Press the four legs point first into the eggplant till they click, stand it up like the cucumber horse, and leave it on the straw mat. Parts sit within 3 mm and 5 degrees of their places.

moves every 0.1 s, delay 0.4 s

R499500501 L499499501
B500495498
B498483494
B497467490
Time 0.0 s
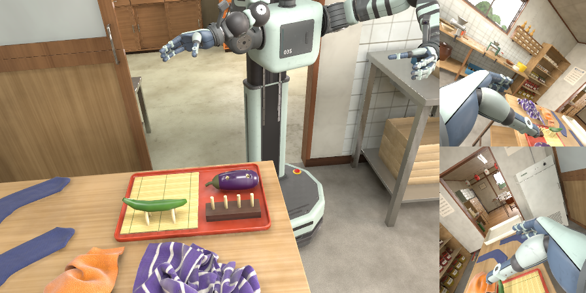C534 R468573471458524413410503544081t513490603i518589604m503590605r489590602e525519545 L618590466402506481481501598080t513510603i518411604m503411605r489410602e672567565

B496454486
B495448483
B495450484
B496459487
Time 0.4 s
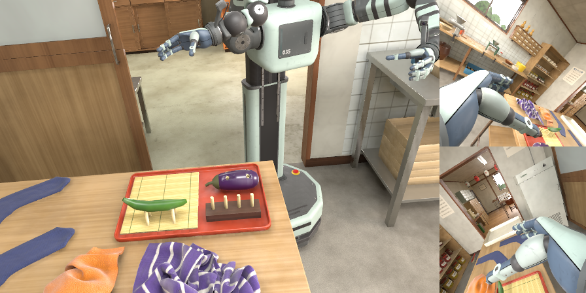C534 R464572471457524413411502545081t513490603i518589604m503590605r489590602e522519544 L614590465402505482482501598080t513510603i518411604m503411605r489410602e669567563

B497475492
hold
hold
hold
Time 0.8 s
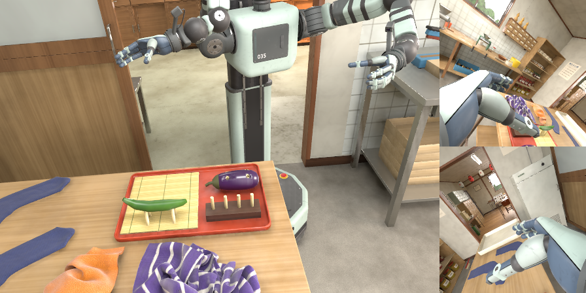C534 R434574468453525415413503549081t513490603i518589604m503590605r489590602e500519540 L583590456401507487487501599080t513510603i518411604m503411605r489410602e647566552

hold
hold
hold
hold
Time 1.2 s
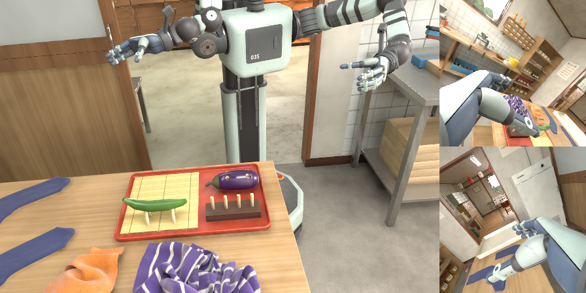C534 R432572470452524416413502550081t513490603i518589604m503590605r489590602e494519540 L581590455401506487488501599080t513510603i518411604m503411605r489410602e641567550

hold
hold
hold
R503504496502496502500t500501500i500499500m500499500r500499500 L489509500499500497500
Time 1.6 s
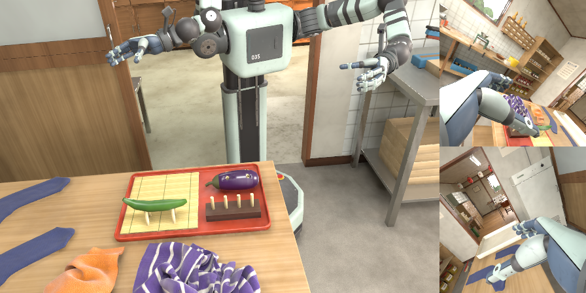C534 R430573469452525416414503550081t513490603i518589604m503590605r489590602e493519540 L580590455401506488488501599080t513510603i518411604m503411605r489410602e641567550

R507509491504492505500t500504501i500496501m500496500r500496500 L478520499498500494500
R512513487505488508500t500507501i500493501m500492500r500493500 L469529498498500491500
R515514484506486509500t500509501i500491501m500490500r500490500 L465534497498500489500
R516514484507485510500t500511500i500490500m500489500r500489500 L463537497497501489500
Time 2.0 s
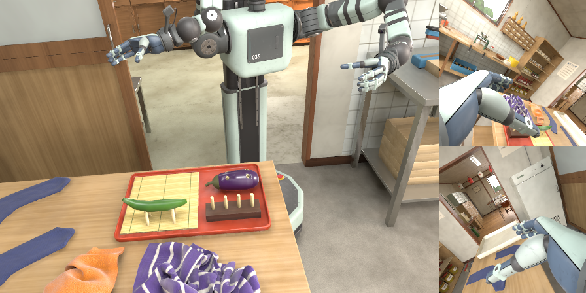C534 R431573469452524416413502550081t513490603i518589604m503590605r489590602e493519540 L580590455401506487488501599080t513510603i518411604m503411605r489410602e641567550

R515514484507485510500t500511500i500490500m500489500r500489500 L463537498497501489500
R516515484507485509500t500511500i500489500m500489500r500489500 L463537498497500488500
R516515484506485509500t500511500i500489500m500489500r500489500 L463536498497500488500
R516514484506484510500t500506500i500496500m500495500r500495500 L463536498497500488500
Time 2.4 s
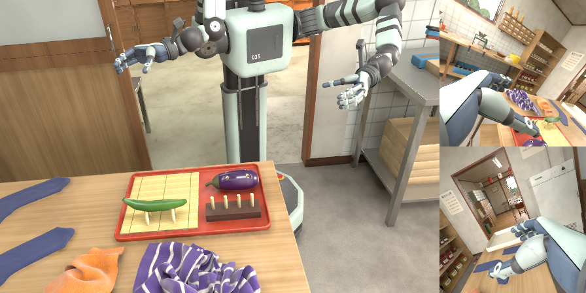C534 R437578462465527410406488533070t513498605i518580606m503581605r490581602e496521534 L567603454403519488489506599080t513510603i518411604m503411605r489410602e636567543

R516514483507484510500t500504500i500496500m500495500r500495500 L463536498497500488500
R515514483507485509500t500499500i500499500m500499500 L463536498497500488500
R515514483506485509500t500510499i500493499m500497499 L464537498497500489500
R515513484506485510500t500501500i500498500m500499500 L466539498497500490500
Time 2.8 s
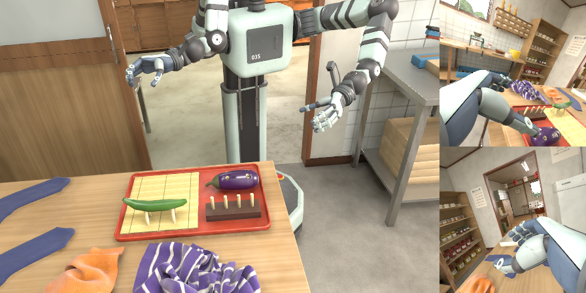C534 R445585455481532407404472510044t513511605i518567606m503567605r490567602e498525527 L552620453407535487491512599080t513510603i518411604m503411605r489410602e627570533

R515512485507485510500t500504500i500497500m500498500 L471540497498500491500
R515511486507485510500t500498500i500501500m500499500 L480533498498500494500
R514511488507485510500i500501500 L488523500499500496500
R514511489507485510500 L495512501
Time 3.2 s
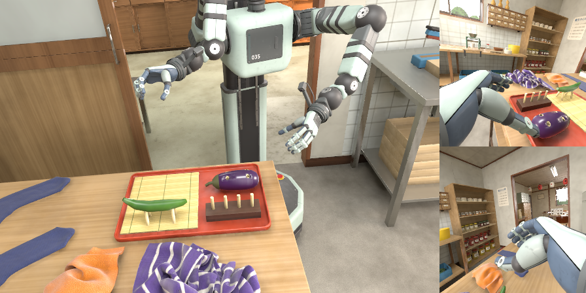C534 R452591447497540408410460485035t513516604i518563605m503564605r490564602e497528520 L537636451414549486494518598080t513510603i518411604m503411605r489410602e615575524

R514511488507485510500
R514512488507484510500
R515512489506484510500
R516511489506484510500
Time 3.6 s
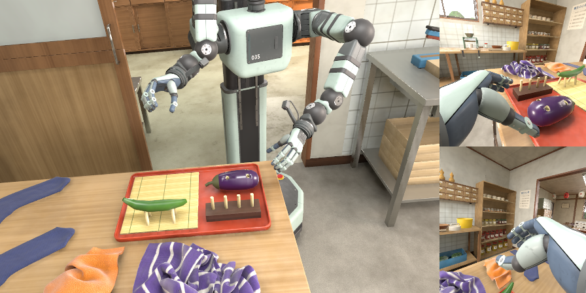C534 R458597441510550414422450462035t513515604i518563605m503563605r490564602e489528518 L529649450419556485496520598080t513510603i518411604m503411605r489410602e605583519

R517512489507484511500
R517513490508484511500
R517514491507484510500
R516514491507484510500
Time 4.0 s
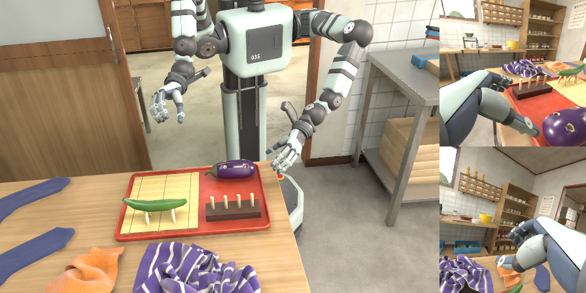C534 R464603435520560422440445442036t513515604i518563605m503563605r490564602e473526521 L529650450419556485496520598080t513510603i518411604m503411605r489410602e604584518

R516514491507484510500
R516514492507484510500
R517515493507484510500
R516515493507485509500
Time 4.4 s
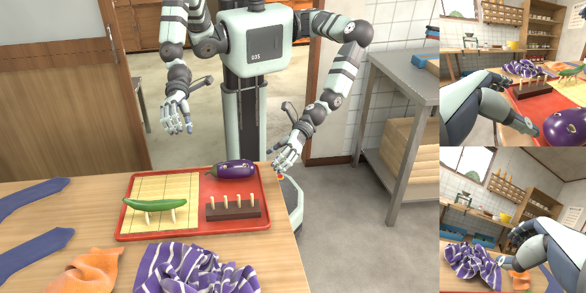C534 R470609431527571435463445425036t513515604i518563605m503563605r490564602e471529516 L529650450419556485496520598080t513510603i518411604m503411605r489410602e604584518

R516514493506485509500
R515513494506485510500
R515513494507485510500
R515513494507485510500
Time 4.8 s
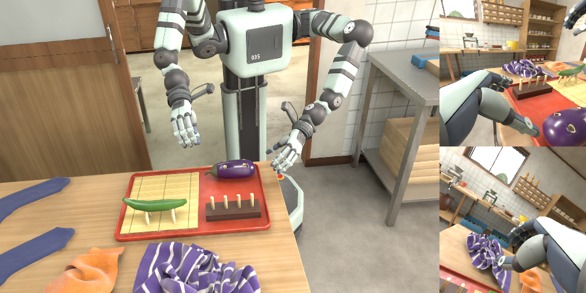C534 R477616427529581450489450414036t513515604i518563605m503563605r490564602e471533511 L529650450419556485496520598080t513510603i518411604m503411605r489410602e604584518

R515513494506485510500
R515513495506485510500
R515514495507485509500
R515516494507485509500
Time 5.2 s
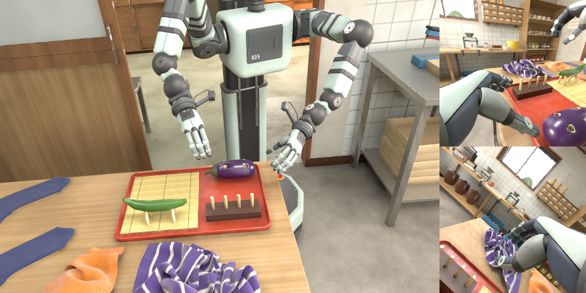C534 R483622424527590465515460410036t513515604i518563605m503563605r490564602e474537506 L529650450419556485496520598080t513510603i518411604m503411605r489410602e604584518

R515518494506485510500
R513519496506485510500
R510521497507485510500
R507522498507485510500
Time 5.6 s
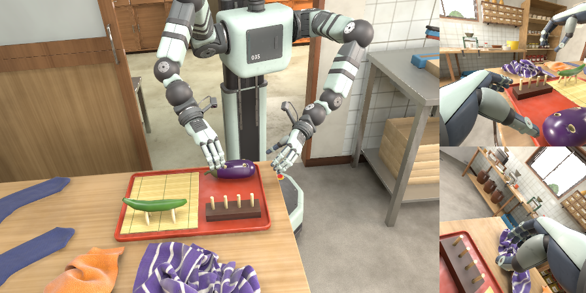C534 R489629421520596479540473413036t513515604i518563605m503563605r490564602e477542501 L529650450419556485496520598080t513510603i518411604m503411605r489410602e604584518

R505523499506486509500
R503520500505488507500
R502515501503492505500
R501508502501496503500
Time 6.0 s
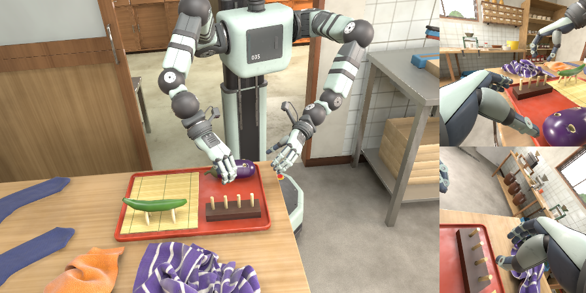C534 R493638419509599493562488422036t513515604i518563605m503563605r490564602e480551494 L529650450419556485496520598080t513510603i518411604m503411605r489410602e604584518

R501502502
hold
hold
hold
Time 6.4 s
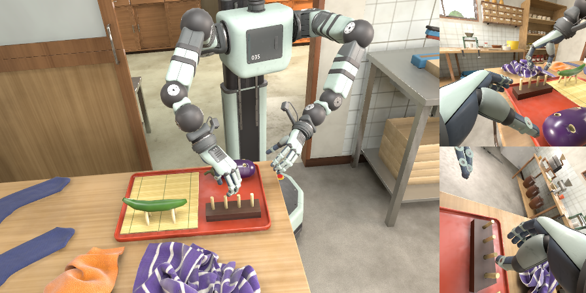C534 R494646419500600500573500432036t513515604i518563605m503563605r490564602e481560489 L529650450419556485496520598080t513510603i518411604m503411605r489410602e604584518

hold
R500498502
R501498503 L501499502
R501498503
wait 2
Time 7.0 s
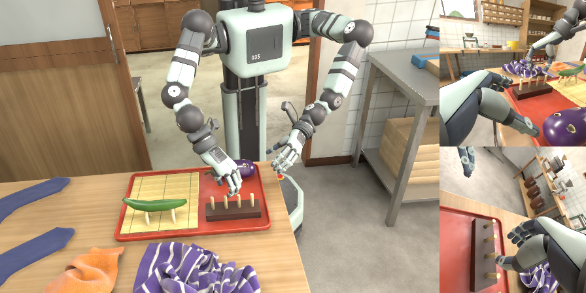C534 R494646419500600500574500432036t513515604i518563605m503563605r490564602e482560489 L529650450419556485496520598080t513510603i518411604m503411605r489410602e604584518

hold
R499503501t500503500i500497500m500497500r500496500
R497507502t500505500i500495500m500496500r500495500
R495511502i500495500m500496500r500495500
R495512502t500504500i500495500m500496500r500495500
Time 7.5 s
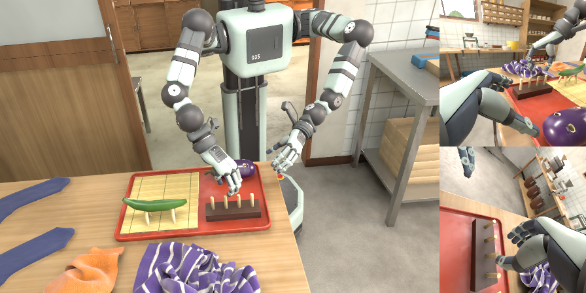C534 R494646419500600500573500432036t513515604i518563605m503563605r490564602e482560489 L529650450419556485496520598080t513510603i518411604m503411605r489410602e605583518

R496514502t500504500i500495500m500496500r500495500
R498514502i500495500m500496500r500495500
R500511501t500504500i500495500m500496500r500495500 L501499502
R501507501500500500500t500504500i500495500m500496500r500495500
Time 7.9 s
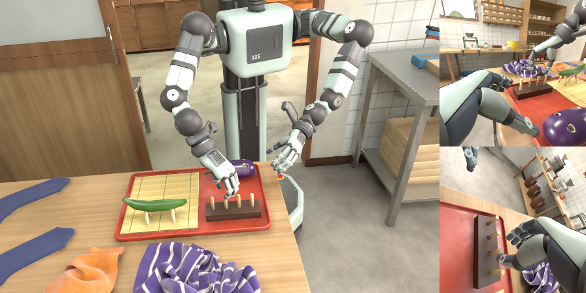C534 R492650419500600500573500432027t513519604i518559605m503559605r490559602e481562489 L529650450419556485496520598080t513510603i518411604m503411605r489410602e605583518

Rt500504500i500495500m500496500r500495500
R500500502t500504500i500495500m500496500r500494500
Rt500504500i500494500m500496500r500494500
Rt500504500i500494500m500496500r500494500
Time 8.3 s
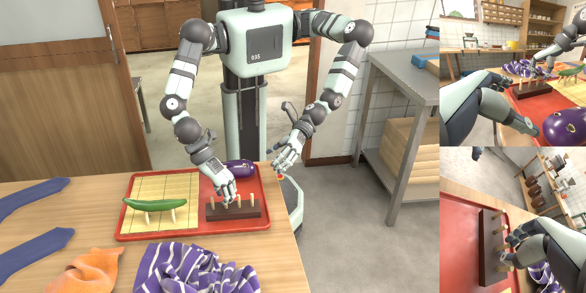C534 R491655419500600500574500432018t513523604i518553605m504555605r490553602e480566487 L529650450419556485496520598080t513510603i518411604m503411605r489410602e605583518

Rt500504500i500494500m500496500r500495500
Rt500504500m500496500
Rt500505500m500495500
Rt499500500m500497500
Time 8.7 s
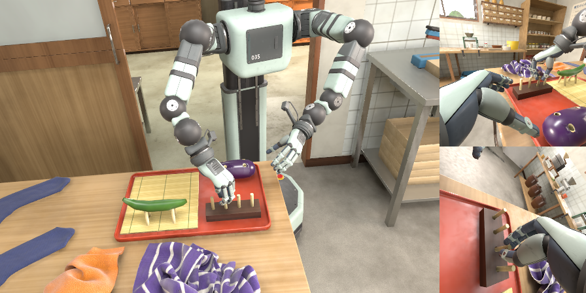C534 R491656419500600500573500432008t513528604i518547606m504550605r490546603e480566487 L529650451419556485496520598080t513510603i518411604m503411605r489410602e605583519

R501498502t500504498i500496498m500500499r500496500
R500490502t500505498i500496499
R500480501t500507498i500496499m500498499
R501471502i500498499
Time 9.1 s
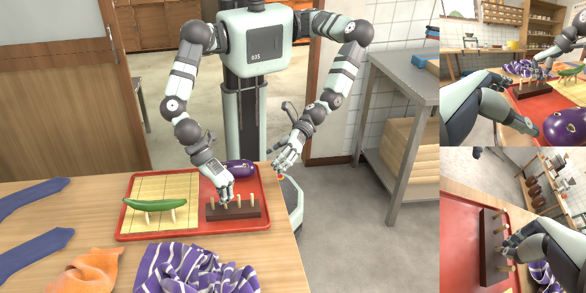C534 R491656419500600500573500432001t513530605i518543606m503546606r490542603e480566487 L529650450419556485496520598080t513510603i518411604m503411605r489410602e605583519

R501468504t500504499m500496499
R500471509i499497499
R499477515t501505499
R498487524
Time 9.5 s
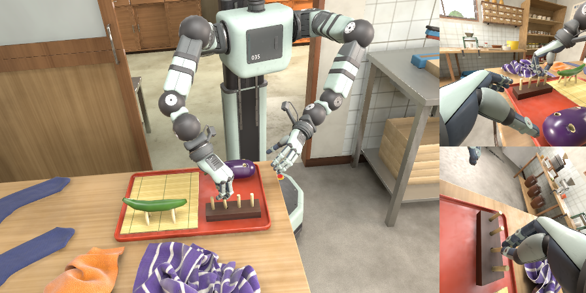C534 R491651419500600500573500432000t513532604i518541605m503547606r490539603e480564488 L529650450419556485496520598080t513510603i518411604m503411605r489410602e605583518

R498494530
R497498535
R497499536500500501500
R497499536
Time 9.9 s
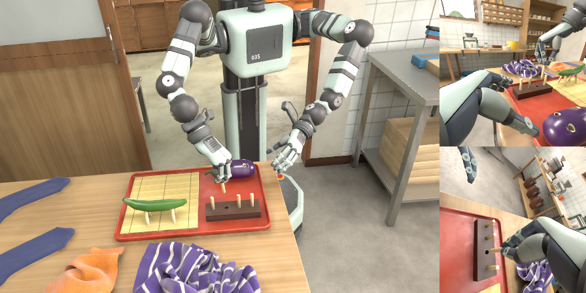C534 R491640423500600500573500432000t512531605i517539605m503546606r490539603e481555492 L529650450419556485496520598080t513510603i518411604m503411605r489410602e605583519

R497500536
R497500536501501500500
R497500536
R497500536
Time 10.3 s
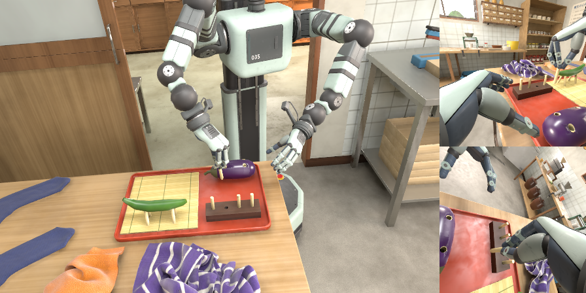C534 R490639438500600500573500432000t512531605i517540605m503546606r490539603e484546498 L529650451419556485496520598080t513510603i518411604m503411605r489410602e605583518

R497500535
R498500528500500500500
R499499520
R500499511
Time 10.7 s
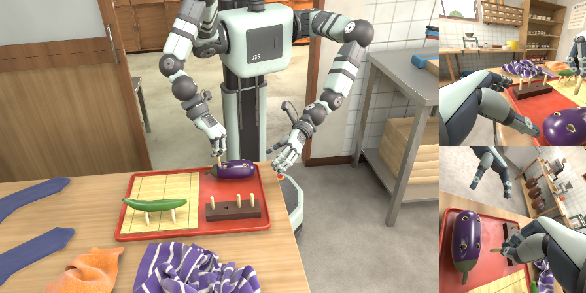C534 R489640453500600500573500431000t512531605i517540605m503546606r490539603e486540503 L529650450419556485496520598080t513510603i518411604m503411605r489410602e605583518

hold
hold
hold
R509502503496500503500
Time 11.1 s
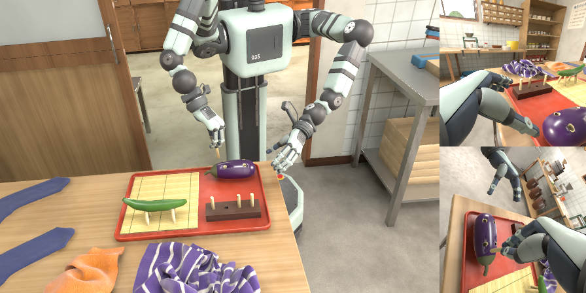C534 R488640463500600500573500431000t513531605i517540605m503546606r490539603e486536507 L529650451419556485496520598080t513510603i518411604m503411605r489410602e605583518

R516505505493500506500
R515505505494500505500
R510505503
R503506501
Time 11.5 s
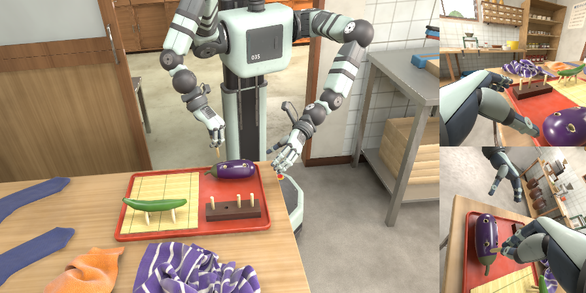C534 R488640463500600500573500431000t512531605i517540605m503546606r490539603e486536507 L529650450419556485496520598080t513510603i518411604m503411605r489410602e605584518

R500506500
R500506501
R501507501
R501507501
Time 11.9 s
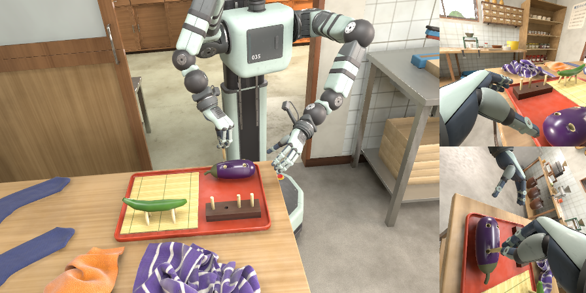C534 R493642464494600493573500431000t513531605i517540605m503546606r490539603e494536508 L529650451419556485496520598080t513510603i518411604m503411605r489410602e605583518

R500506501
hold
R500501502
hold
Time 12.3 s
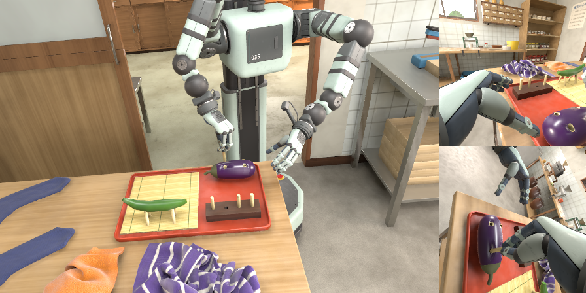C534 R493645464494600493573500431000t513531605i517540605m503546606r490539603e493538506 L529650451419556485496520598080t513510603i518411604m503411605r489410602e605583518

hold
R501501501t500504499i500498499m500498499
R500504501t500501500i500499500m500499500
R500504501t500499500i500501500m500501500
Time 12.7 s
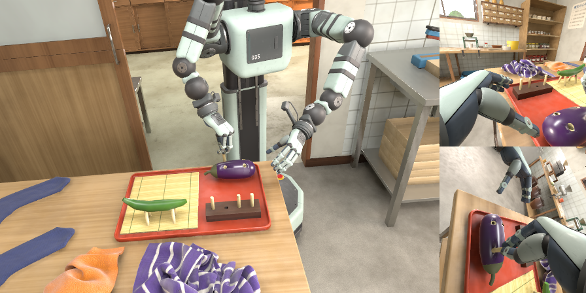C534 R493647464494600493573500431000t513531605i517540605m503546606r490539603e493540504 L529650450419556485496520598080t513510603i518411604m503411605r489410602e605583518

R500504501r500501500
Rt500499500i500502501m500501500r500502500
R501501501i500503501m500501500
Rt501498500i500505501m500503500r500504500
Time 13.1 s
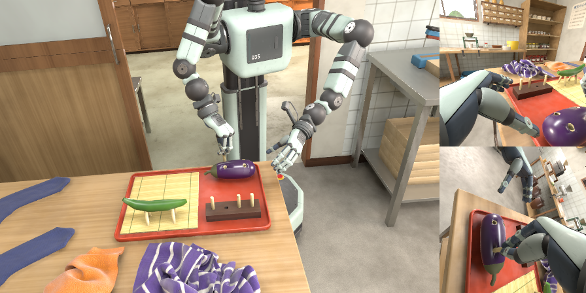C534 R493648464494600493573500431000t512530605i517539604m503547606r490539603e493540504 L529650451419556485496520598080t513510603i518411604m503411605r489410602e605583518

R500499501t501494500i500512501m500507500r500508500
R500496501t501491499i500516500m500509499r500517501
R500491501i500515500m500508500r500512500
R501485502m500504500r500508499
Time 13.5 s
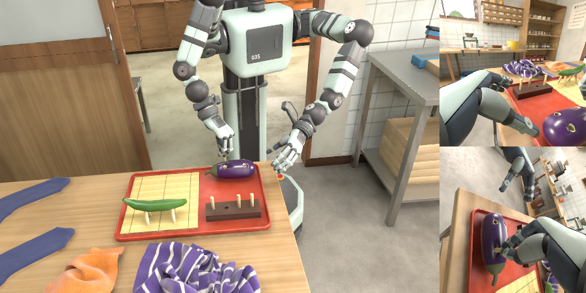C534 R493649464494600493573500431002t512529605i517540605m503548606r490540602e493541503 L529650451419556485496520598080t513510603i518411604m503411605r489410602e605583518

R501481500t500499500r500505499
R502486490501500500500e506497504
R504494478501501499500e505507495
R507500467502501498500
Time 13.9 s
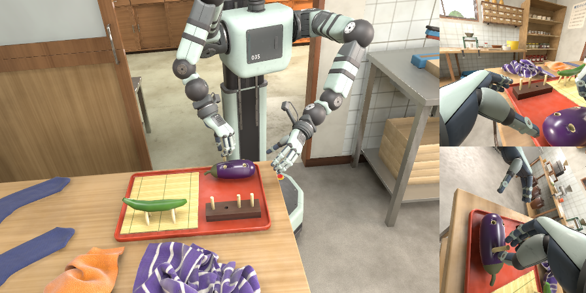C534 R493647464494600493573500431022t513521604i517555605m503557605r490554603e493540504 L529650450419556485496520598080t513510603i518411604m503411605r489410602e605583518

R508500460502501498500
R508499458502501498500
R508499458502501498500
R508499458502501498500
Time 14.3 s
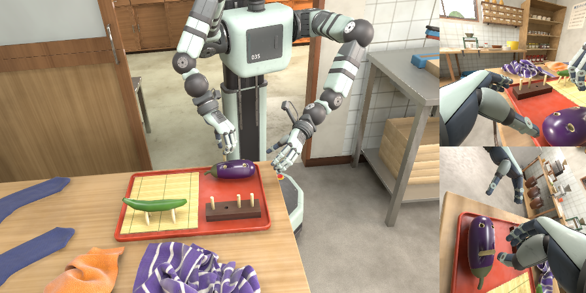C534 R494643457495600494572500431024t513521604i517557605m503558606r489558602e494538506 L529650451419556485496520598080t513510603i518411604m503411605r489410602e605583518

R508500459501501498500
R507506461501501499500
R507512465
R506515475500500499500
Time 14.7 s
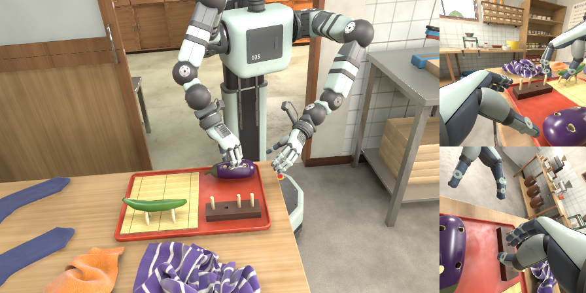C534 R497643439498600499571500430024t513521604i517557605m503558606r489559602e492545500 L529650451419556485496520598080t513510603i518411604m503411605r489410602e605583518

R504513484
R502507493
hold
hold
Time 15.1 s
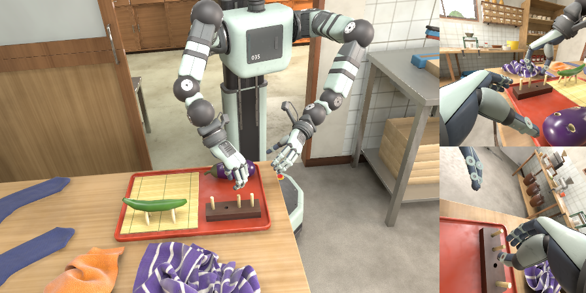C534 R499647423499600501571501429024t513521604i517557605m503558606r489559602e488555492 L529650450419556485496520598080t513510603i518411604m503411605r489410602e605583519

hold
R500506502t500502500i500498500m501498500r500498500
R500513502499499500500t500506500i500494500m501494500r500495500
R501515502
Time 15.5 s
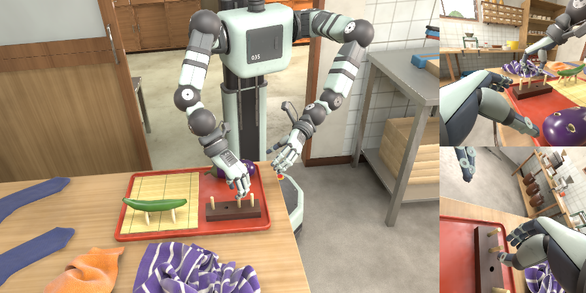C534 R500650419500600500571500429024t513521604i517557605m503558606r489559602e487561489 L529650451419556485496520598080t513510603i518411604m503411605r489410602e605583519

R501510501i500494500m500494500r500495500
R500505502t500504500i500494500m500494500r500495500
R500501502t500504500i500494500m500494500r500495500
Ri500494500m500494500r500495500
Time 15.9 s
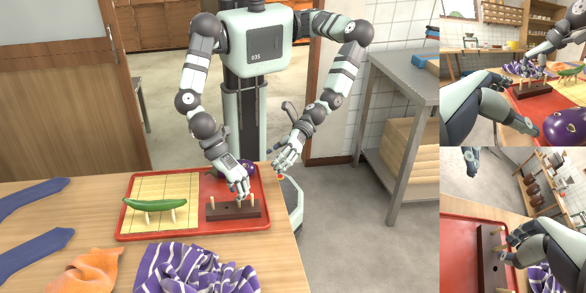C534 R500653420500600500571500430018t513524604i517554606m504554606r489556602e487563488 L529650450419556485496520598080t513510603i518411604m503411605r489410602e605583519

Rt500504500i500494499m500494499r500495500
Rt499504500r500495500
Rt500503499m500499499r500493500
R501497501t500505498r500493500
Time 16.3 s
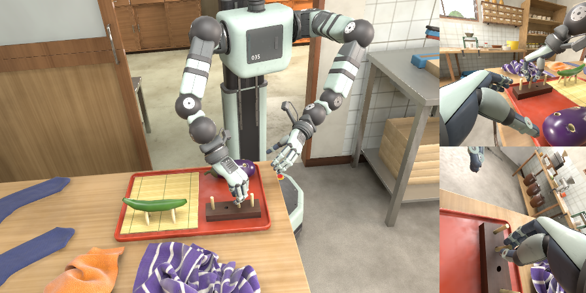C534 R500656420500600500571500430006t513529604i517547606m504547606r489550602e487565488 L529650451419556485496520598080t513510603i518411604m503411605r489410602e605583519

R500490501
R500482502
R501474502t500503499m500498499
R501470503
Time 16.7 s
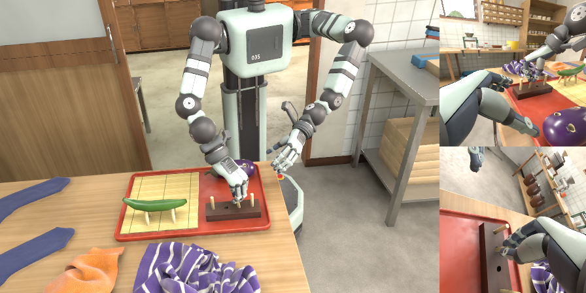C534 R500656420500600500571500430002t513530605i517544606m504545606r489543602e487565488 L529650450419556485496520598080t513510603i518411604m503411605r489410602e605583519

R500471506
R499477511
R498484518
R497491524
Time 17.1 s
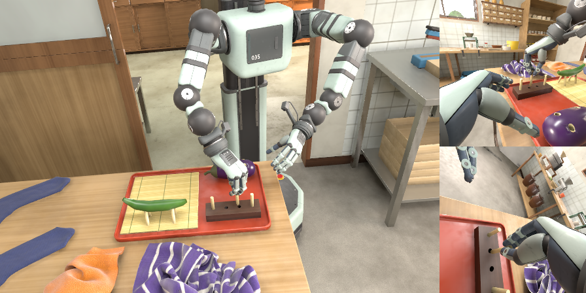C534 R500648420500600500571500430002t513531604i517544606m503545605r489539602e487560489 L529650450419556485496520598080t513510603i518411604m503411605r489410602e605583519

R497496528
R497499531500501501500
R496500533
R496500533
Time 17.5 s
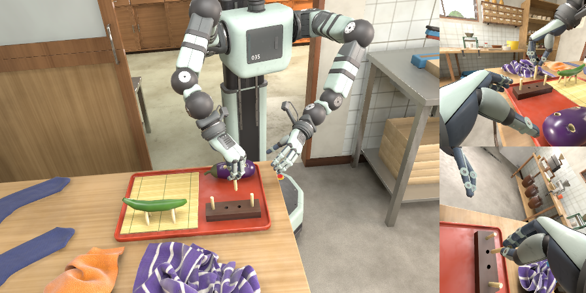C534 R499640425500600499571499430002t513530604i517544606m503545605r489539602e488552494 L529650450419556485496520598080t513510603i518411604m503411605r489410602e605583519

R496500532e507491509
R496500532e506491509
R496500533e504491509
R496499532e502491509
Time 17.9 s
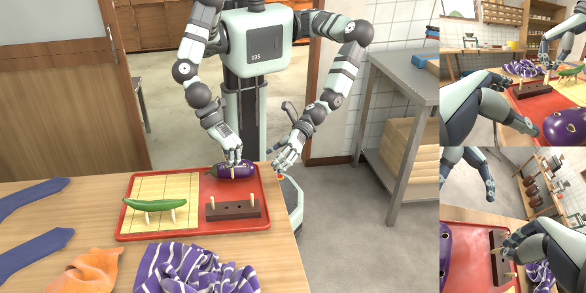C534 R498639438500600499570500429002t513530604i517544606m503545605r489539602e491545499 L529650451419556485496520598080t513510603i518411604m503411605r489410602e605583519

R496500525e501494506
R498500518e501497503
Rt501504499r500499500
R500499504
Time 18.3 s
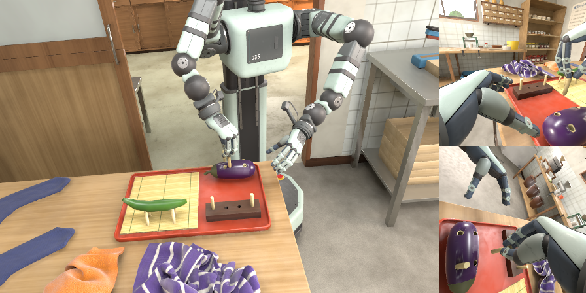C534 R496640451500600499570500429002t513530604i517544606m503545605r489539602e493540504 L529650450419556485496520598080t513510603i518411604m503411605r489410602e605583518

hold
hold
R496501501499500499500
R493503500497500499500
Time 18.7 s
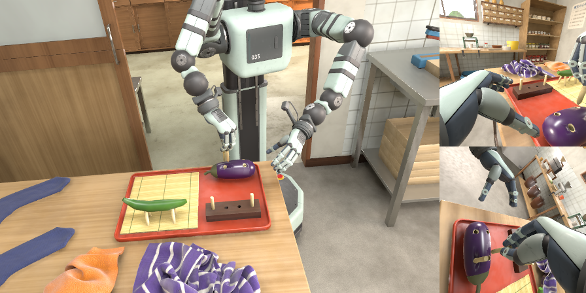C534 R496640457500600499571500429002t513530604i517544606m503545605r489539602e493538506 L529650451419556485496520598080t513510603i518411604m503411605r489410602e605583518

R493505500
R496505501
R499505501
R501506501
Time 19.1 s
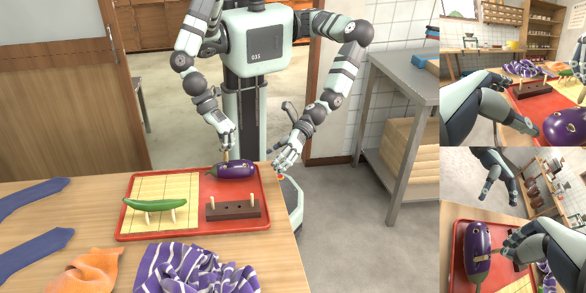C534 R495640457500600499570499429001t513531604i517544606m503545605r489538602e493538506 L529650451419556485496520598080t513510603i518411604m503411605r489410602e605583518

R501507501
R501507501
R500507501
R500506501
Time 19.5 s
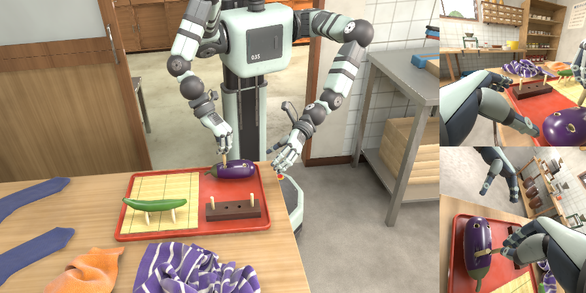C534 R493643457500600497571498429001t513531604i517544606m503545605r489538602e490539504 L529650450419556485496520598080t513510603i518411604m503411605r489410602e605583518

hold
R501500502
hold
hold
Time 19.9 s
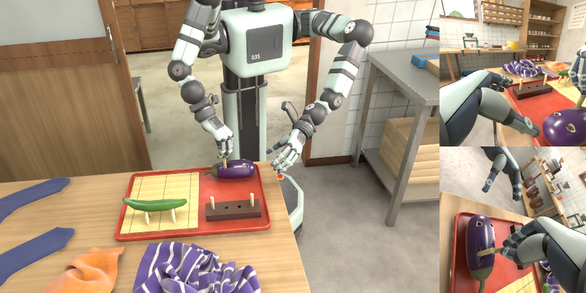C534 R493646457500600497571498429001t513531604i517544606m503545605r489538602e490541502 L529650450419556485496520598080t513510603i518411604m503411605r489410602e605583518

R500502501t500503499
R500504501t500501500i500499500m500499500
R500504501t500499500i500501500m500501500
R501503501r500501500
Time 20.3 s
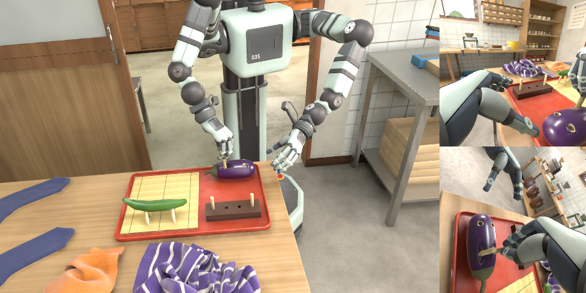C534 R493647457500600497571498429001t513531604i517544606m503545605r489538602e490542501 L529650451419556485496520598080t513510603i518411604m503411605r489410602e605583518

R501502501t500499500i500501500m500501500r500502500
R501501502t500499500i500502500m500502500
Rt500497500i500504500m500504500r500504500
Rt500493500i500509500m500508500r500508500
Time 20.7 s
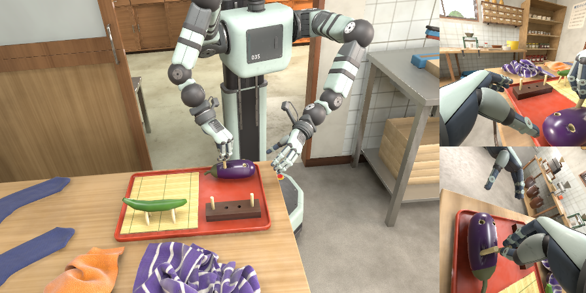C534 R493648457500600497571498429003t513530604i517545606m503546606r489538602e490543500 L529650450419556485496520598080t513510603i518411604m503411605r489410602e605583518

R500496501t500491500i500511500m500510500r499516501
R500492501t500493500r500511500
R500485501t500497500r500509500
R501482500r501506499
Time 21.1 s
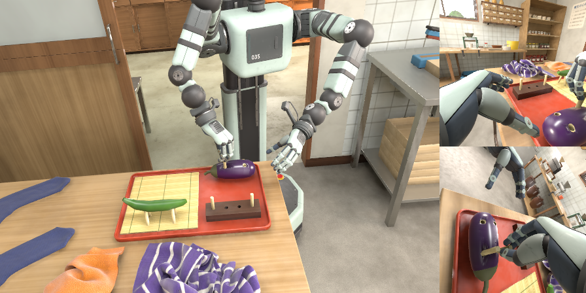C534 R493649457500600497571498429008t513528604i517547606m503549605r489541602e490544500 L529650451419556485496520598080t513510603i518411604m503411605r489410602e605583518

R505487492r500504500
R510495482
R514499472501500500500
R516500467
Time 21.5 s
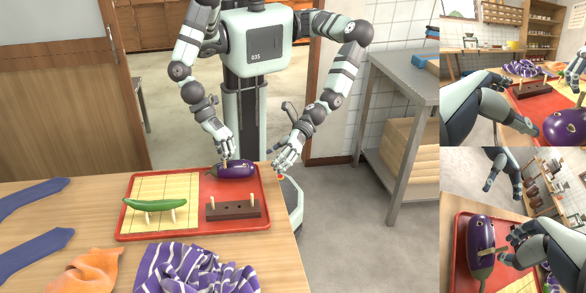C534 R493645457500600497571498429024t513520604i518557606m503558606r489555602e490541502 L529650450419556485496520598080t513510603i518411604m503411605r489410602e605583518

R517499465501500500500
R518499465
R517499466501500500500
R517500466
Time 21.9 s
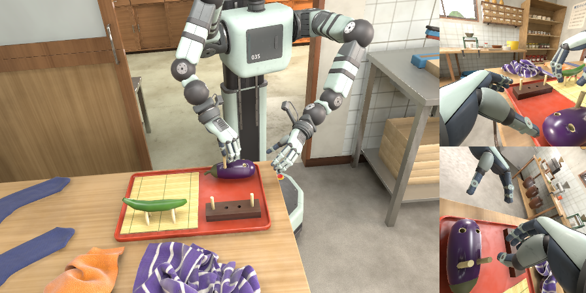C534 R497643447500600498571498429025t513520604i518557606m503558606r489558602e492542502 L529650450419556485496520598080t513510603i518411604m503411605r489410602e605583518

R516507468
R514513472
R510515480
R507512487
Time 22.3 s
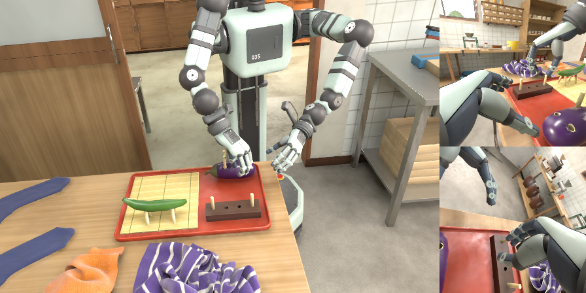C534 R504643432500600500571500429024t513520604i518557606m503558606r489558602e493548497 L529650451419556485496520598080t513510603i518411604m503411605r489410602e605583518

R504507495
hold
hold
hold
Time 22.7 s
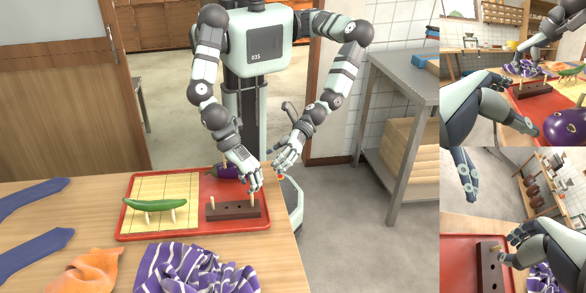C534 R509648421500600500571500429024t513520604i518557606m503558606r489558602e492558491 L529650450419556485496520598080t513510603i518411604m503411605r489410602e605583518

R500506501500499501500t500502500i500497500m500498500r500498500
R499513501t500505500i500494500m500494500r500495500
R499514501i500494500r500495500
R500510501t500505500i500494500m500494500r500495500
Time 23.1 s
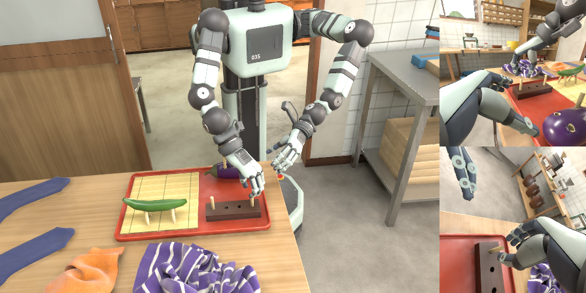C534 R509650420500600500571500429024t513520604i518557606m503558606r489558602e492560490 L529650451419556485496520598080t513510603i518411604m503411605r489410602e605583518

R501505502t500504500i500494500m500494500r500495500
Rt500504500i500494500m500494500r500495500
R501499502t500504500i500493499m500494499r500494500
Rt499504500i500494499m500494499r500494500
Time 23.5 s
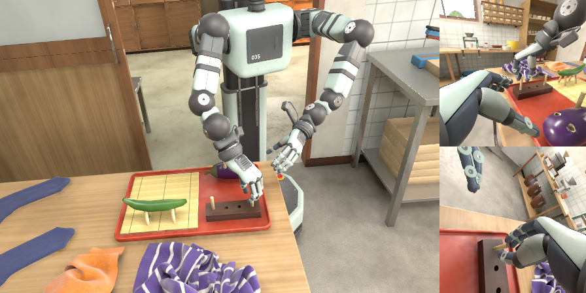C534 R509655419499600500571500430015t513525604i518552606m503553606r489553602e492563489 L529650450419556485496520598080t513510603i518411604m503411605r489410602e605583518

Rt499504500m500495500r500494500
Rt500502499i500499499m500500499r500494500
R500498502t501504498i500498499m500500499r500495500
R500491502
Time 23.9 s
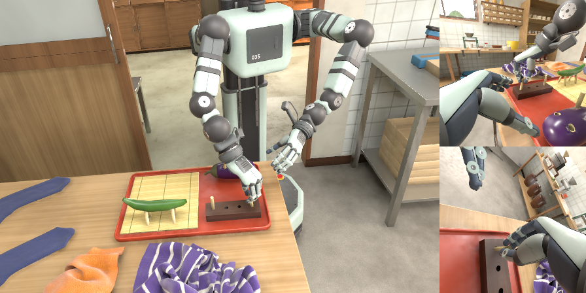C534 R509656420499600500571500430004t513529604i518545606m503546605r489547602e492564488 L529650451419556485496520598080t513510603i518411604m503411605r489410602e605583518

R500482501t500505499i500496500m500497500r500497499
R500473501
R500470503
R500472506m501497498
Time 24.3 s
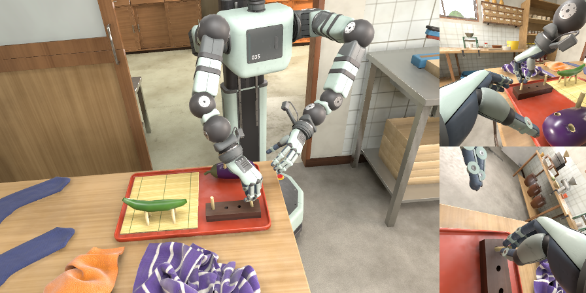C534 R509655420499600500571500430002t513530604i518544605m503545605r489540603e492564488 L529650450419556485496520598080t513510603i518411604m503411605r489410602e605583518

R499477510
R498484517
R497490523e508485511
R497495529
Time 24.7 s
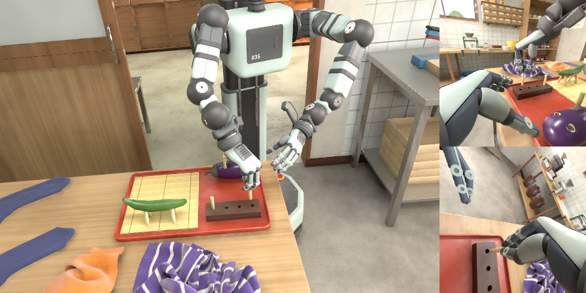C534 R509645420500600500571500430000t513531604i518542606m503544606r489538602e492558491 L529650451419556485496520598080t513510603i518411604m503411605r489410602e605583518

R497498531
R496499532
R495500532
R495500533
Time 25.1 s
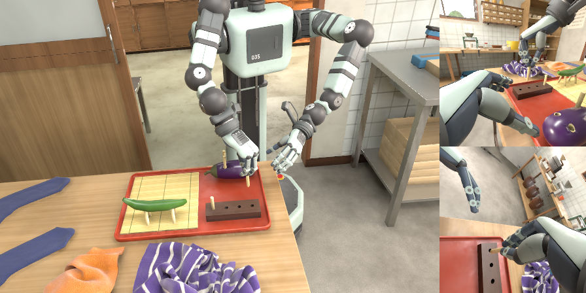C534 R508639427500600500571500430000t513531604i518542605m504544605r489538602e494550496 L529650450419556485496520598080t513510603i518411604m503411605r489410602e605583518

R496500533
R497500532
R496500532501500500500
R496500532
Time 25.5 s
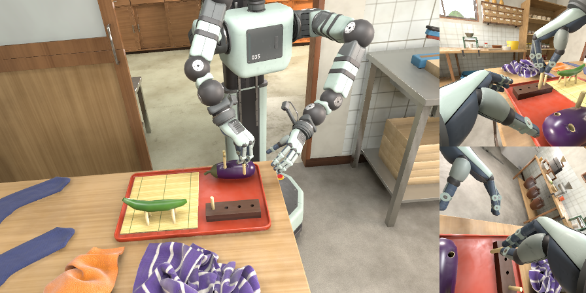C534 R506639441500600500571500430000t513531604i518542605m504544605r489538602e497544502 L529650451419556485496520598080t513510603i518411604m503411605r489410602e605583518

R496500531
R497499525
R498499518
R499500510
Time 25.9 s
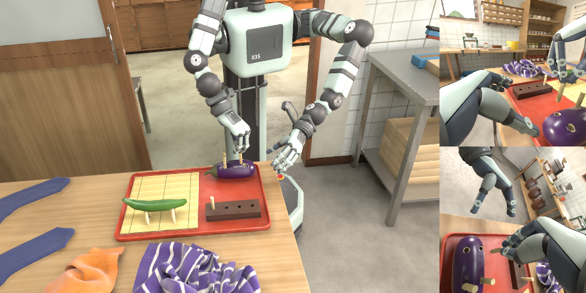C534 R505639454500600500571500430000t513531604i518542605m504544605r489538602e498539507 L529650451419556485496520598080t513510603i518411604m503411605r489410602e605583518

hold
Rt501505499
hold
R501499501
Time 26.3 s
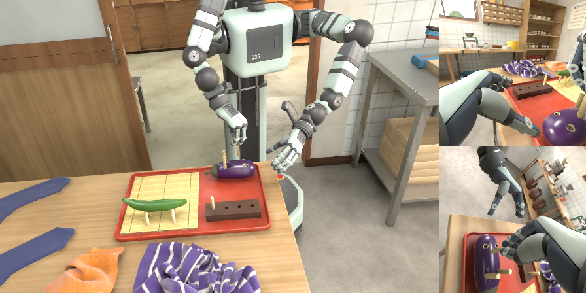C534 R504639463500600500571500430000t513531604i518542605m504544605r489538602e499535510 L529650451419556485496520598080t513510603i518411604m503411605r489410602e605583518

R507501502498500501500
R512503503496500502500
R512504503
R508505502498500501500e512506499
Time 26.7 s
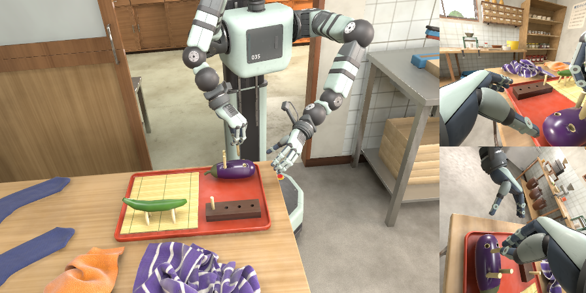C534 R504640464500600501571500430000t514531605i518542606m504544605r489538602e499535511 L529650450419556485496520598080t513510603i518411604m503411605r489410602e605583518

R503506501
R500506501
R500506501
R500507501
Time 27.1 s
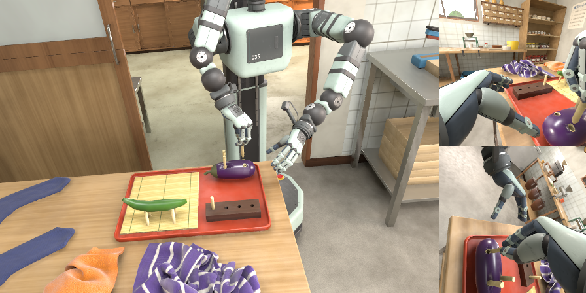C534 R508641464498600497571499430000t514531605i518542606m504544605r489538602e503536512 L529650451419556485496520598080t513510603i518411604m503411605r489410602e605583518

R500507501
R500506501
hold
hold
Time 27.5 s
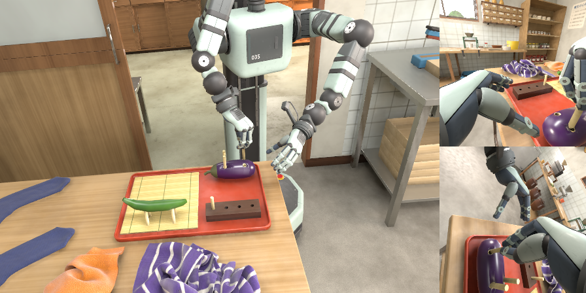C534 R508644464498600496571499430000t514531605i518542606m504544605r489538602e504538510 L529650451419556485496520598080t513510603i518411604m503411605r489410602e605583518

hold
R500502501t500503499i499499499m500498499
R500504501t500501500i500499500m500499500
R501505501t500499500i500501500m500501500
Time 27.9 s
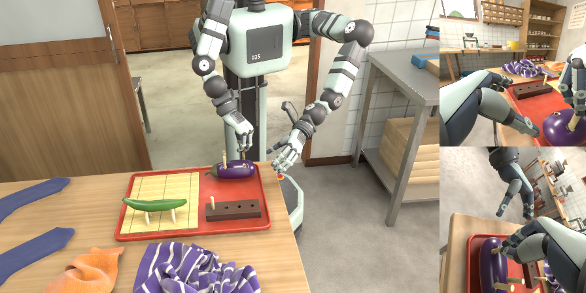C534 R508646464498600496571499430000t514531605i518542606m504544605r489538602e504540508 L529650450419556485496520598080t513510603i518411604m503411605r489410602e605583518

R501504501r500501500
Rt500499500i500501500m500501500r500502500
R500501502t500499500i500502500m500501500
Rt500496500i500504500m500504500r500505500
R500499501t500493499i500511499m500509499r500508500
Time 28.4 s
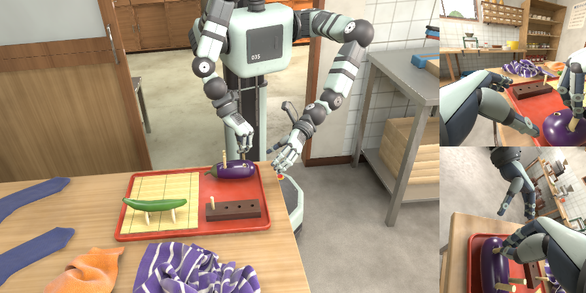C534 R508648464498600496571499430001t514530605i518543606m503545606r489538602e504541507 L529650450419556485496520598080t513510603i518411604m503411605r489410602e605583518

R500496501t499491500i500514500m500511500r499514500
R500492501i500511500r500511500
R500487502t499497500r501510500
R499484500m500501500r501506501
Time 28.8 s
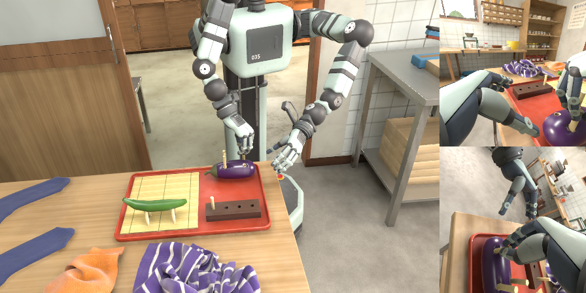C534 R508649464498600496571499430005t514529605i518545605m503547606r489541602e504541506 L529650451419556485496520598080t513510603i518411604m503411605r489410602e605583518

R494488491
R489495481501500500500
R484500472r500501500
R481500466501500499500
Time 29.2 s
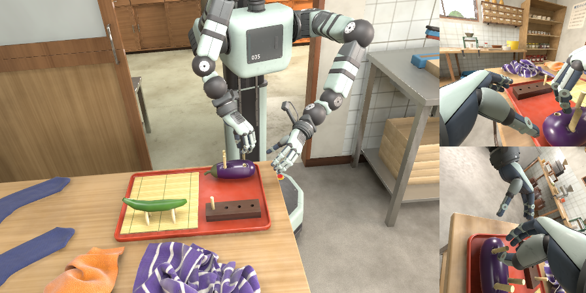C534 R508646464498600496571499430024t513520605i518558605m503557606r489554602e504539508 L529650450419556485496520598080t513510603i518411604m503411605r489410602e605583518

R479499464
R479499465500500499500
R479498465501500499500
R480499465
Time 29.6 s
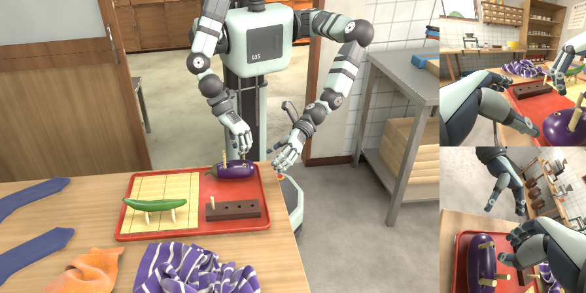C534 R504643457498600498571500430024t512521604i518558605m503558606r489558603e500539506 L529650451419556485496520598080t513510603i518411604m503411605r489410602e605583518

R480499465
R481500466500500500500
R482506468
R484513471500500499500
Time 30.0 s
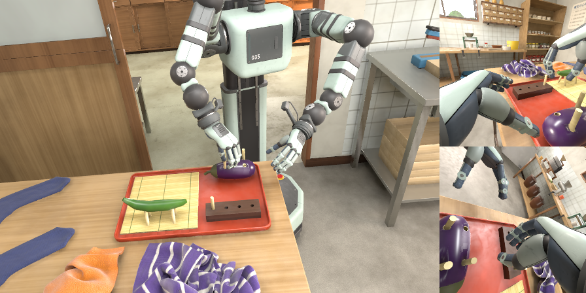C534 R495643441499600499571500430024t512521604i518558605m503558606r489558602e490545499 L529650451419556485496520598080t513510603i518411604m503411605r489410602e605583518

R488515479
R493512487
R497506495
R500501500
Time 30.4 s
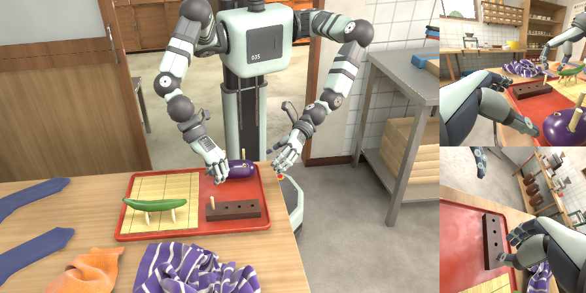C534 R486644426500600500571500430024t512521604i518558605m503558606r489558602e480554492 L529650450419556485496520598080t513510603i518411604m503411605r489410602e605583518

R501499502
hold
R501501502t500502500i499498500m500498500r500498500
R501506501t500505500i499495500m500494500r500494500
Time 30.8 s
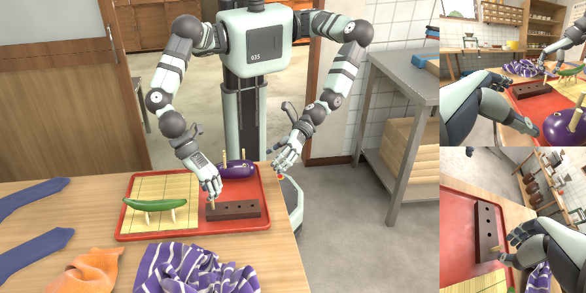C534 R482650419501600500571500430024t512521604i518558605m503558606r489558602e474563488 L529650450419556485496520598080t513510603i518411604m503411605r489410602e605583519

R502512501500501501500i500495500
R502513502t500504500i500495500m500494500r500494500
R501511502t500504500i500495500m500494500r500494500
Rt500504500i500495500m500494500r500494500
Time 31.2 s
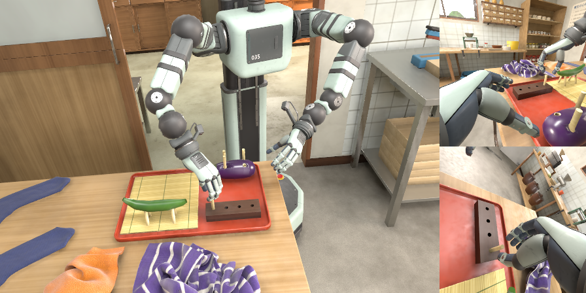C534 R482650419500600500571500430024t512521604i518558605m503557605r489558602e474563488 L529650450419556485496520598080t513510603i518411604m503411605r489410602e605583519

Rt500504500i500495500m500494500r500494500
R501499502t500504500i500494500m500494500r500494500
Rt500504500i500494500
Rt500502500m500499499r500497500
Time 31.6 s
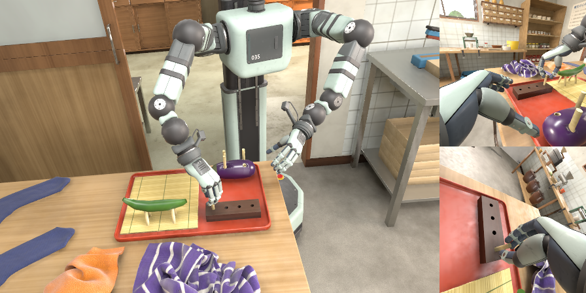C534 R482656419499600500571501429012t513526604i518552605m503550606r489551602e475566487 L529650450419556485496520598080t513510603i518411604m503411605r489410602e605583519

Rt500505498i500498498m500499498r500496499
R501498501m500499499
R501490501
R501479502t501503499r500499500
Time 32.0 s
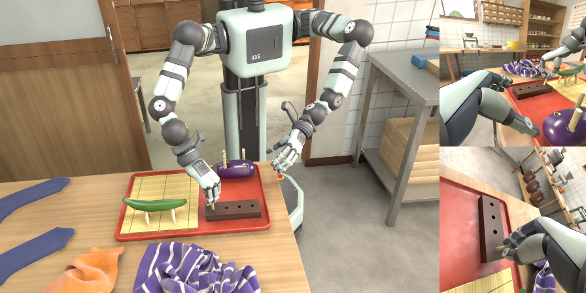C534 R482656419500600500571500429003t513530605i518546606m503544606r489544603e475567487 L529650451419556485496520598080t513510603i518411604m503411605r489410602e605583519

R500471503
R501468503
R504470507
R507476512
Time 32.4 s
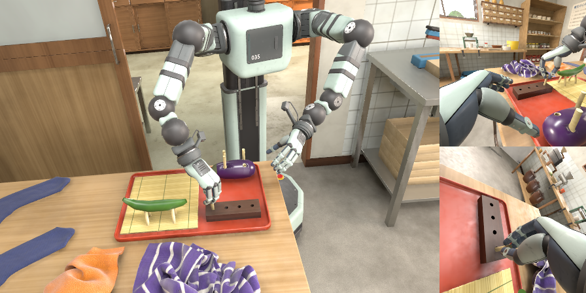C534 R482655419500600500571500429001t513531604i518546605m503544605r489540602e475566487 L529650450419556485496520598080t513510603i518411604m503411605r489410602e605583519

R510485519
R514493525500499500500
R516497530e521485510
R517499532
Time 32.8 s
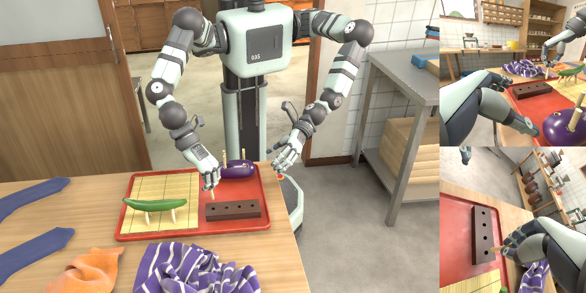C534 R483643420500600500571500429001t513531604i518546605m503544605r489540602e476557491 L529650451419556485496520598080t513510603i518411604m503411605r489410602e605583519

R518500532
R518500531
R517500531
R517500532
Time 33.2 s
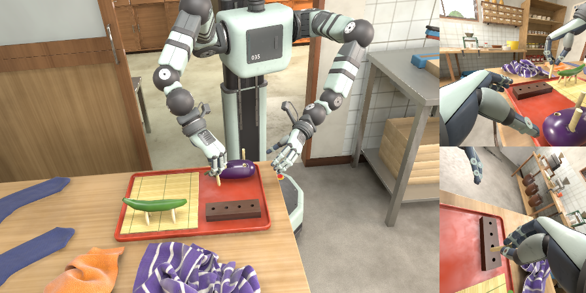C534 R488639430500600500571500430001t513531604i518546605m503544605r489540602e483549496 L529650450419556485496520598080t513510603i518411604m503411605r489410602e605583519

R518500532t499502500m500498499
R517500530
R514500525
R510500518t499504499r500499500
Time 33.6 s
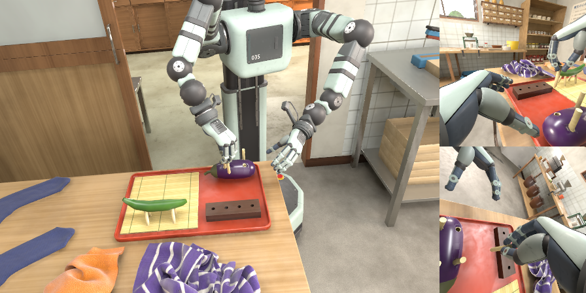C534 R496639442500600500571500430001t513531604i518546605m503544605r489540602e491543501 L529650451419556485496520598080t513510603i518411604m503411605r489410602e605583519

R505500509
hold
hold
hold
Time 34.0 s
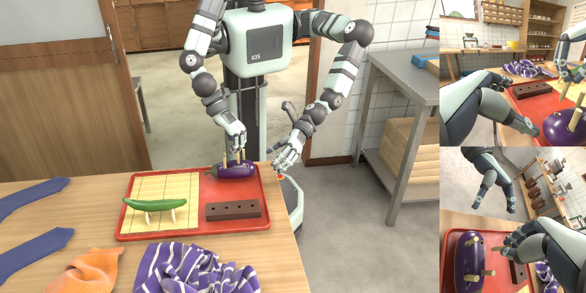C534 R503639454500600500571500430001t513531604i518546605m503543605r489540602e498538507 L529650451419556485496520598080t513510603i518411604m503411605r489410602e605583518

hold
R507501502500500505500
R514503503501500509500
R514504503501500507500
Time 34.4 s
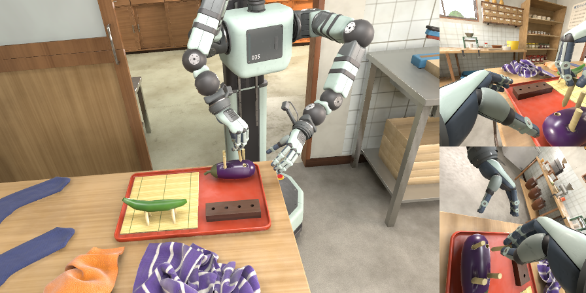C534 R504639456500600500571500430001t513531604i518546605m503543605r489539602e499538508 L529650450419556485496520598080t513510603i518411604m503411605r489410602e605583518

R508505502500500503500
R502506501
R499506501
R499506501
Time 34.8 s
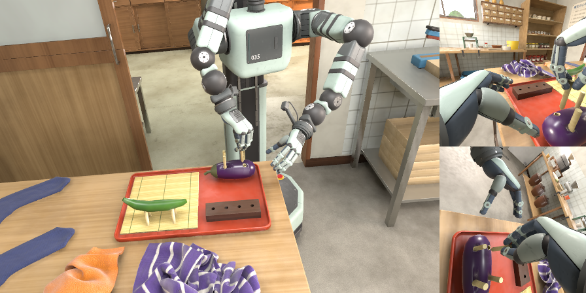C534 R507640456492600501571506430001t512531604i518546605m503543605r489539602e505538510 L529650451419556485496520598080t513510603i518411604m503411605r489410602e605583518

R500507501
R501507501
R500506501
R500503501
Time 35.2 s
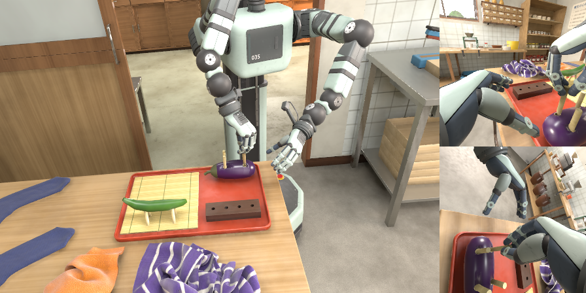C534 R508643457491600501571507430001t512531604i518546605m503543605r489539602e507540510 L529650450419556485496520598080t513510603i518411604m503411605r489410602e605583518

hold
hold
R500502501t500503499i500498500 L495501508499501500500
R500504501t500501500i500499500m500499500 L489503516
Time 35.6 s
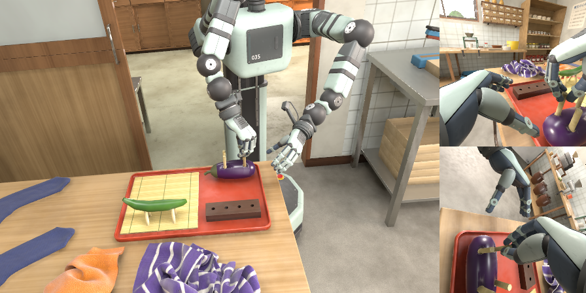C534 R508646456491600501571507430001t512531604i518546605m503543605r489539602e507542508 L529650450419556485496520598080t513510603i518411604m503411605r489410602e605583518

R500505501t500499500i500501500m500501500 L484504522500502500500
R500503502r500501500 L482504525500503500500
R500502502t500499500i500501500m500501500r500502500 L485503522
Rt500499500i500502500m500502500 L489503516499502500500
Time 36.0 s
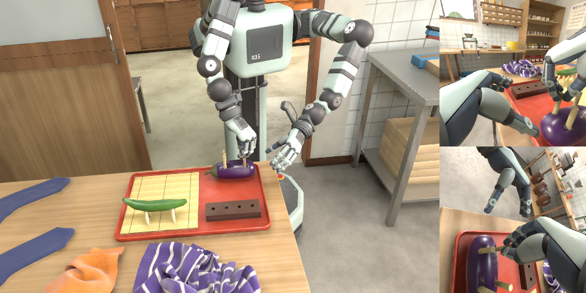C534 R508647456491600501571507430001t513531604i518546605m503543605r489539602e507542507 L528650452418556485497521598080t513510603i518411604m503411605r489410602e605584518

Rt500497500i500504500m500504500r500504500 L495501508
Rt500493500i500508500m500510500r500508500
R500496501t500491500i500510500m500513500r500512500 L500499501
R500492501t500494500i500507500m500509500r500514500
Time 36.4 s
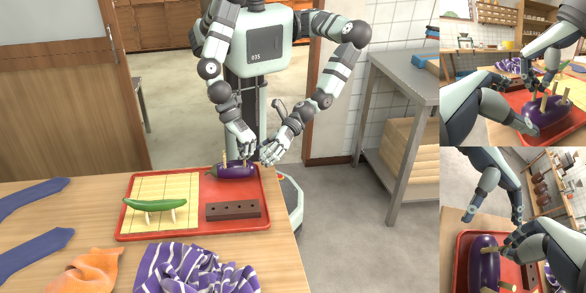C534 R508648457491600501571507430004t513530605i518547605m503544606r489540602e507543506 L521652461418556487499521598080t513510603i518411604m503411605r489410602e603584518

R500487501i500503500r500511500
R500484501t500499500
R497486498499500496500
R494491494497500492500
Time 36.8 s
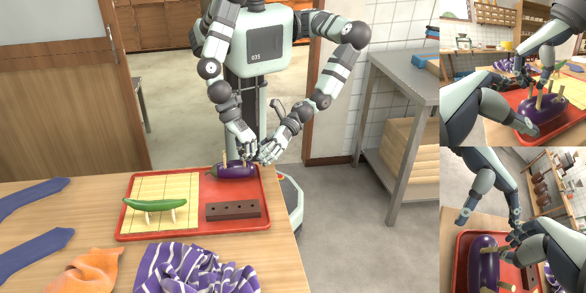C534 R508648456491600501571507430020t512523605i518556605m503555605r489549602e507543506 L520652462418556488500522598080t513510603i518411604m503411605r489410602e602584518

R490494490496500489500
R488494488496501487500
R487493487496501486500
R487493488495501487500
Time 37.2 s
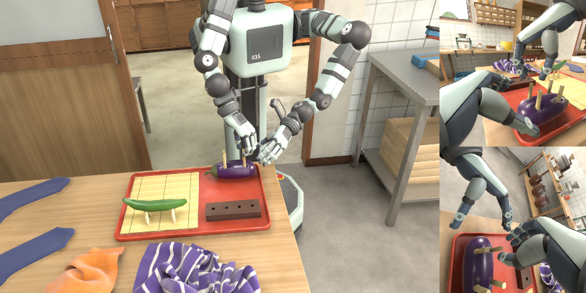C534 R507642456495600500571504430024t513521605i518558605m503557605r489558602e505540509 L520652463418556488500522598080t513510603i518411604m503411605r489410602e602584518

R490495491496500490500
R494496495497500493500
R498497498499500496500
hold
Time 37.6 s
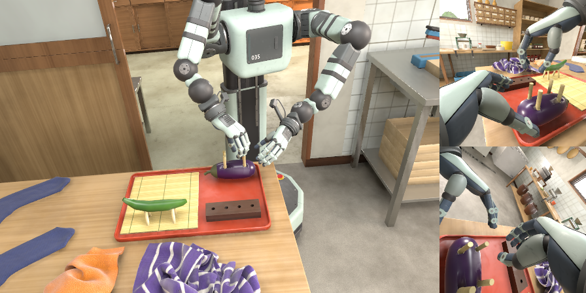C534 R503640450513599494569486429024t513521605i518558605m503557605r489558602e491541503 L520652462418556488500522598080t513510603i518411604m503411605r489410602e602584518

hold
hold
Rt500499500i500501500m501501500r500501500 L492506500501499500500t500499501i500502501m500502500r500502500
R500500501t500495500i500505500m501505500r500505500 L484514499501498500500t500496501i500505501m500505500r500505500
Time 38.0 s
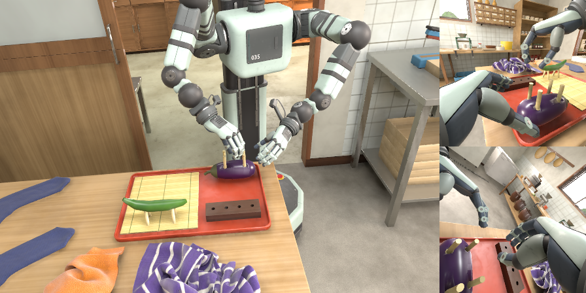C534 R501639447522597490568478430024t513521605i518558605m503557605r489558602e482543500 L520652462418556488500522598080t513510603i518411604m503411605r489410602e602584518

Rt500492500i500508500m500508500r500508500 L479518499501498500500r500505500
R500501501t500489500i500510500m500511500r500511500 L479518498501498500500t500494501i500505500m500505500r500505500
Rt500488500i500511500m500511500r500511500 L482514499500498500500t500493500i500505500m500505500r500505500
R501500502t500488500i500511500m500511500r500511500 L487510499t500494500i500505500m500505500r500505500
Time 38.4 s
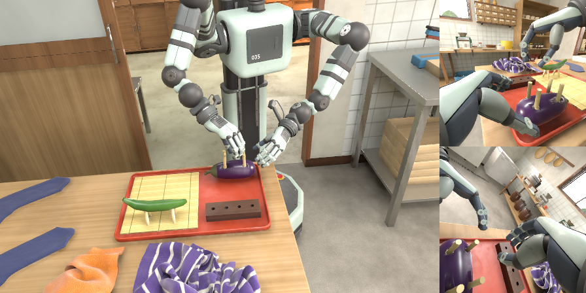C534 R501639448522597490568478430025t513521605i518558605m503558605r489558602e481543500 L518654462418556488500521598080t513509604i518412605m503411605r489411602e601585517

R501500502t500488500i500512500m500511500r500511500 L491506500t500496500i500505500m500505500r500505500
Rt500488500i499512500m500512500r500511500 L494504500t500495500i500505500m500505500r500505500
R501500501t500488500i499511500m500512500r500509500 Lt500494500i500505500m500505500r500505500
Rt500490499m500511500r500510500 Li500505500m500505500r500505500
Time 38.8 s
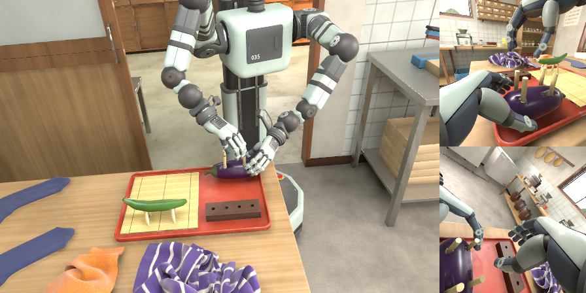C534 R500639447522597490568478430049t512509605i518570605m503570606r489571602e481543500 L510661461419556486497520598070t513502605i518419605m503418605r490418602e594592516

Ri500505499r500508500 Lt500495500i500505500m500505500r500505500
Lt500499500i500501500m500501500r500505500
Lt500491500i500504500m500502500r500505500
Lt500482499i500509500m500504500
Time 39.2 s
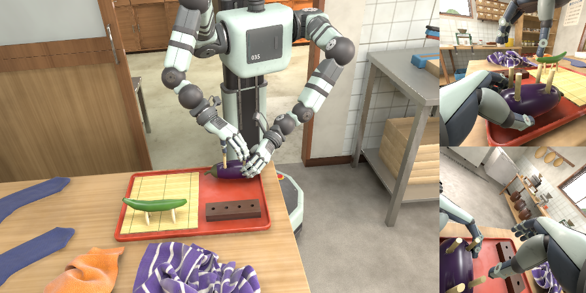C534 R501640447522597490568478430078t512495604i517585605m503585606r489583602e481544499 L507663461419556486497520598059t513496604i518425605m503424605r490424602e591595515

R500500502 L500500501t501475497i500513499m500506499r500503500
R501504503 Lm500506499r500504500
R501508504499500500500e502508493 Lt500476496i499514499m500509499
R501511503e502510492 Li499515499
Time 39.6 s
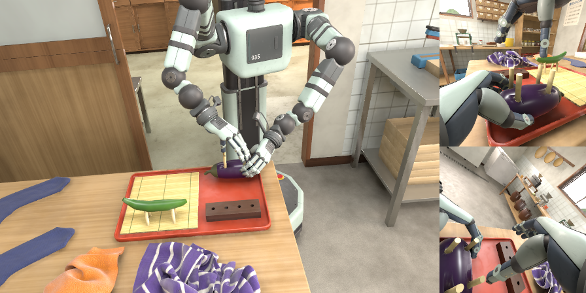C534 R501640447522597490568478430081t512490603i517588605m503590606r489590602e481544499 L508663461419556486497520598055t513495604i518427605m503425605r490429602e591595515

R501512503e500511492 Lr500504500
R501512504e499511493
R500512505
R500507502
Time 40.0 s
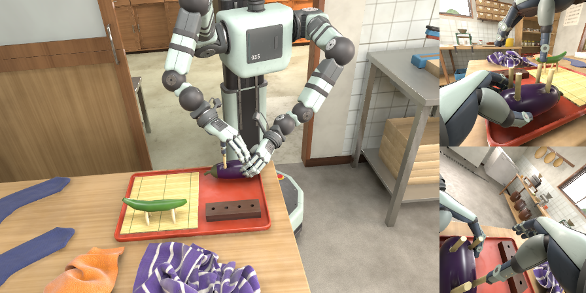C534 R501642448522597490568477430081t512490603i517588605m503590606r489590602e482545498 L507663461419556486497520598051t514491604i518429605m503427605r489429602e591595515

R501502501
R501499501
hold
R500498501
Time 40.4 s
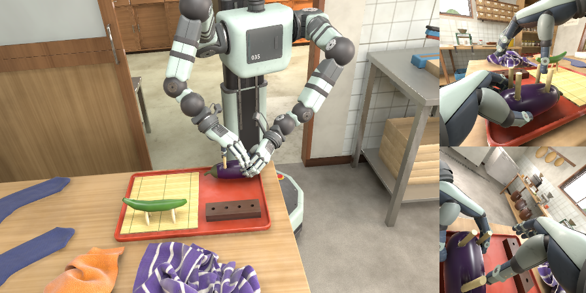C534 R501647449522597490568478430081t513489603i517588605m503590606r489590602e482549496 L507663461419556486497520598050t514491605i517429605m503427605r489430602e591595515

R500494502 Lt498477496r501504499
R500489503
R501485502
R501483501
R501486497500497500500
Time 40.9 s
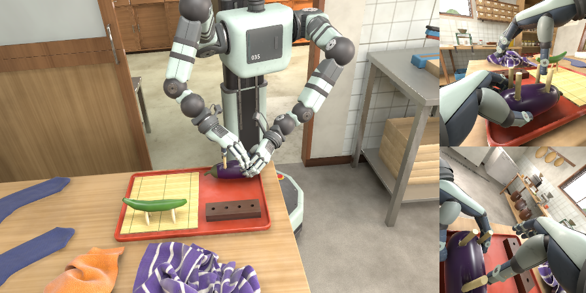C534 R501648449522597490568477430081t513489603i517588605m503590606r489590602e481549495 L507663461419556486497520598050t514491605i517429605m503427605r489430602e591595515

R501490494500495500500
R501495496
R501498499
hold
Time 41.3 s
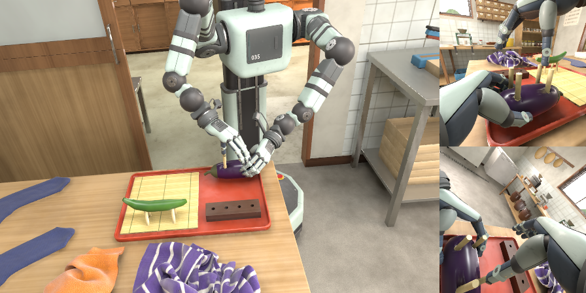C534 R501642449522597490568477430081t513489603i517588605m503590606r489590602e482545498 L507663461419556486497520598050t513491605i518429605m503427605r490430602e591595515

hold
R501504501
R501508501500501500500
R500511502
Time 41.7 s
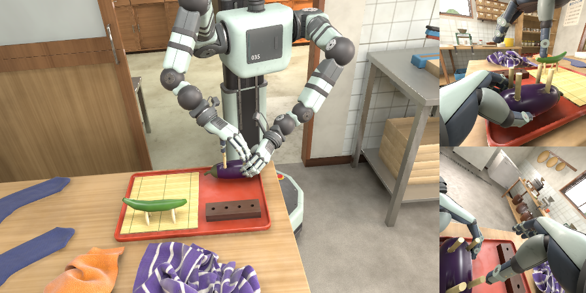C534 R501640447523597491571477433081t513489603i517588605m503590606r489590602e481545499 L507663460419556486497520598050t513491605i518429605m503427605r490430602e591595515

R500512503
R501512504
R501512504
R500512504
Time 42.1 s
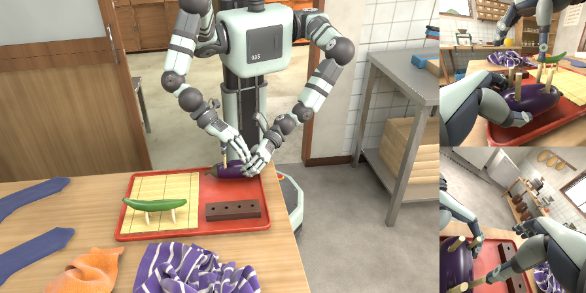C534 R501642447522597491570477432081t513489603i517588605m503590606r489590602e481546498 L507663461419556486497520598050t513491605i518429605m503427605r490430602e591595515

Rt501502501
hold
Rt502503501
R499508502
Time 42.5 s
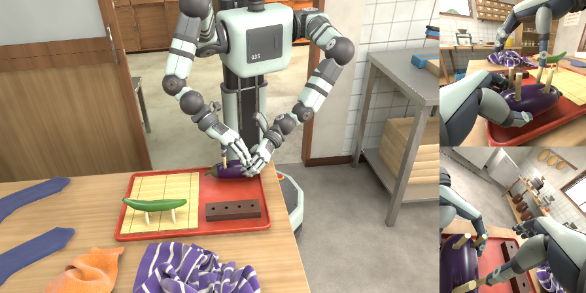C534 R501645448522597491570478432081t512488602i517588605m503590606r489590602e481548496 L507663461419556486497520598050t513491605i517429605m503427605r490430602e591595515

R499499502t503504502
R502488501t503504502 Lt497476496i500513499m501508499r500504500
R514485501t502503501
R526487501499500499500t500501500
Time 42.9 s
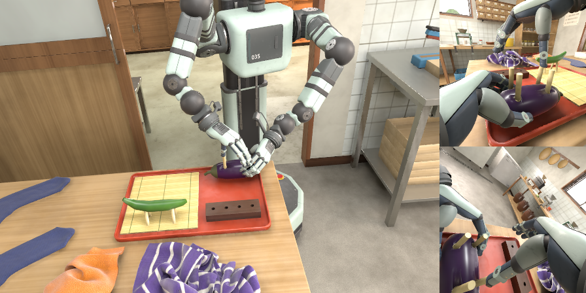C534 R501645448521597492570479432081t511487602i517588605m503590606r489590602e482548496 L507663461418556486497520598051t513492604i517429605m503427605r490429602e591595515

R535493501t499498500
R537496501
R524499501
hold
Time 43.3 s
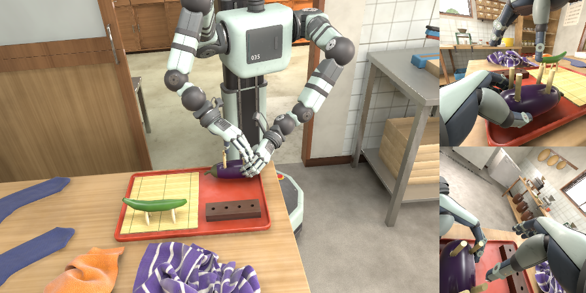C534 R505641448522597491570478432081t514492604i517588605m503590606r489590602e483545499 L507663461419556486497520598050t512492604i518430606m504428605r489430602e591595515

Lt500476496
hold
hold
hold
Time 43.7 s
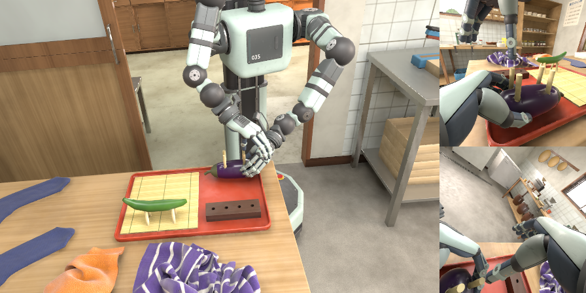C534 R516640448522597491570478432081t513490603i517588605m503590606r489590602e492543501 L507663461418556486497520598050t512492604i518430606m504428605r489430602e591595515

R500504502500501500500
R499509503
R499511503500501500500
R500511503
R501512504
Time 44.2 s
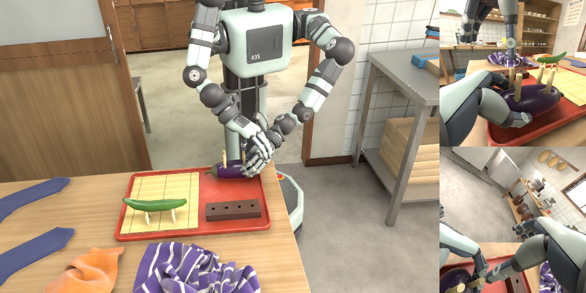C534 R516640448522597491570478432081t513490603i517588605m503590606r489590602e492543501 L507663461419556486497520598050t512492604i518430606m504428605r489430602e591595515

R501513505500500500500t499500500
R501513504 Lt501476496
Rt500502501
hold
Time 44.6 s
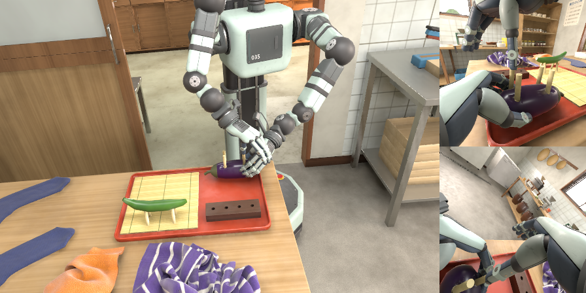C534 R516644449522597491569478431081t513489603i517588605m503590606r489590602e492546499 L507663461419556486497520598050t512492604i518430606m504428605r489430602e591595515

Rt501503501
R499509502t502504501
R499499502e499502498 L500499500
R499489503498500498500
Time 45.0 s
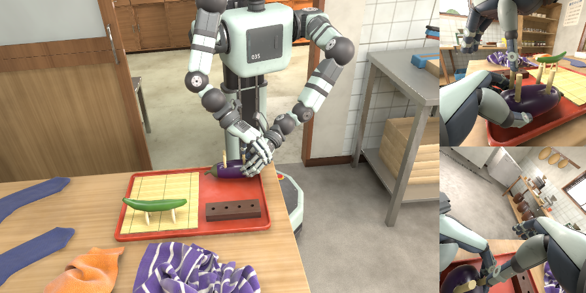C534 R516645449521597491569479431081t511487602i517588605m503590606r489590602e492546498 L508663461419556486497520598051t513492604i518430606m504427605r489429602e591595515

R500484508492500497500t502502501
R500483515486500498500t500499500
R500487520483500498500
R500492520483500498500
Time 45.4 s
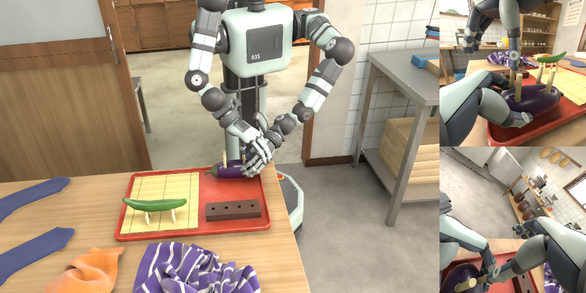C534 R516644450520598492569480431081t512490603i517588605m503590606r489590602e493546499 L507663461419556486497520598050t513492605i518430606m504427605r489430602e591595515

R500497512489500499500
hold
Rt500499500
hold
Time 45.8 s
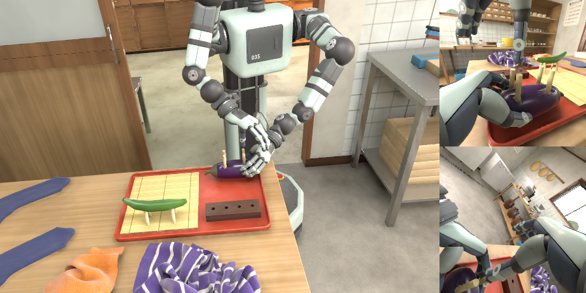C534 R516638455523594473569465436081t513490603i517588605m503590606r489590602e491542502 L507663461419556486497520598050t513492605i518430606m504428605r489430602e591595515

hold
R500503503499500500500
R499508503
R499511502
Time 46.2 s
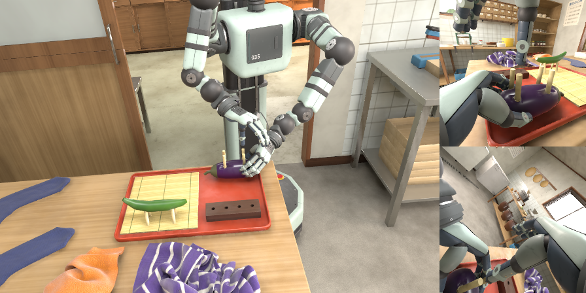C534 R516638456523592467568461439081t513489603i517588605m503590606r489590602e488542501 L507663461419556486497520598050t513492605i518430606m504428605r489430602e591595515

R500512501
R501512501
R501513501
hold
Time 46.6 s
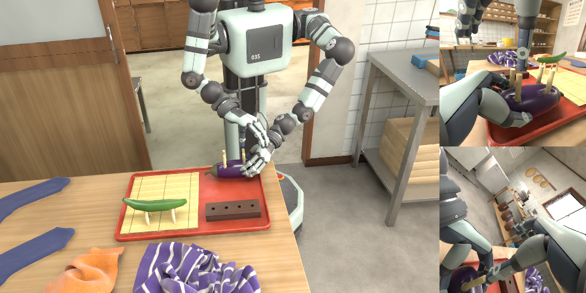C534 R515640457523591467569461439081t513489603i517588605m503590606r489590602e487544500 L507663461419556486497520598050t513492605i518430606m504428605r489430602e591595515

R500511499 Lt502477496i499513498m500508499r501505500
Rt504501501
R500510499499500499500
Rt505501501
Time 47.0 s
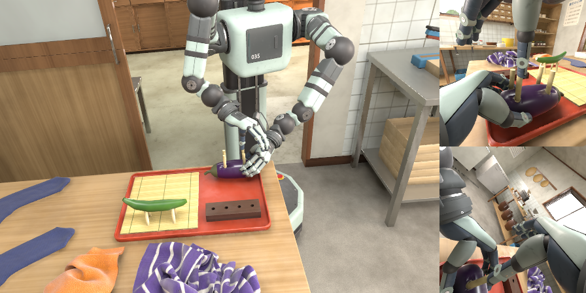C534 R516643457523592467568461438081t510489603i517588605m503590606r489590602e487546497 L507663461419556485497521598050t512492604i518430606m504427605r489429602e591595515

hold
R500508500t505501501
R500498500t505501501 Lt502476496r501504500
R498488499t505501501
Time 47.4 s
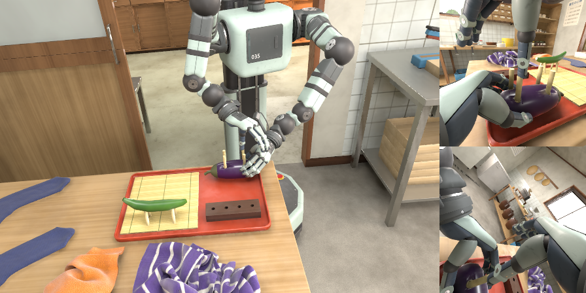C534 R516643457521592468569462438081t510489603i517588605m503590606r489590602e488546498 L508663461419556486497520598051t512492604i518430605m504427605r489429602e591595515

R488485499
R475486501t499500500
R465492502
R464496501499500500500t497499500
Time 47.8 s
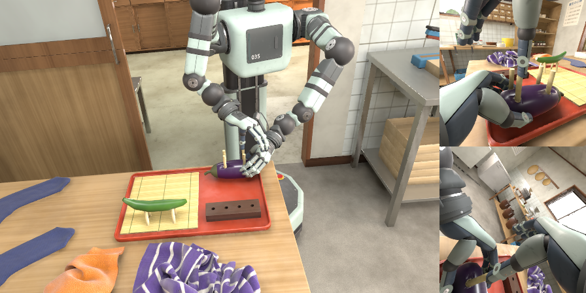C534 R515642457521592468569463438081t514490603i517588605m503590606r489590602e488545499 L507663461419556486497520598050t513492604i518430605m504427605r490429602e591595515

R477499501e485503498
Lm500507499r501504499
R501500501
R501499501
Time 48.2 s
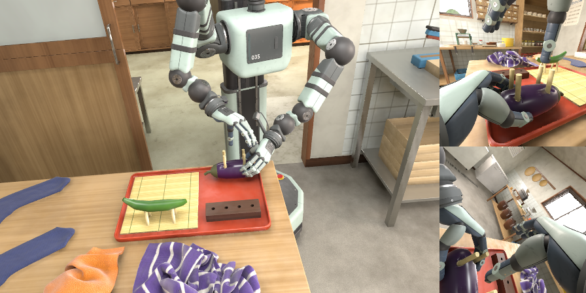C534 R504638457523592467568461438081t514490603i517588605m503590606r489590602e479543500 L507663461419556486497520598050t514492604i518430605m504428605r490430602e591595515

R500500501
R500504501
R500509500501499500500
R501511500
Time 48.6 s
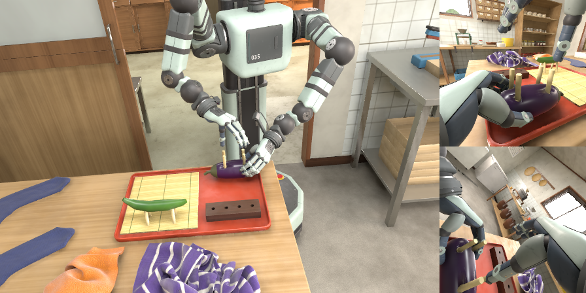C534 R501638457522591466568461439081t513490603i517588605m503590606r489590602e475543500 L507663461419556486497520598050t514492604i518430605m504428605r490431602e591595515

R501512500500500500500
R501512501
R500512501
R500512500
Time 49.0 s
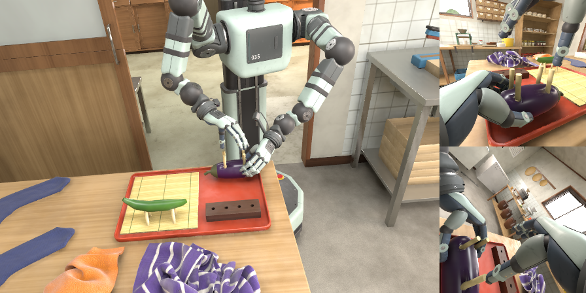C534 R500640456523592467569461439081t513490603i517588605m503590606r489590602e475545499 L507663461419556486497520598050t514492604i518430605m503428605r490431602e591595515

Rt503501501
hold
Rt504503501
R500507499t504504502
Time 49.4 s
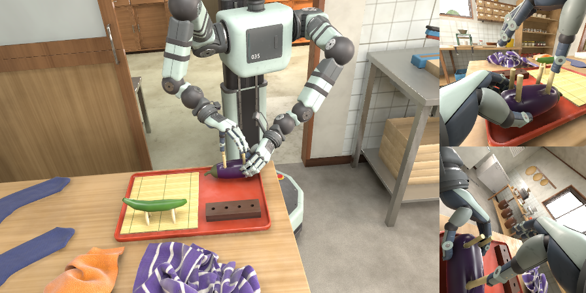C534 R500643457522592467569462438081t510488603i517588605m503590606r489590602e474548497 L507663461419556485497521598050t513492604i518430605m504428605r490430602e591595515

R500498499t504505502
R500488500t504505502 L501499500
R500479501 L500492501
R498473503498500498500t500501500 L500484502501500500500
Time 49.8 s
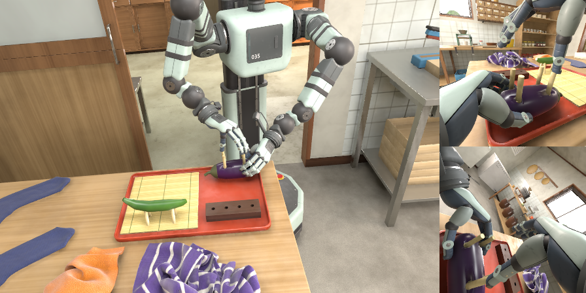C534 R501643456521592468569463438081t511486602i517588605m503590606r489590602e475547497 L507663461419556485497521598051t513492604i518430605m504427605r490429602e591595515

R494470506496499497500t498498500 L503479501503500502500
R488469508494498495500t497498499 L505479500506499504500
R481471509492497493500e458494516 L508482498510499507500e515492503
R479476510490497491500e443500519 L509484497513498509500e517495503
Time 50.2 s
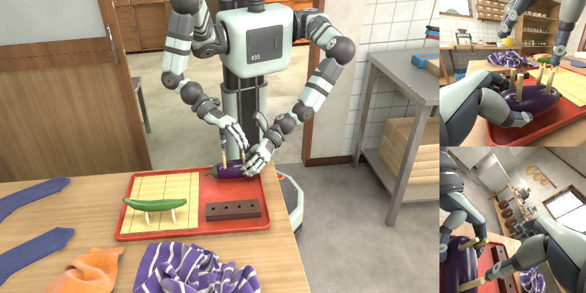C534 R500638456522592468569462438081t515492604i517588605m503590606r489590602e475544500 L507661460419557486497520598050t514492604i518430605m503428605r490430602e591594515

R487480509489497490500e445507517 L512487495515498509500
R501483507490496490500e459512510 L513488496516498510500
R517487502490496491500e467517503 L514490496516498510500
R529490499489496491500e474524495 L514491496516498510500
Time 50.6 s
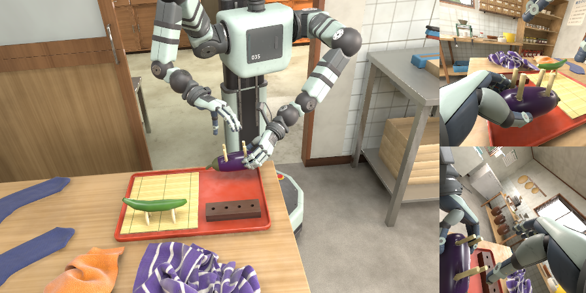C534 R495625459531586460567450445081t513490603i517588605m503590606r489590602e466538507 L510654460415552491495508600050t513492604i518431605m503428605r490431602e595588516

R535492498489496490500e478530489 L513492496516498510500
R536493498490496490500e479535486 L511492496515498510500
R537492498490497490500e485537483 L511492497516498510500
R537492498489497490500e491540480 L511492498516497510500
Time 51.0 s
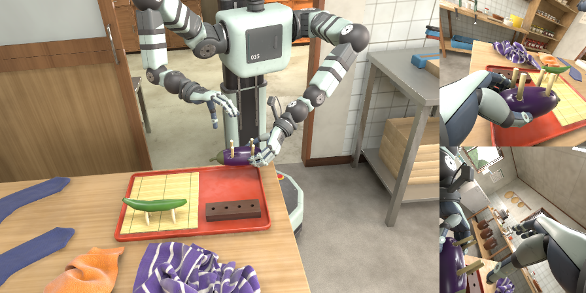C534 R498619460545574449561434457081t512490603i517588605m503590606r489590602e447542513 L514649458409541499492484598050t513492604i518431605m503428605r490431602e602586517

R537492498489496490500e498542478 L512493498515497510500
R536492498490496490500e504540478 L512492497515498510500
R530493499492497492500e507532482 L511492498516498510500
R521495500494498494500e505524488 L511491498516498510500
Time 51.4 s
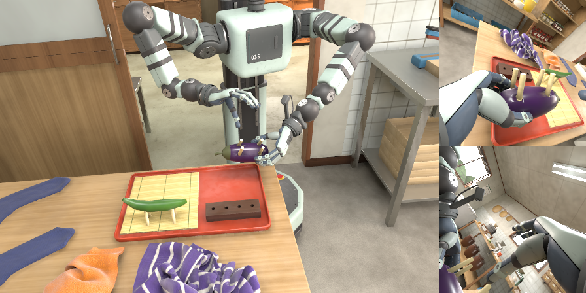C534 R513615458556558442553420471081t512490603i517588605m503590606r489590602e438555507 L519646456404527504493460591050t513492604i518431605m503428605r490431602e607587519

R511496501e503514494 L511491499515498509500
L511492499515498509500
L510492499516498510500
L511492498516498510500
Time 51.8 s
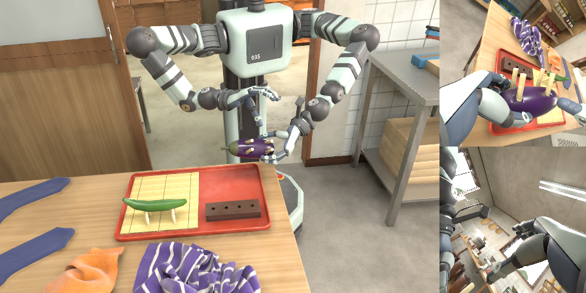C534 R527612456565543438544412485081t512490603i517588605m503590606r489590602e439571499 L523642454401512505497439579050t513492604i518431605m503428605r490431602e611588520

L511491498515498510500t500476496r500503500
L510492499515498510500
L510492499516498510500
L510491500516498510500
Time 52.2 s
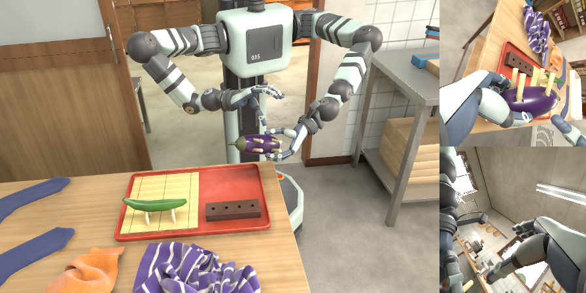C534 R528612455566541437542410487081t512490603i517588605m503590606r489590602e439574498 L528639453400498503504422562050t513492604i518431605m503428605r490431602e614590522

L510490499515498510500
L510491500515498510500
L510491499516497510500
L510491500516498510500
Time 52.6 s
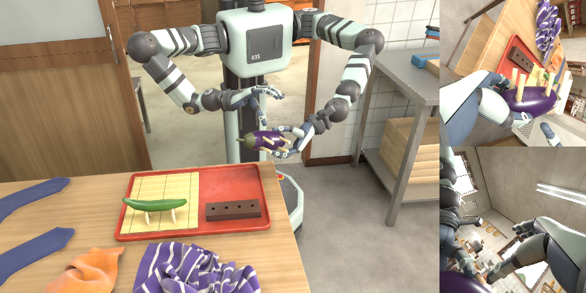C534 R528612455566541437543410487081t512490603i517588605m503590606r489590602e439574498 L532635452401483498514411543050t512492604i518431605m503428605r490430602e616593523

L510491500515498510500
L510490500515498510500
L509490500516498510500
L509490500516498510500
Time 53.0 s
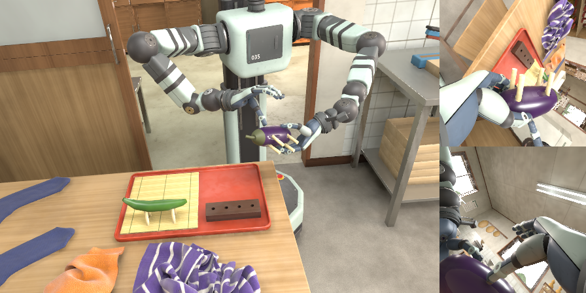C534 R528612455566541437543410487081t512490603i517588605m503590606r489590602e439574498 L536631450405471488526406522050t512492604i518430605m503428605r490430602e619595524

L510490500515498509500
L510490500515498509500
L510489500516498510500
L509490500515498510500
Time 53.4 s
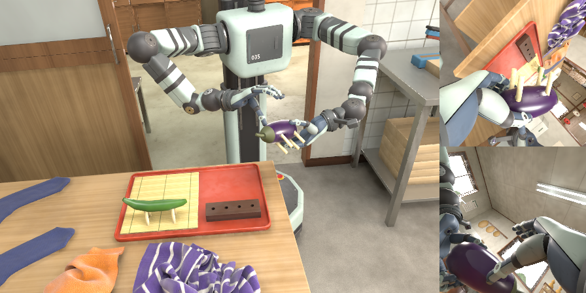C534 R528612455566541437543410487081t512490603i517588605m503590606r489590602e439574498 L540627449410462478539408500050t512492604i518430605m503428605r490430602e620599526

L507491500512498508500
L505494501508498505500
L503495501504499503500t502476496r500504500
hold
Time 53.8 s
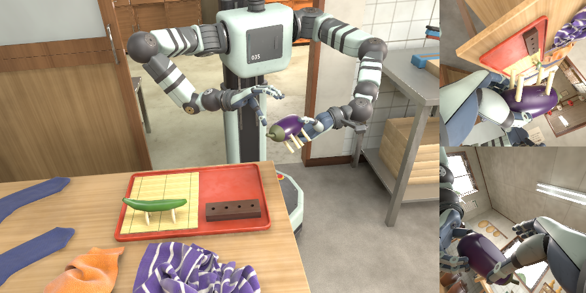C534 R528612455566541437543410487081t512490603i517588605m503590606r489590602e439574498 L544623448417457465551416481050t512492604i518430605m503428605r490430602e622602527

hold
L500499502
R502500500t500503501i500498500m500498499r500498500
R507502494501499500500t500506502i500495501m500495500r500495500
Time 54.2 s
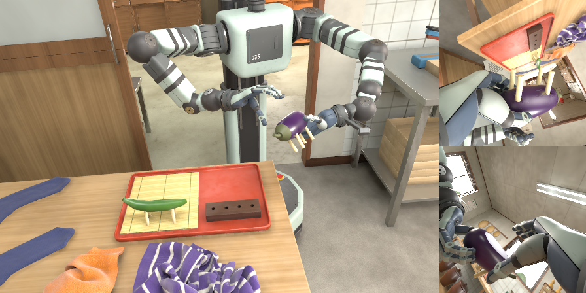C534 R528612455566541437543410487081t512490603i517588605m503590606r489590602e439574498 L546621448420456459557422473050t513491604i518430605m503428605r490430602e624604529

R512505487502497500500
R517508482503496500500t500504501m500495500r500495500
R519509481503497500500t500502500m500496500r500495500 Lt499477496m501507499
R518509484503497500500t500502500m500496500r500495500
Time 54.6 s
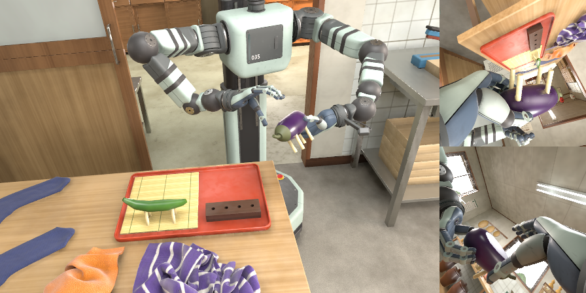C534 R529612455566541437542410486081t512491603i517586605m503588605r489589602e439574498 L546621448420456459557422474050t514491605i518430605m503428605r489431602e624604528

R514508488502497500500t500502499m500495500r500495500
R510505493t500503500m500495500r500495500
R507503496t500503500i500508498m500495500r500495500
R504501499t500504500m500495500r500495500
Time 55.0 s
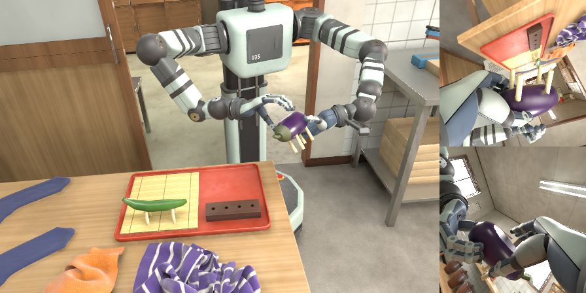C534 R535616447569544443543411485072t512497605i517580607m503583605r489582602e446575493 L546622448420456459557422474050t514491605i518430605m503428605r489431602e624604529

Rm500495500r500495500
Rt500503500m500495500r500495500
Rt500503500m500495500r500495500
Rt500504500m500495500r500495500
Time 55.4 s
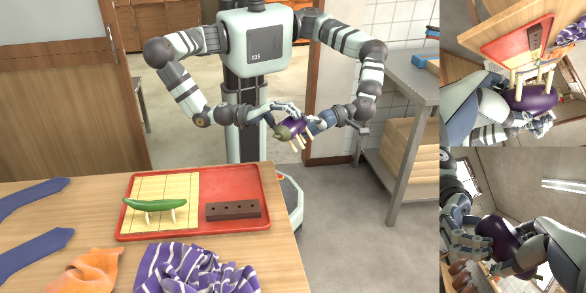C534 R539618443571544445543411485067t512500605i517583606m503577605r489576602e452577490 L546622448420456459557422474050t514491604i518430605m504428605r489431602e624604529

Rm500495500r500495500
Rt500502500i500498501m500499500r500504500
Rt500509500i500494502m500498499
Rt501517499i500490502m500496499 Lt498482497i499510499m500505499r500503500
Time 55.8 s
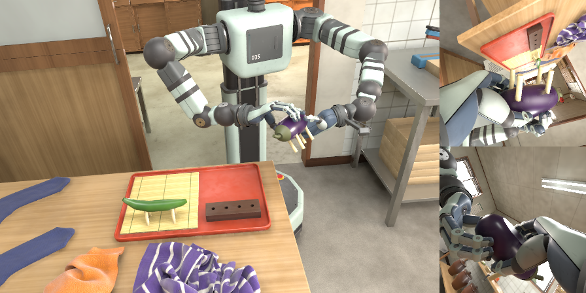C534 R539618443571544445543411485063t513504605i517587605m504571605r489571602e452577490 L546622448420456459557422474050t514491604i518430605m504428605r489431602e624604529

R499499502t501518499i500491502m500494499r500501500 L499499502t499494500i500503500m500502500r500501500
R498499501t501517498i500492501m500491498r500497500 L498500502t501500500i500499500m500499500r500499500
R497499501i500495500m500489498 L496501501t501500500
R497499501t501516498i500496500m500488498 L496501501t500499500i500499500m500499500r500498500
R497499502m500488498r500497500 L496501501t499500500i500499500m500499500
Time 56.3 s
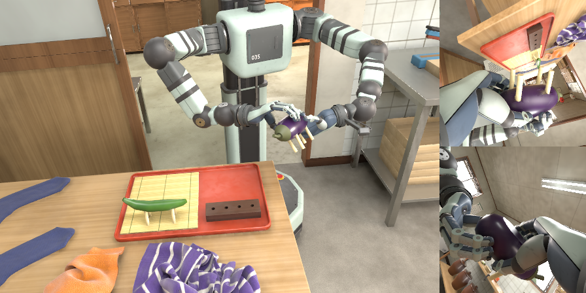C534 R539618443571544445543411485057t513507605i517582606m504571605r489573602e452577490 L546621448420456459557422474050t514491604i518430605m504428605r489430602e624604529

R497499502t500517498i500499500 L496500502t499502500i500497500m500496500r500497500
R496499501 L496500502t499507500i500493500m500493500r500494500
R496499501 L497500502t499510499i500491500m500491500r500491500
R496499501 L500502503t499512499i500490500m500490500r500489500
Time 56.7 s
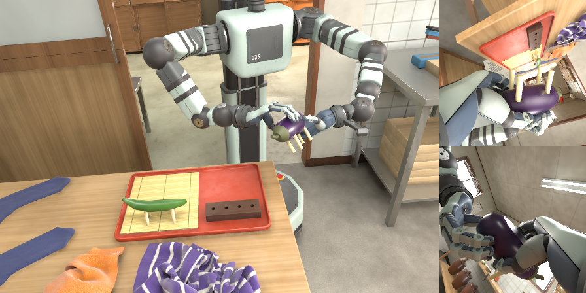C534 R538619443570544445543411484052t513508605i517574607m503572605r489572602e451577490 L545622448420456459557422474054t514494604i518429605m503426605r489429602e623604528

R497499501 L504504505t500510499m500490500r500489500
R497499501 L511507508t500507499i500492499r500490500
R496500502501500500500 L518510512
R489501502503503501500t498517498 L525514515
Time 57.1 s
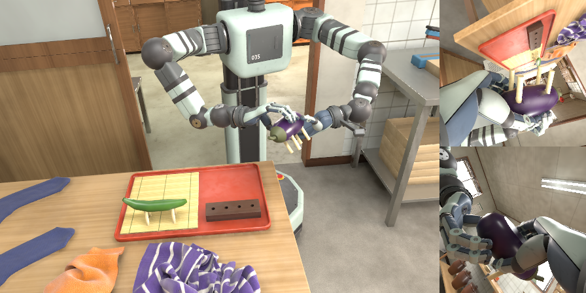C534 R536619443571544445543411485052t514508605i517574607m503571605r489571602e450577491 L543622448420456459557422474066t513500604i518422605m503420605r489423602e622604528

R480503501504506502500 L529516517
R471504501506509503500 L531517518
R465506500507511503500 L530515517
R462506500508512503500 L519510512
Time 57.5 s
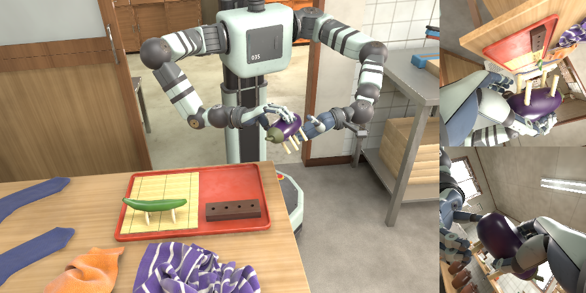C534 R535619443571544445543411484052t514508605i517574607m503571605r489571602e449577491 L547625450420456459557422474080t513510603i518412604m503411605r489410602e625606530

R461507500508512503500 L507504505
R462506500508512503500t497517498r501498500
R462507499508512504500
R463506500508512504500
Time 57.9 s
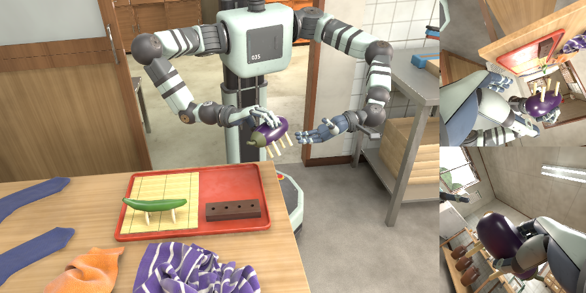C534 R523622443562551441543415471052t513508605i517574607m503571605r489571602e441575497 L560632457420456459557422474080t513511603i518411604m503410605r489410602e633608537

R463506500508512503500
R462505500508512503500
R462506500509512503500 L501499502
R463506500509512503500
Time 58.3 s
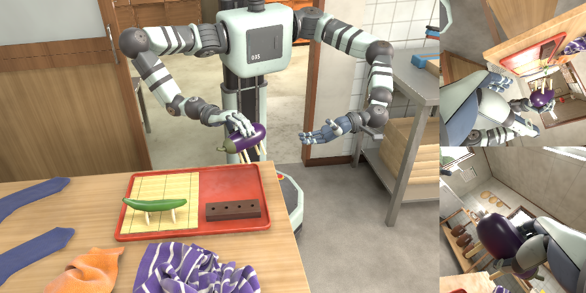C534 R507626442549561438540421454052t512508605i517574607m503571605r489571602e430572506 L561634458420456459557422474080t513511603i518411604m503410605r489410602e634608538

R463506500508512504500
R463505499508512504500e513472502
R463505499508512503500e523468495
R464505499508512503500e526470493
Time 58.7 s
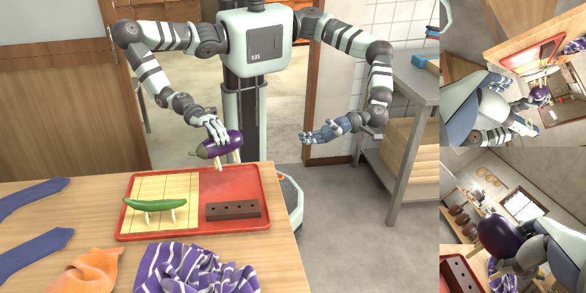C534 R490629442536571439534429438052t512508605i517574607m503571605r490571602e424568515 L561634458420456459557422474080t513511603i518411604m503410605r489410602e634608538

R464506500508512504500e521477496
R464506500508512504500e523479494
R464506500508512503500e523482493
R467509499508512503500
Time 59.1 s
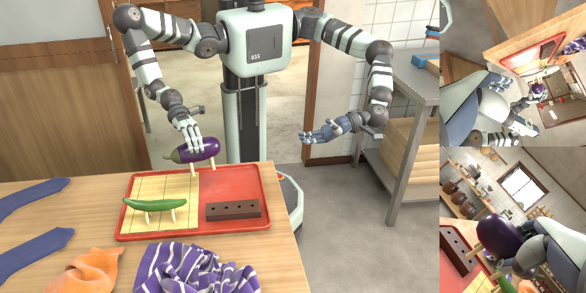C534 R474633442523579444525439424052t512508605i517574607m503571605r490571602e429556517 L561634458420456459557422474080t513511603i518411604m503410605r489410602e634608538

R470512499508511503500
R478519500505508502500
R486524501502504501500
R493524502501501501500
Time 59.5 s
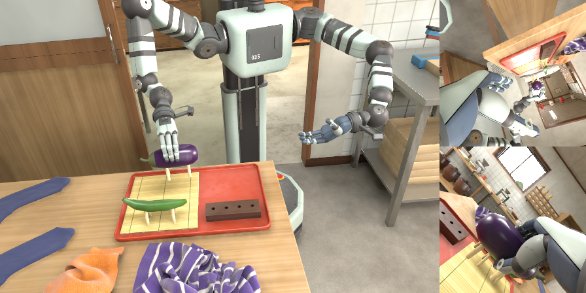C534 R458636442510587451513450414052t512508605i517574607m503571605r490571602e438547515 L561634458420456459557422474080t513511603i518411604m503410605r489410602e634608538

R498518501
R501509502
hold
R501498502
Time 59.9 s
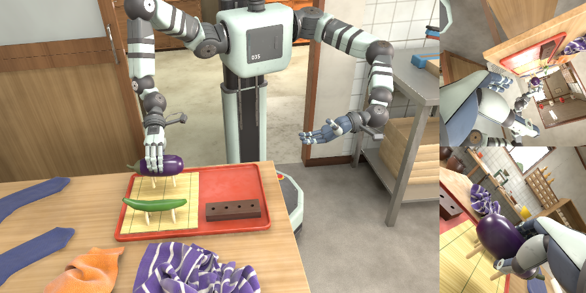C534 R448645441502590457504457410052t512508605i517574607m503571605r490572602e439550511 L562634458420456459557422474080t513511603i518411604m503410605r489410602e634608538

hold
Rt500517498m502488498r500498500
L500499501
hold
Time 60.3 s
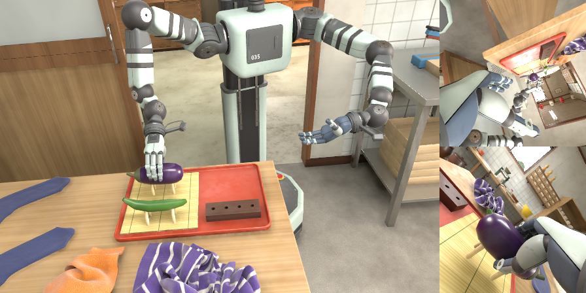C534 R447650441501591458504458409052t512508605i517574607m503571605r490572602e437554509 L561634458420456459557422474080t513511603i518411604m503410605r489410602e634608538

R501500502
R501502502
R501504501
R501504501
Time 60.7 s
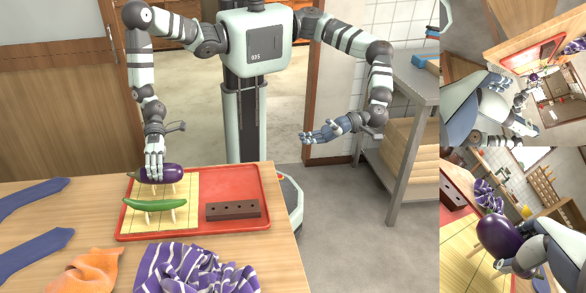C534 R447650441501591458504458410052t512508605i517574607m504572605r489572602e437555509 L561634458420456459557422474080t513511603i518411604m503410605r489410602e634608538

R500504502
R500503502
R501503501
R501503501
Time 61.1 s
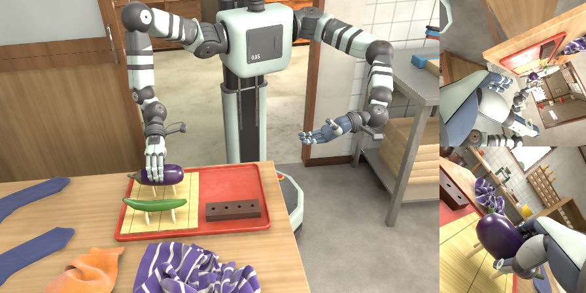C534 R447652441501591458504458410052t512508605i517574607m504572605r489572602e437556509 L561634458420456459557422474080t513511603i518411604m503410605r489410602e634608538

R500504502
R500504502
R501504502
R501505502
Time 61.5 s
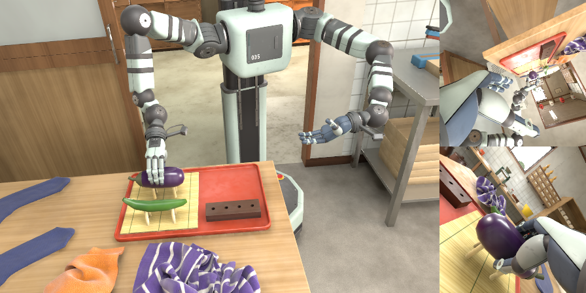C534 R447654441501591458504458409052t512508605i517574607m504572605r489572602e436558508 L561633458420456459557422474080t513511603i518411604m503410605r489410602e634608538

R500498502
hold
hold
hold
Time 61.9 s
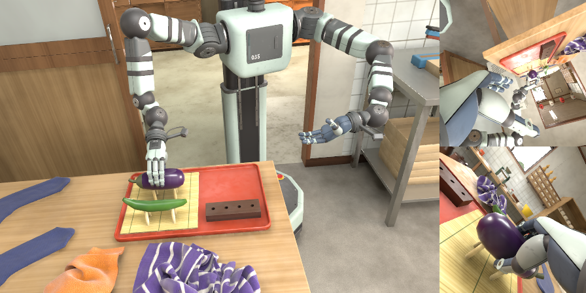C534 R447655441501590457504457410052t512509604i517575607m504572605r489572602e435560507 L561633458420456459557422474080t513511603i518411604m503410605r489410602e634608538

hold
hold
R501499502t500510499m500492499r500499500
R501500502t500502500i500499500m500498500
Rt500499500i500501500m500501500r500501500
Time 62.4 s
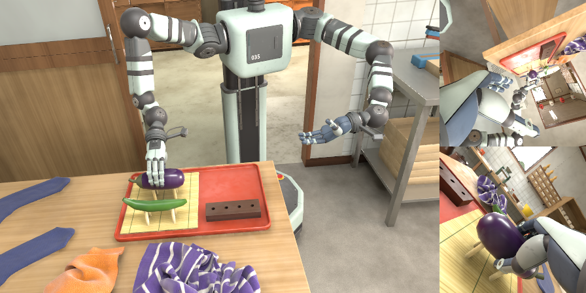C534 R447655441501591458504458409052t512509605i517575607m504572605r489572602e435559507 L561634458420456459557422474080t513511603i518411604m503410605r489410602e634608538

hold
Rt500499500i500502500m500501500r500501500
R500499501r500501500
Rt500497500i500504500m500503500r500504500
R500498502t500490500i500509499m500509500r500509500
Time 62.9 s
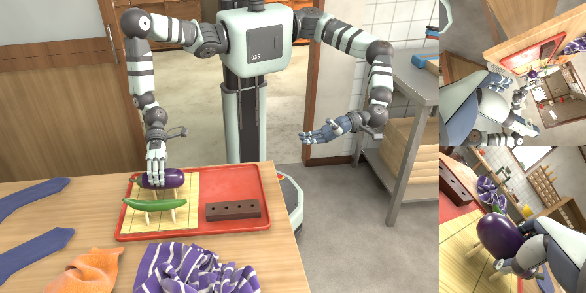C534 R447655441501590457504457410055t512507605i517575607m504574606r489573602e435560507 L561633458420456459557422474080t513511603i518411604m503410605r489410602e634608538

R500495503t500485499i500509498m500513499r500511500
R500491505t500486498i500506498m500512499r500511500
R500484508i500505499m499508500r500508500
R500476511t500497499m499503500
R500468515
R500464518
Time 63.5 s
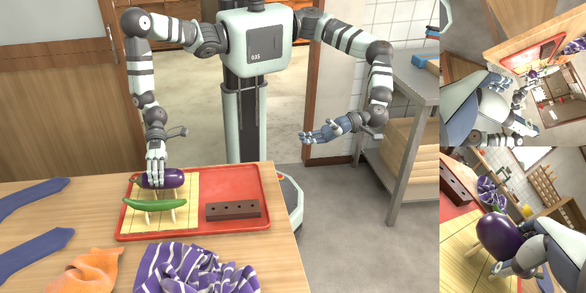C534 R447655442501591458504458409073t512497605i517584606m504582606r489582603e435559508 L561634458420456459557422474080t513511603i518411604m503410605r489410602e634608538

R500462519i500501500e524465514
R500463519e534467508
R501469516e535473504
R501476512e528482502
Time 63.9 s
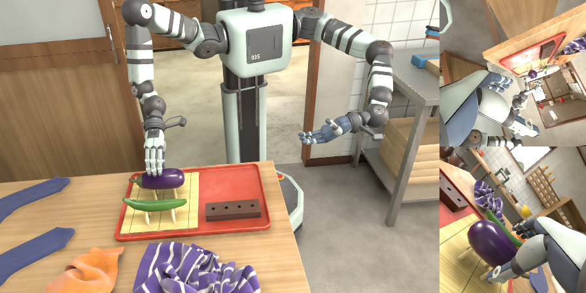C534 R447646446501591458504458410081t512490603i517588604m503589605r489590603e438550512 L561634458420456459557422474080t513511603i518411604m503410605r489410602e634608538

R500487507e517491500
hold
hold
R500499501
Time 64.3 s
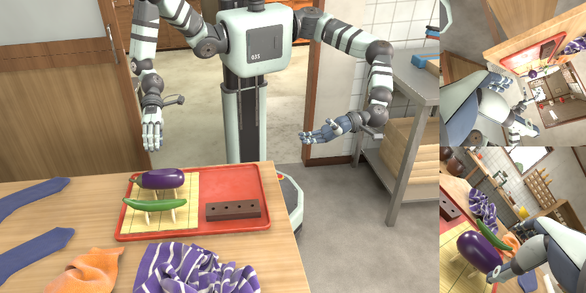C534 R447631453501590457504457410081t512490603i517589604m503589605r489590603e450537517 L561633458420456459557422474080t513511603i518411604m503410605r489410602e634608538

hold
hold
hold
hold
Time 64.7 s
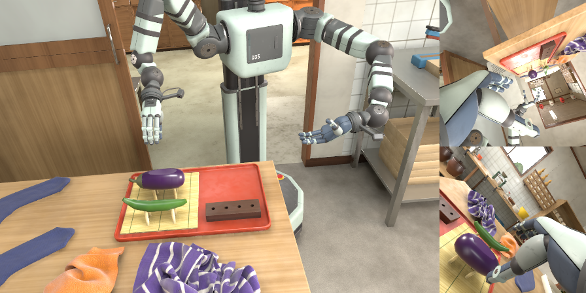C534 R447628454501591458504458410081t512490603i517589604m503589605r489590603e454534517 L561634458420456459557422474080t513511603i518411604m503410605r489410602e634608538

hold
hold
hold
hold
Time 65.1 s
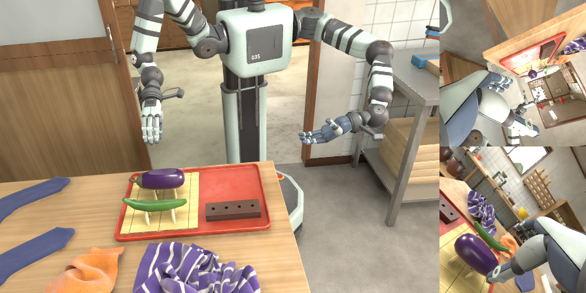C534 R447628454501591458504458410081t512490603i517589604m503589605r489590603e454534517 L561633458420456459557422474080t513511603i518411604m503410605r489410602e634608538

hold
hold
hold
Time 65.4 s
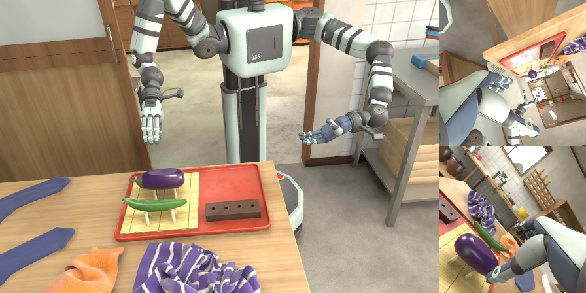C534 R447628454501591458504457410081t512490603i517589604m503589605r489590603e454534517 L561633458420456459557422474080t513511603i518411604m503410605r489410602e634608538

hold
hold
hold
hold
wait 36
done
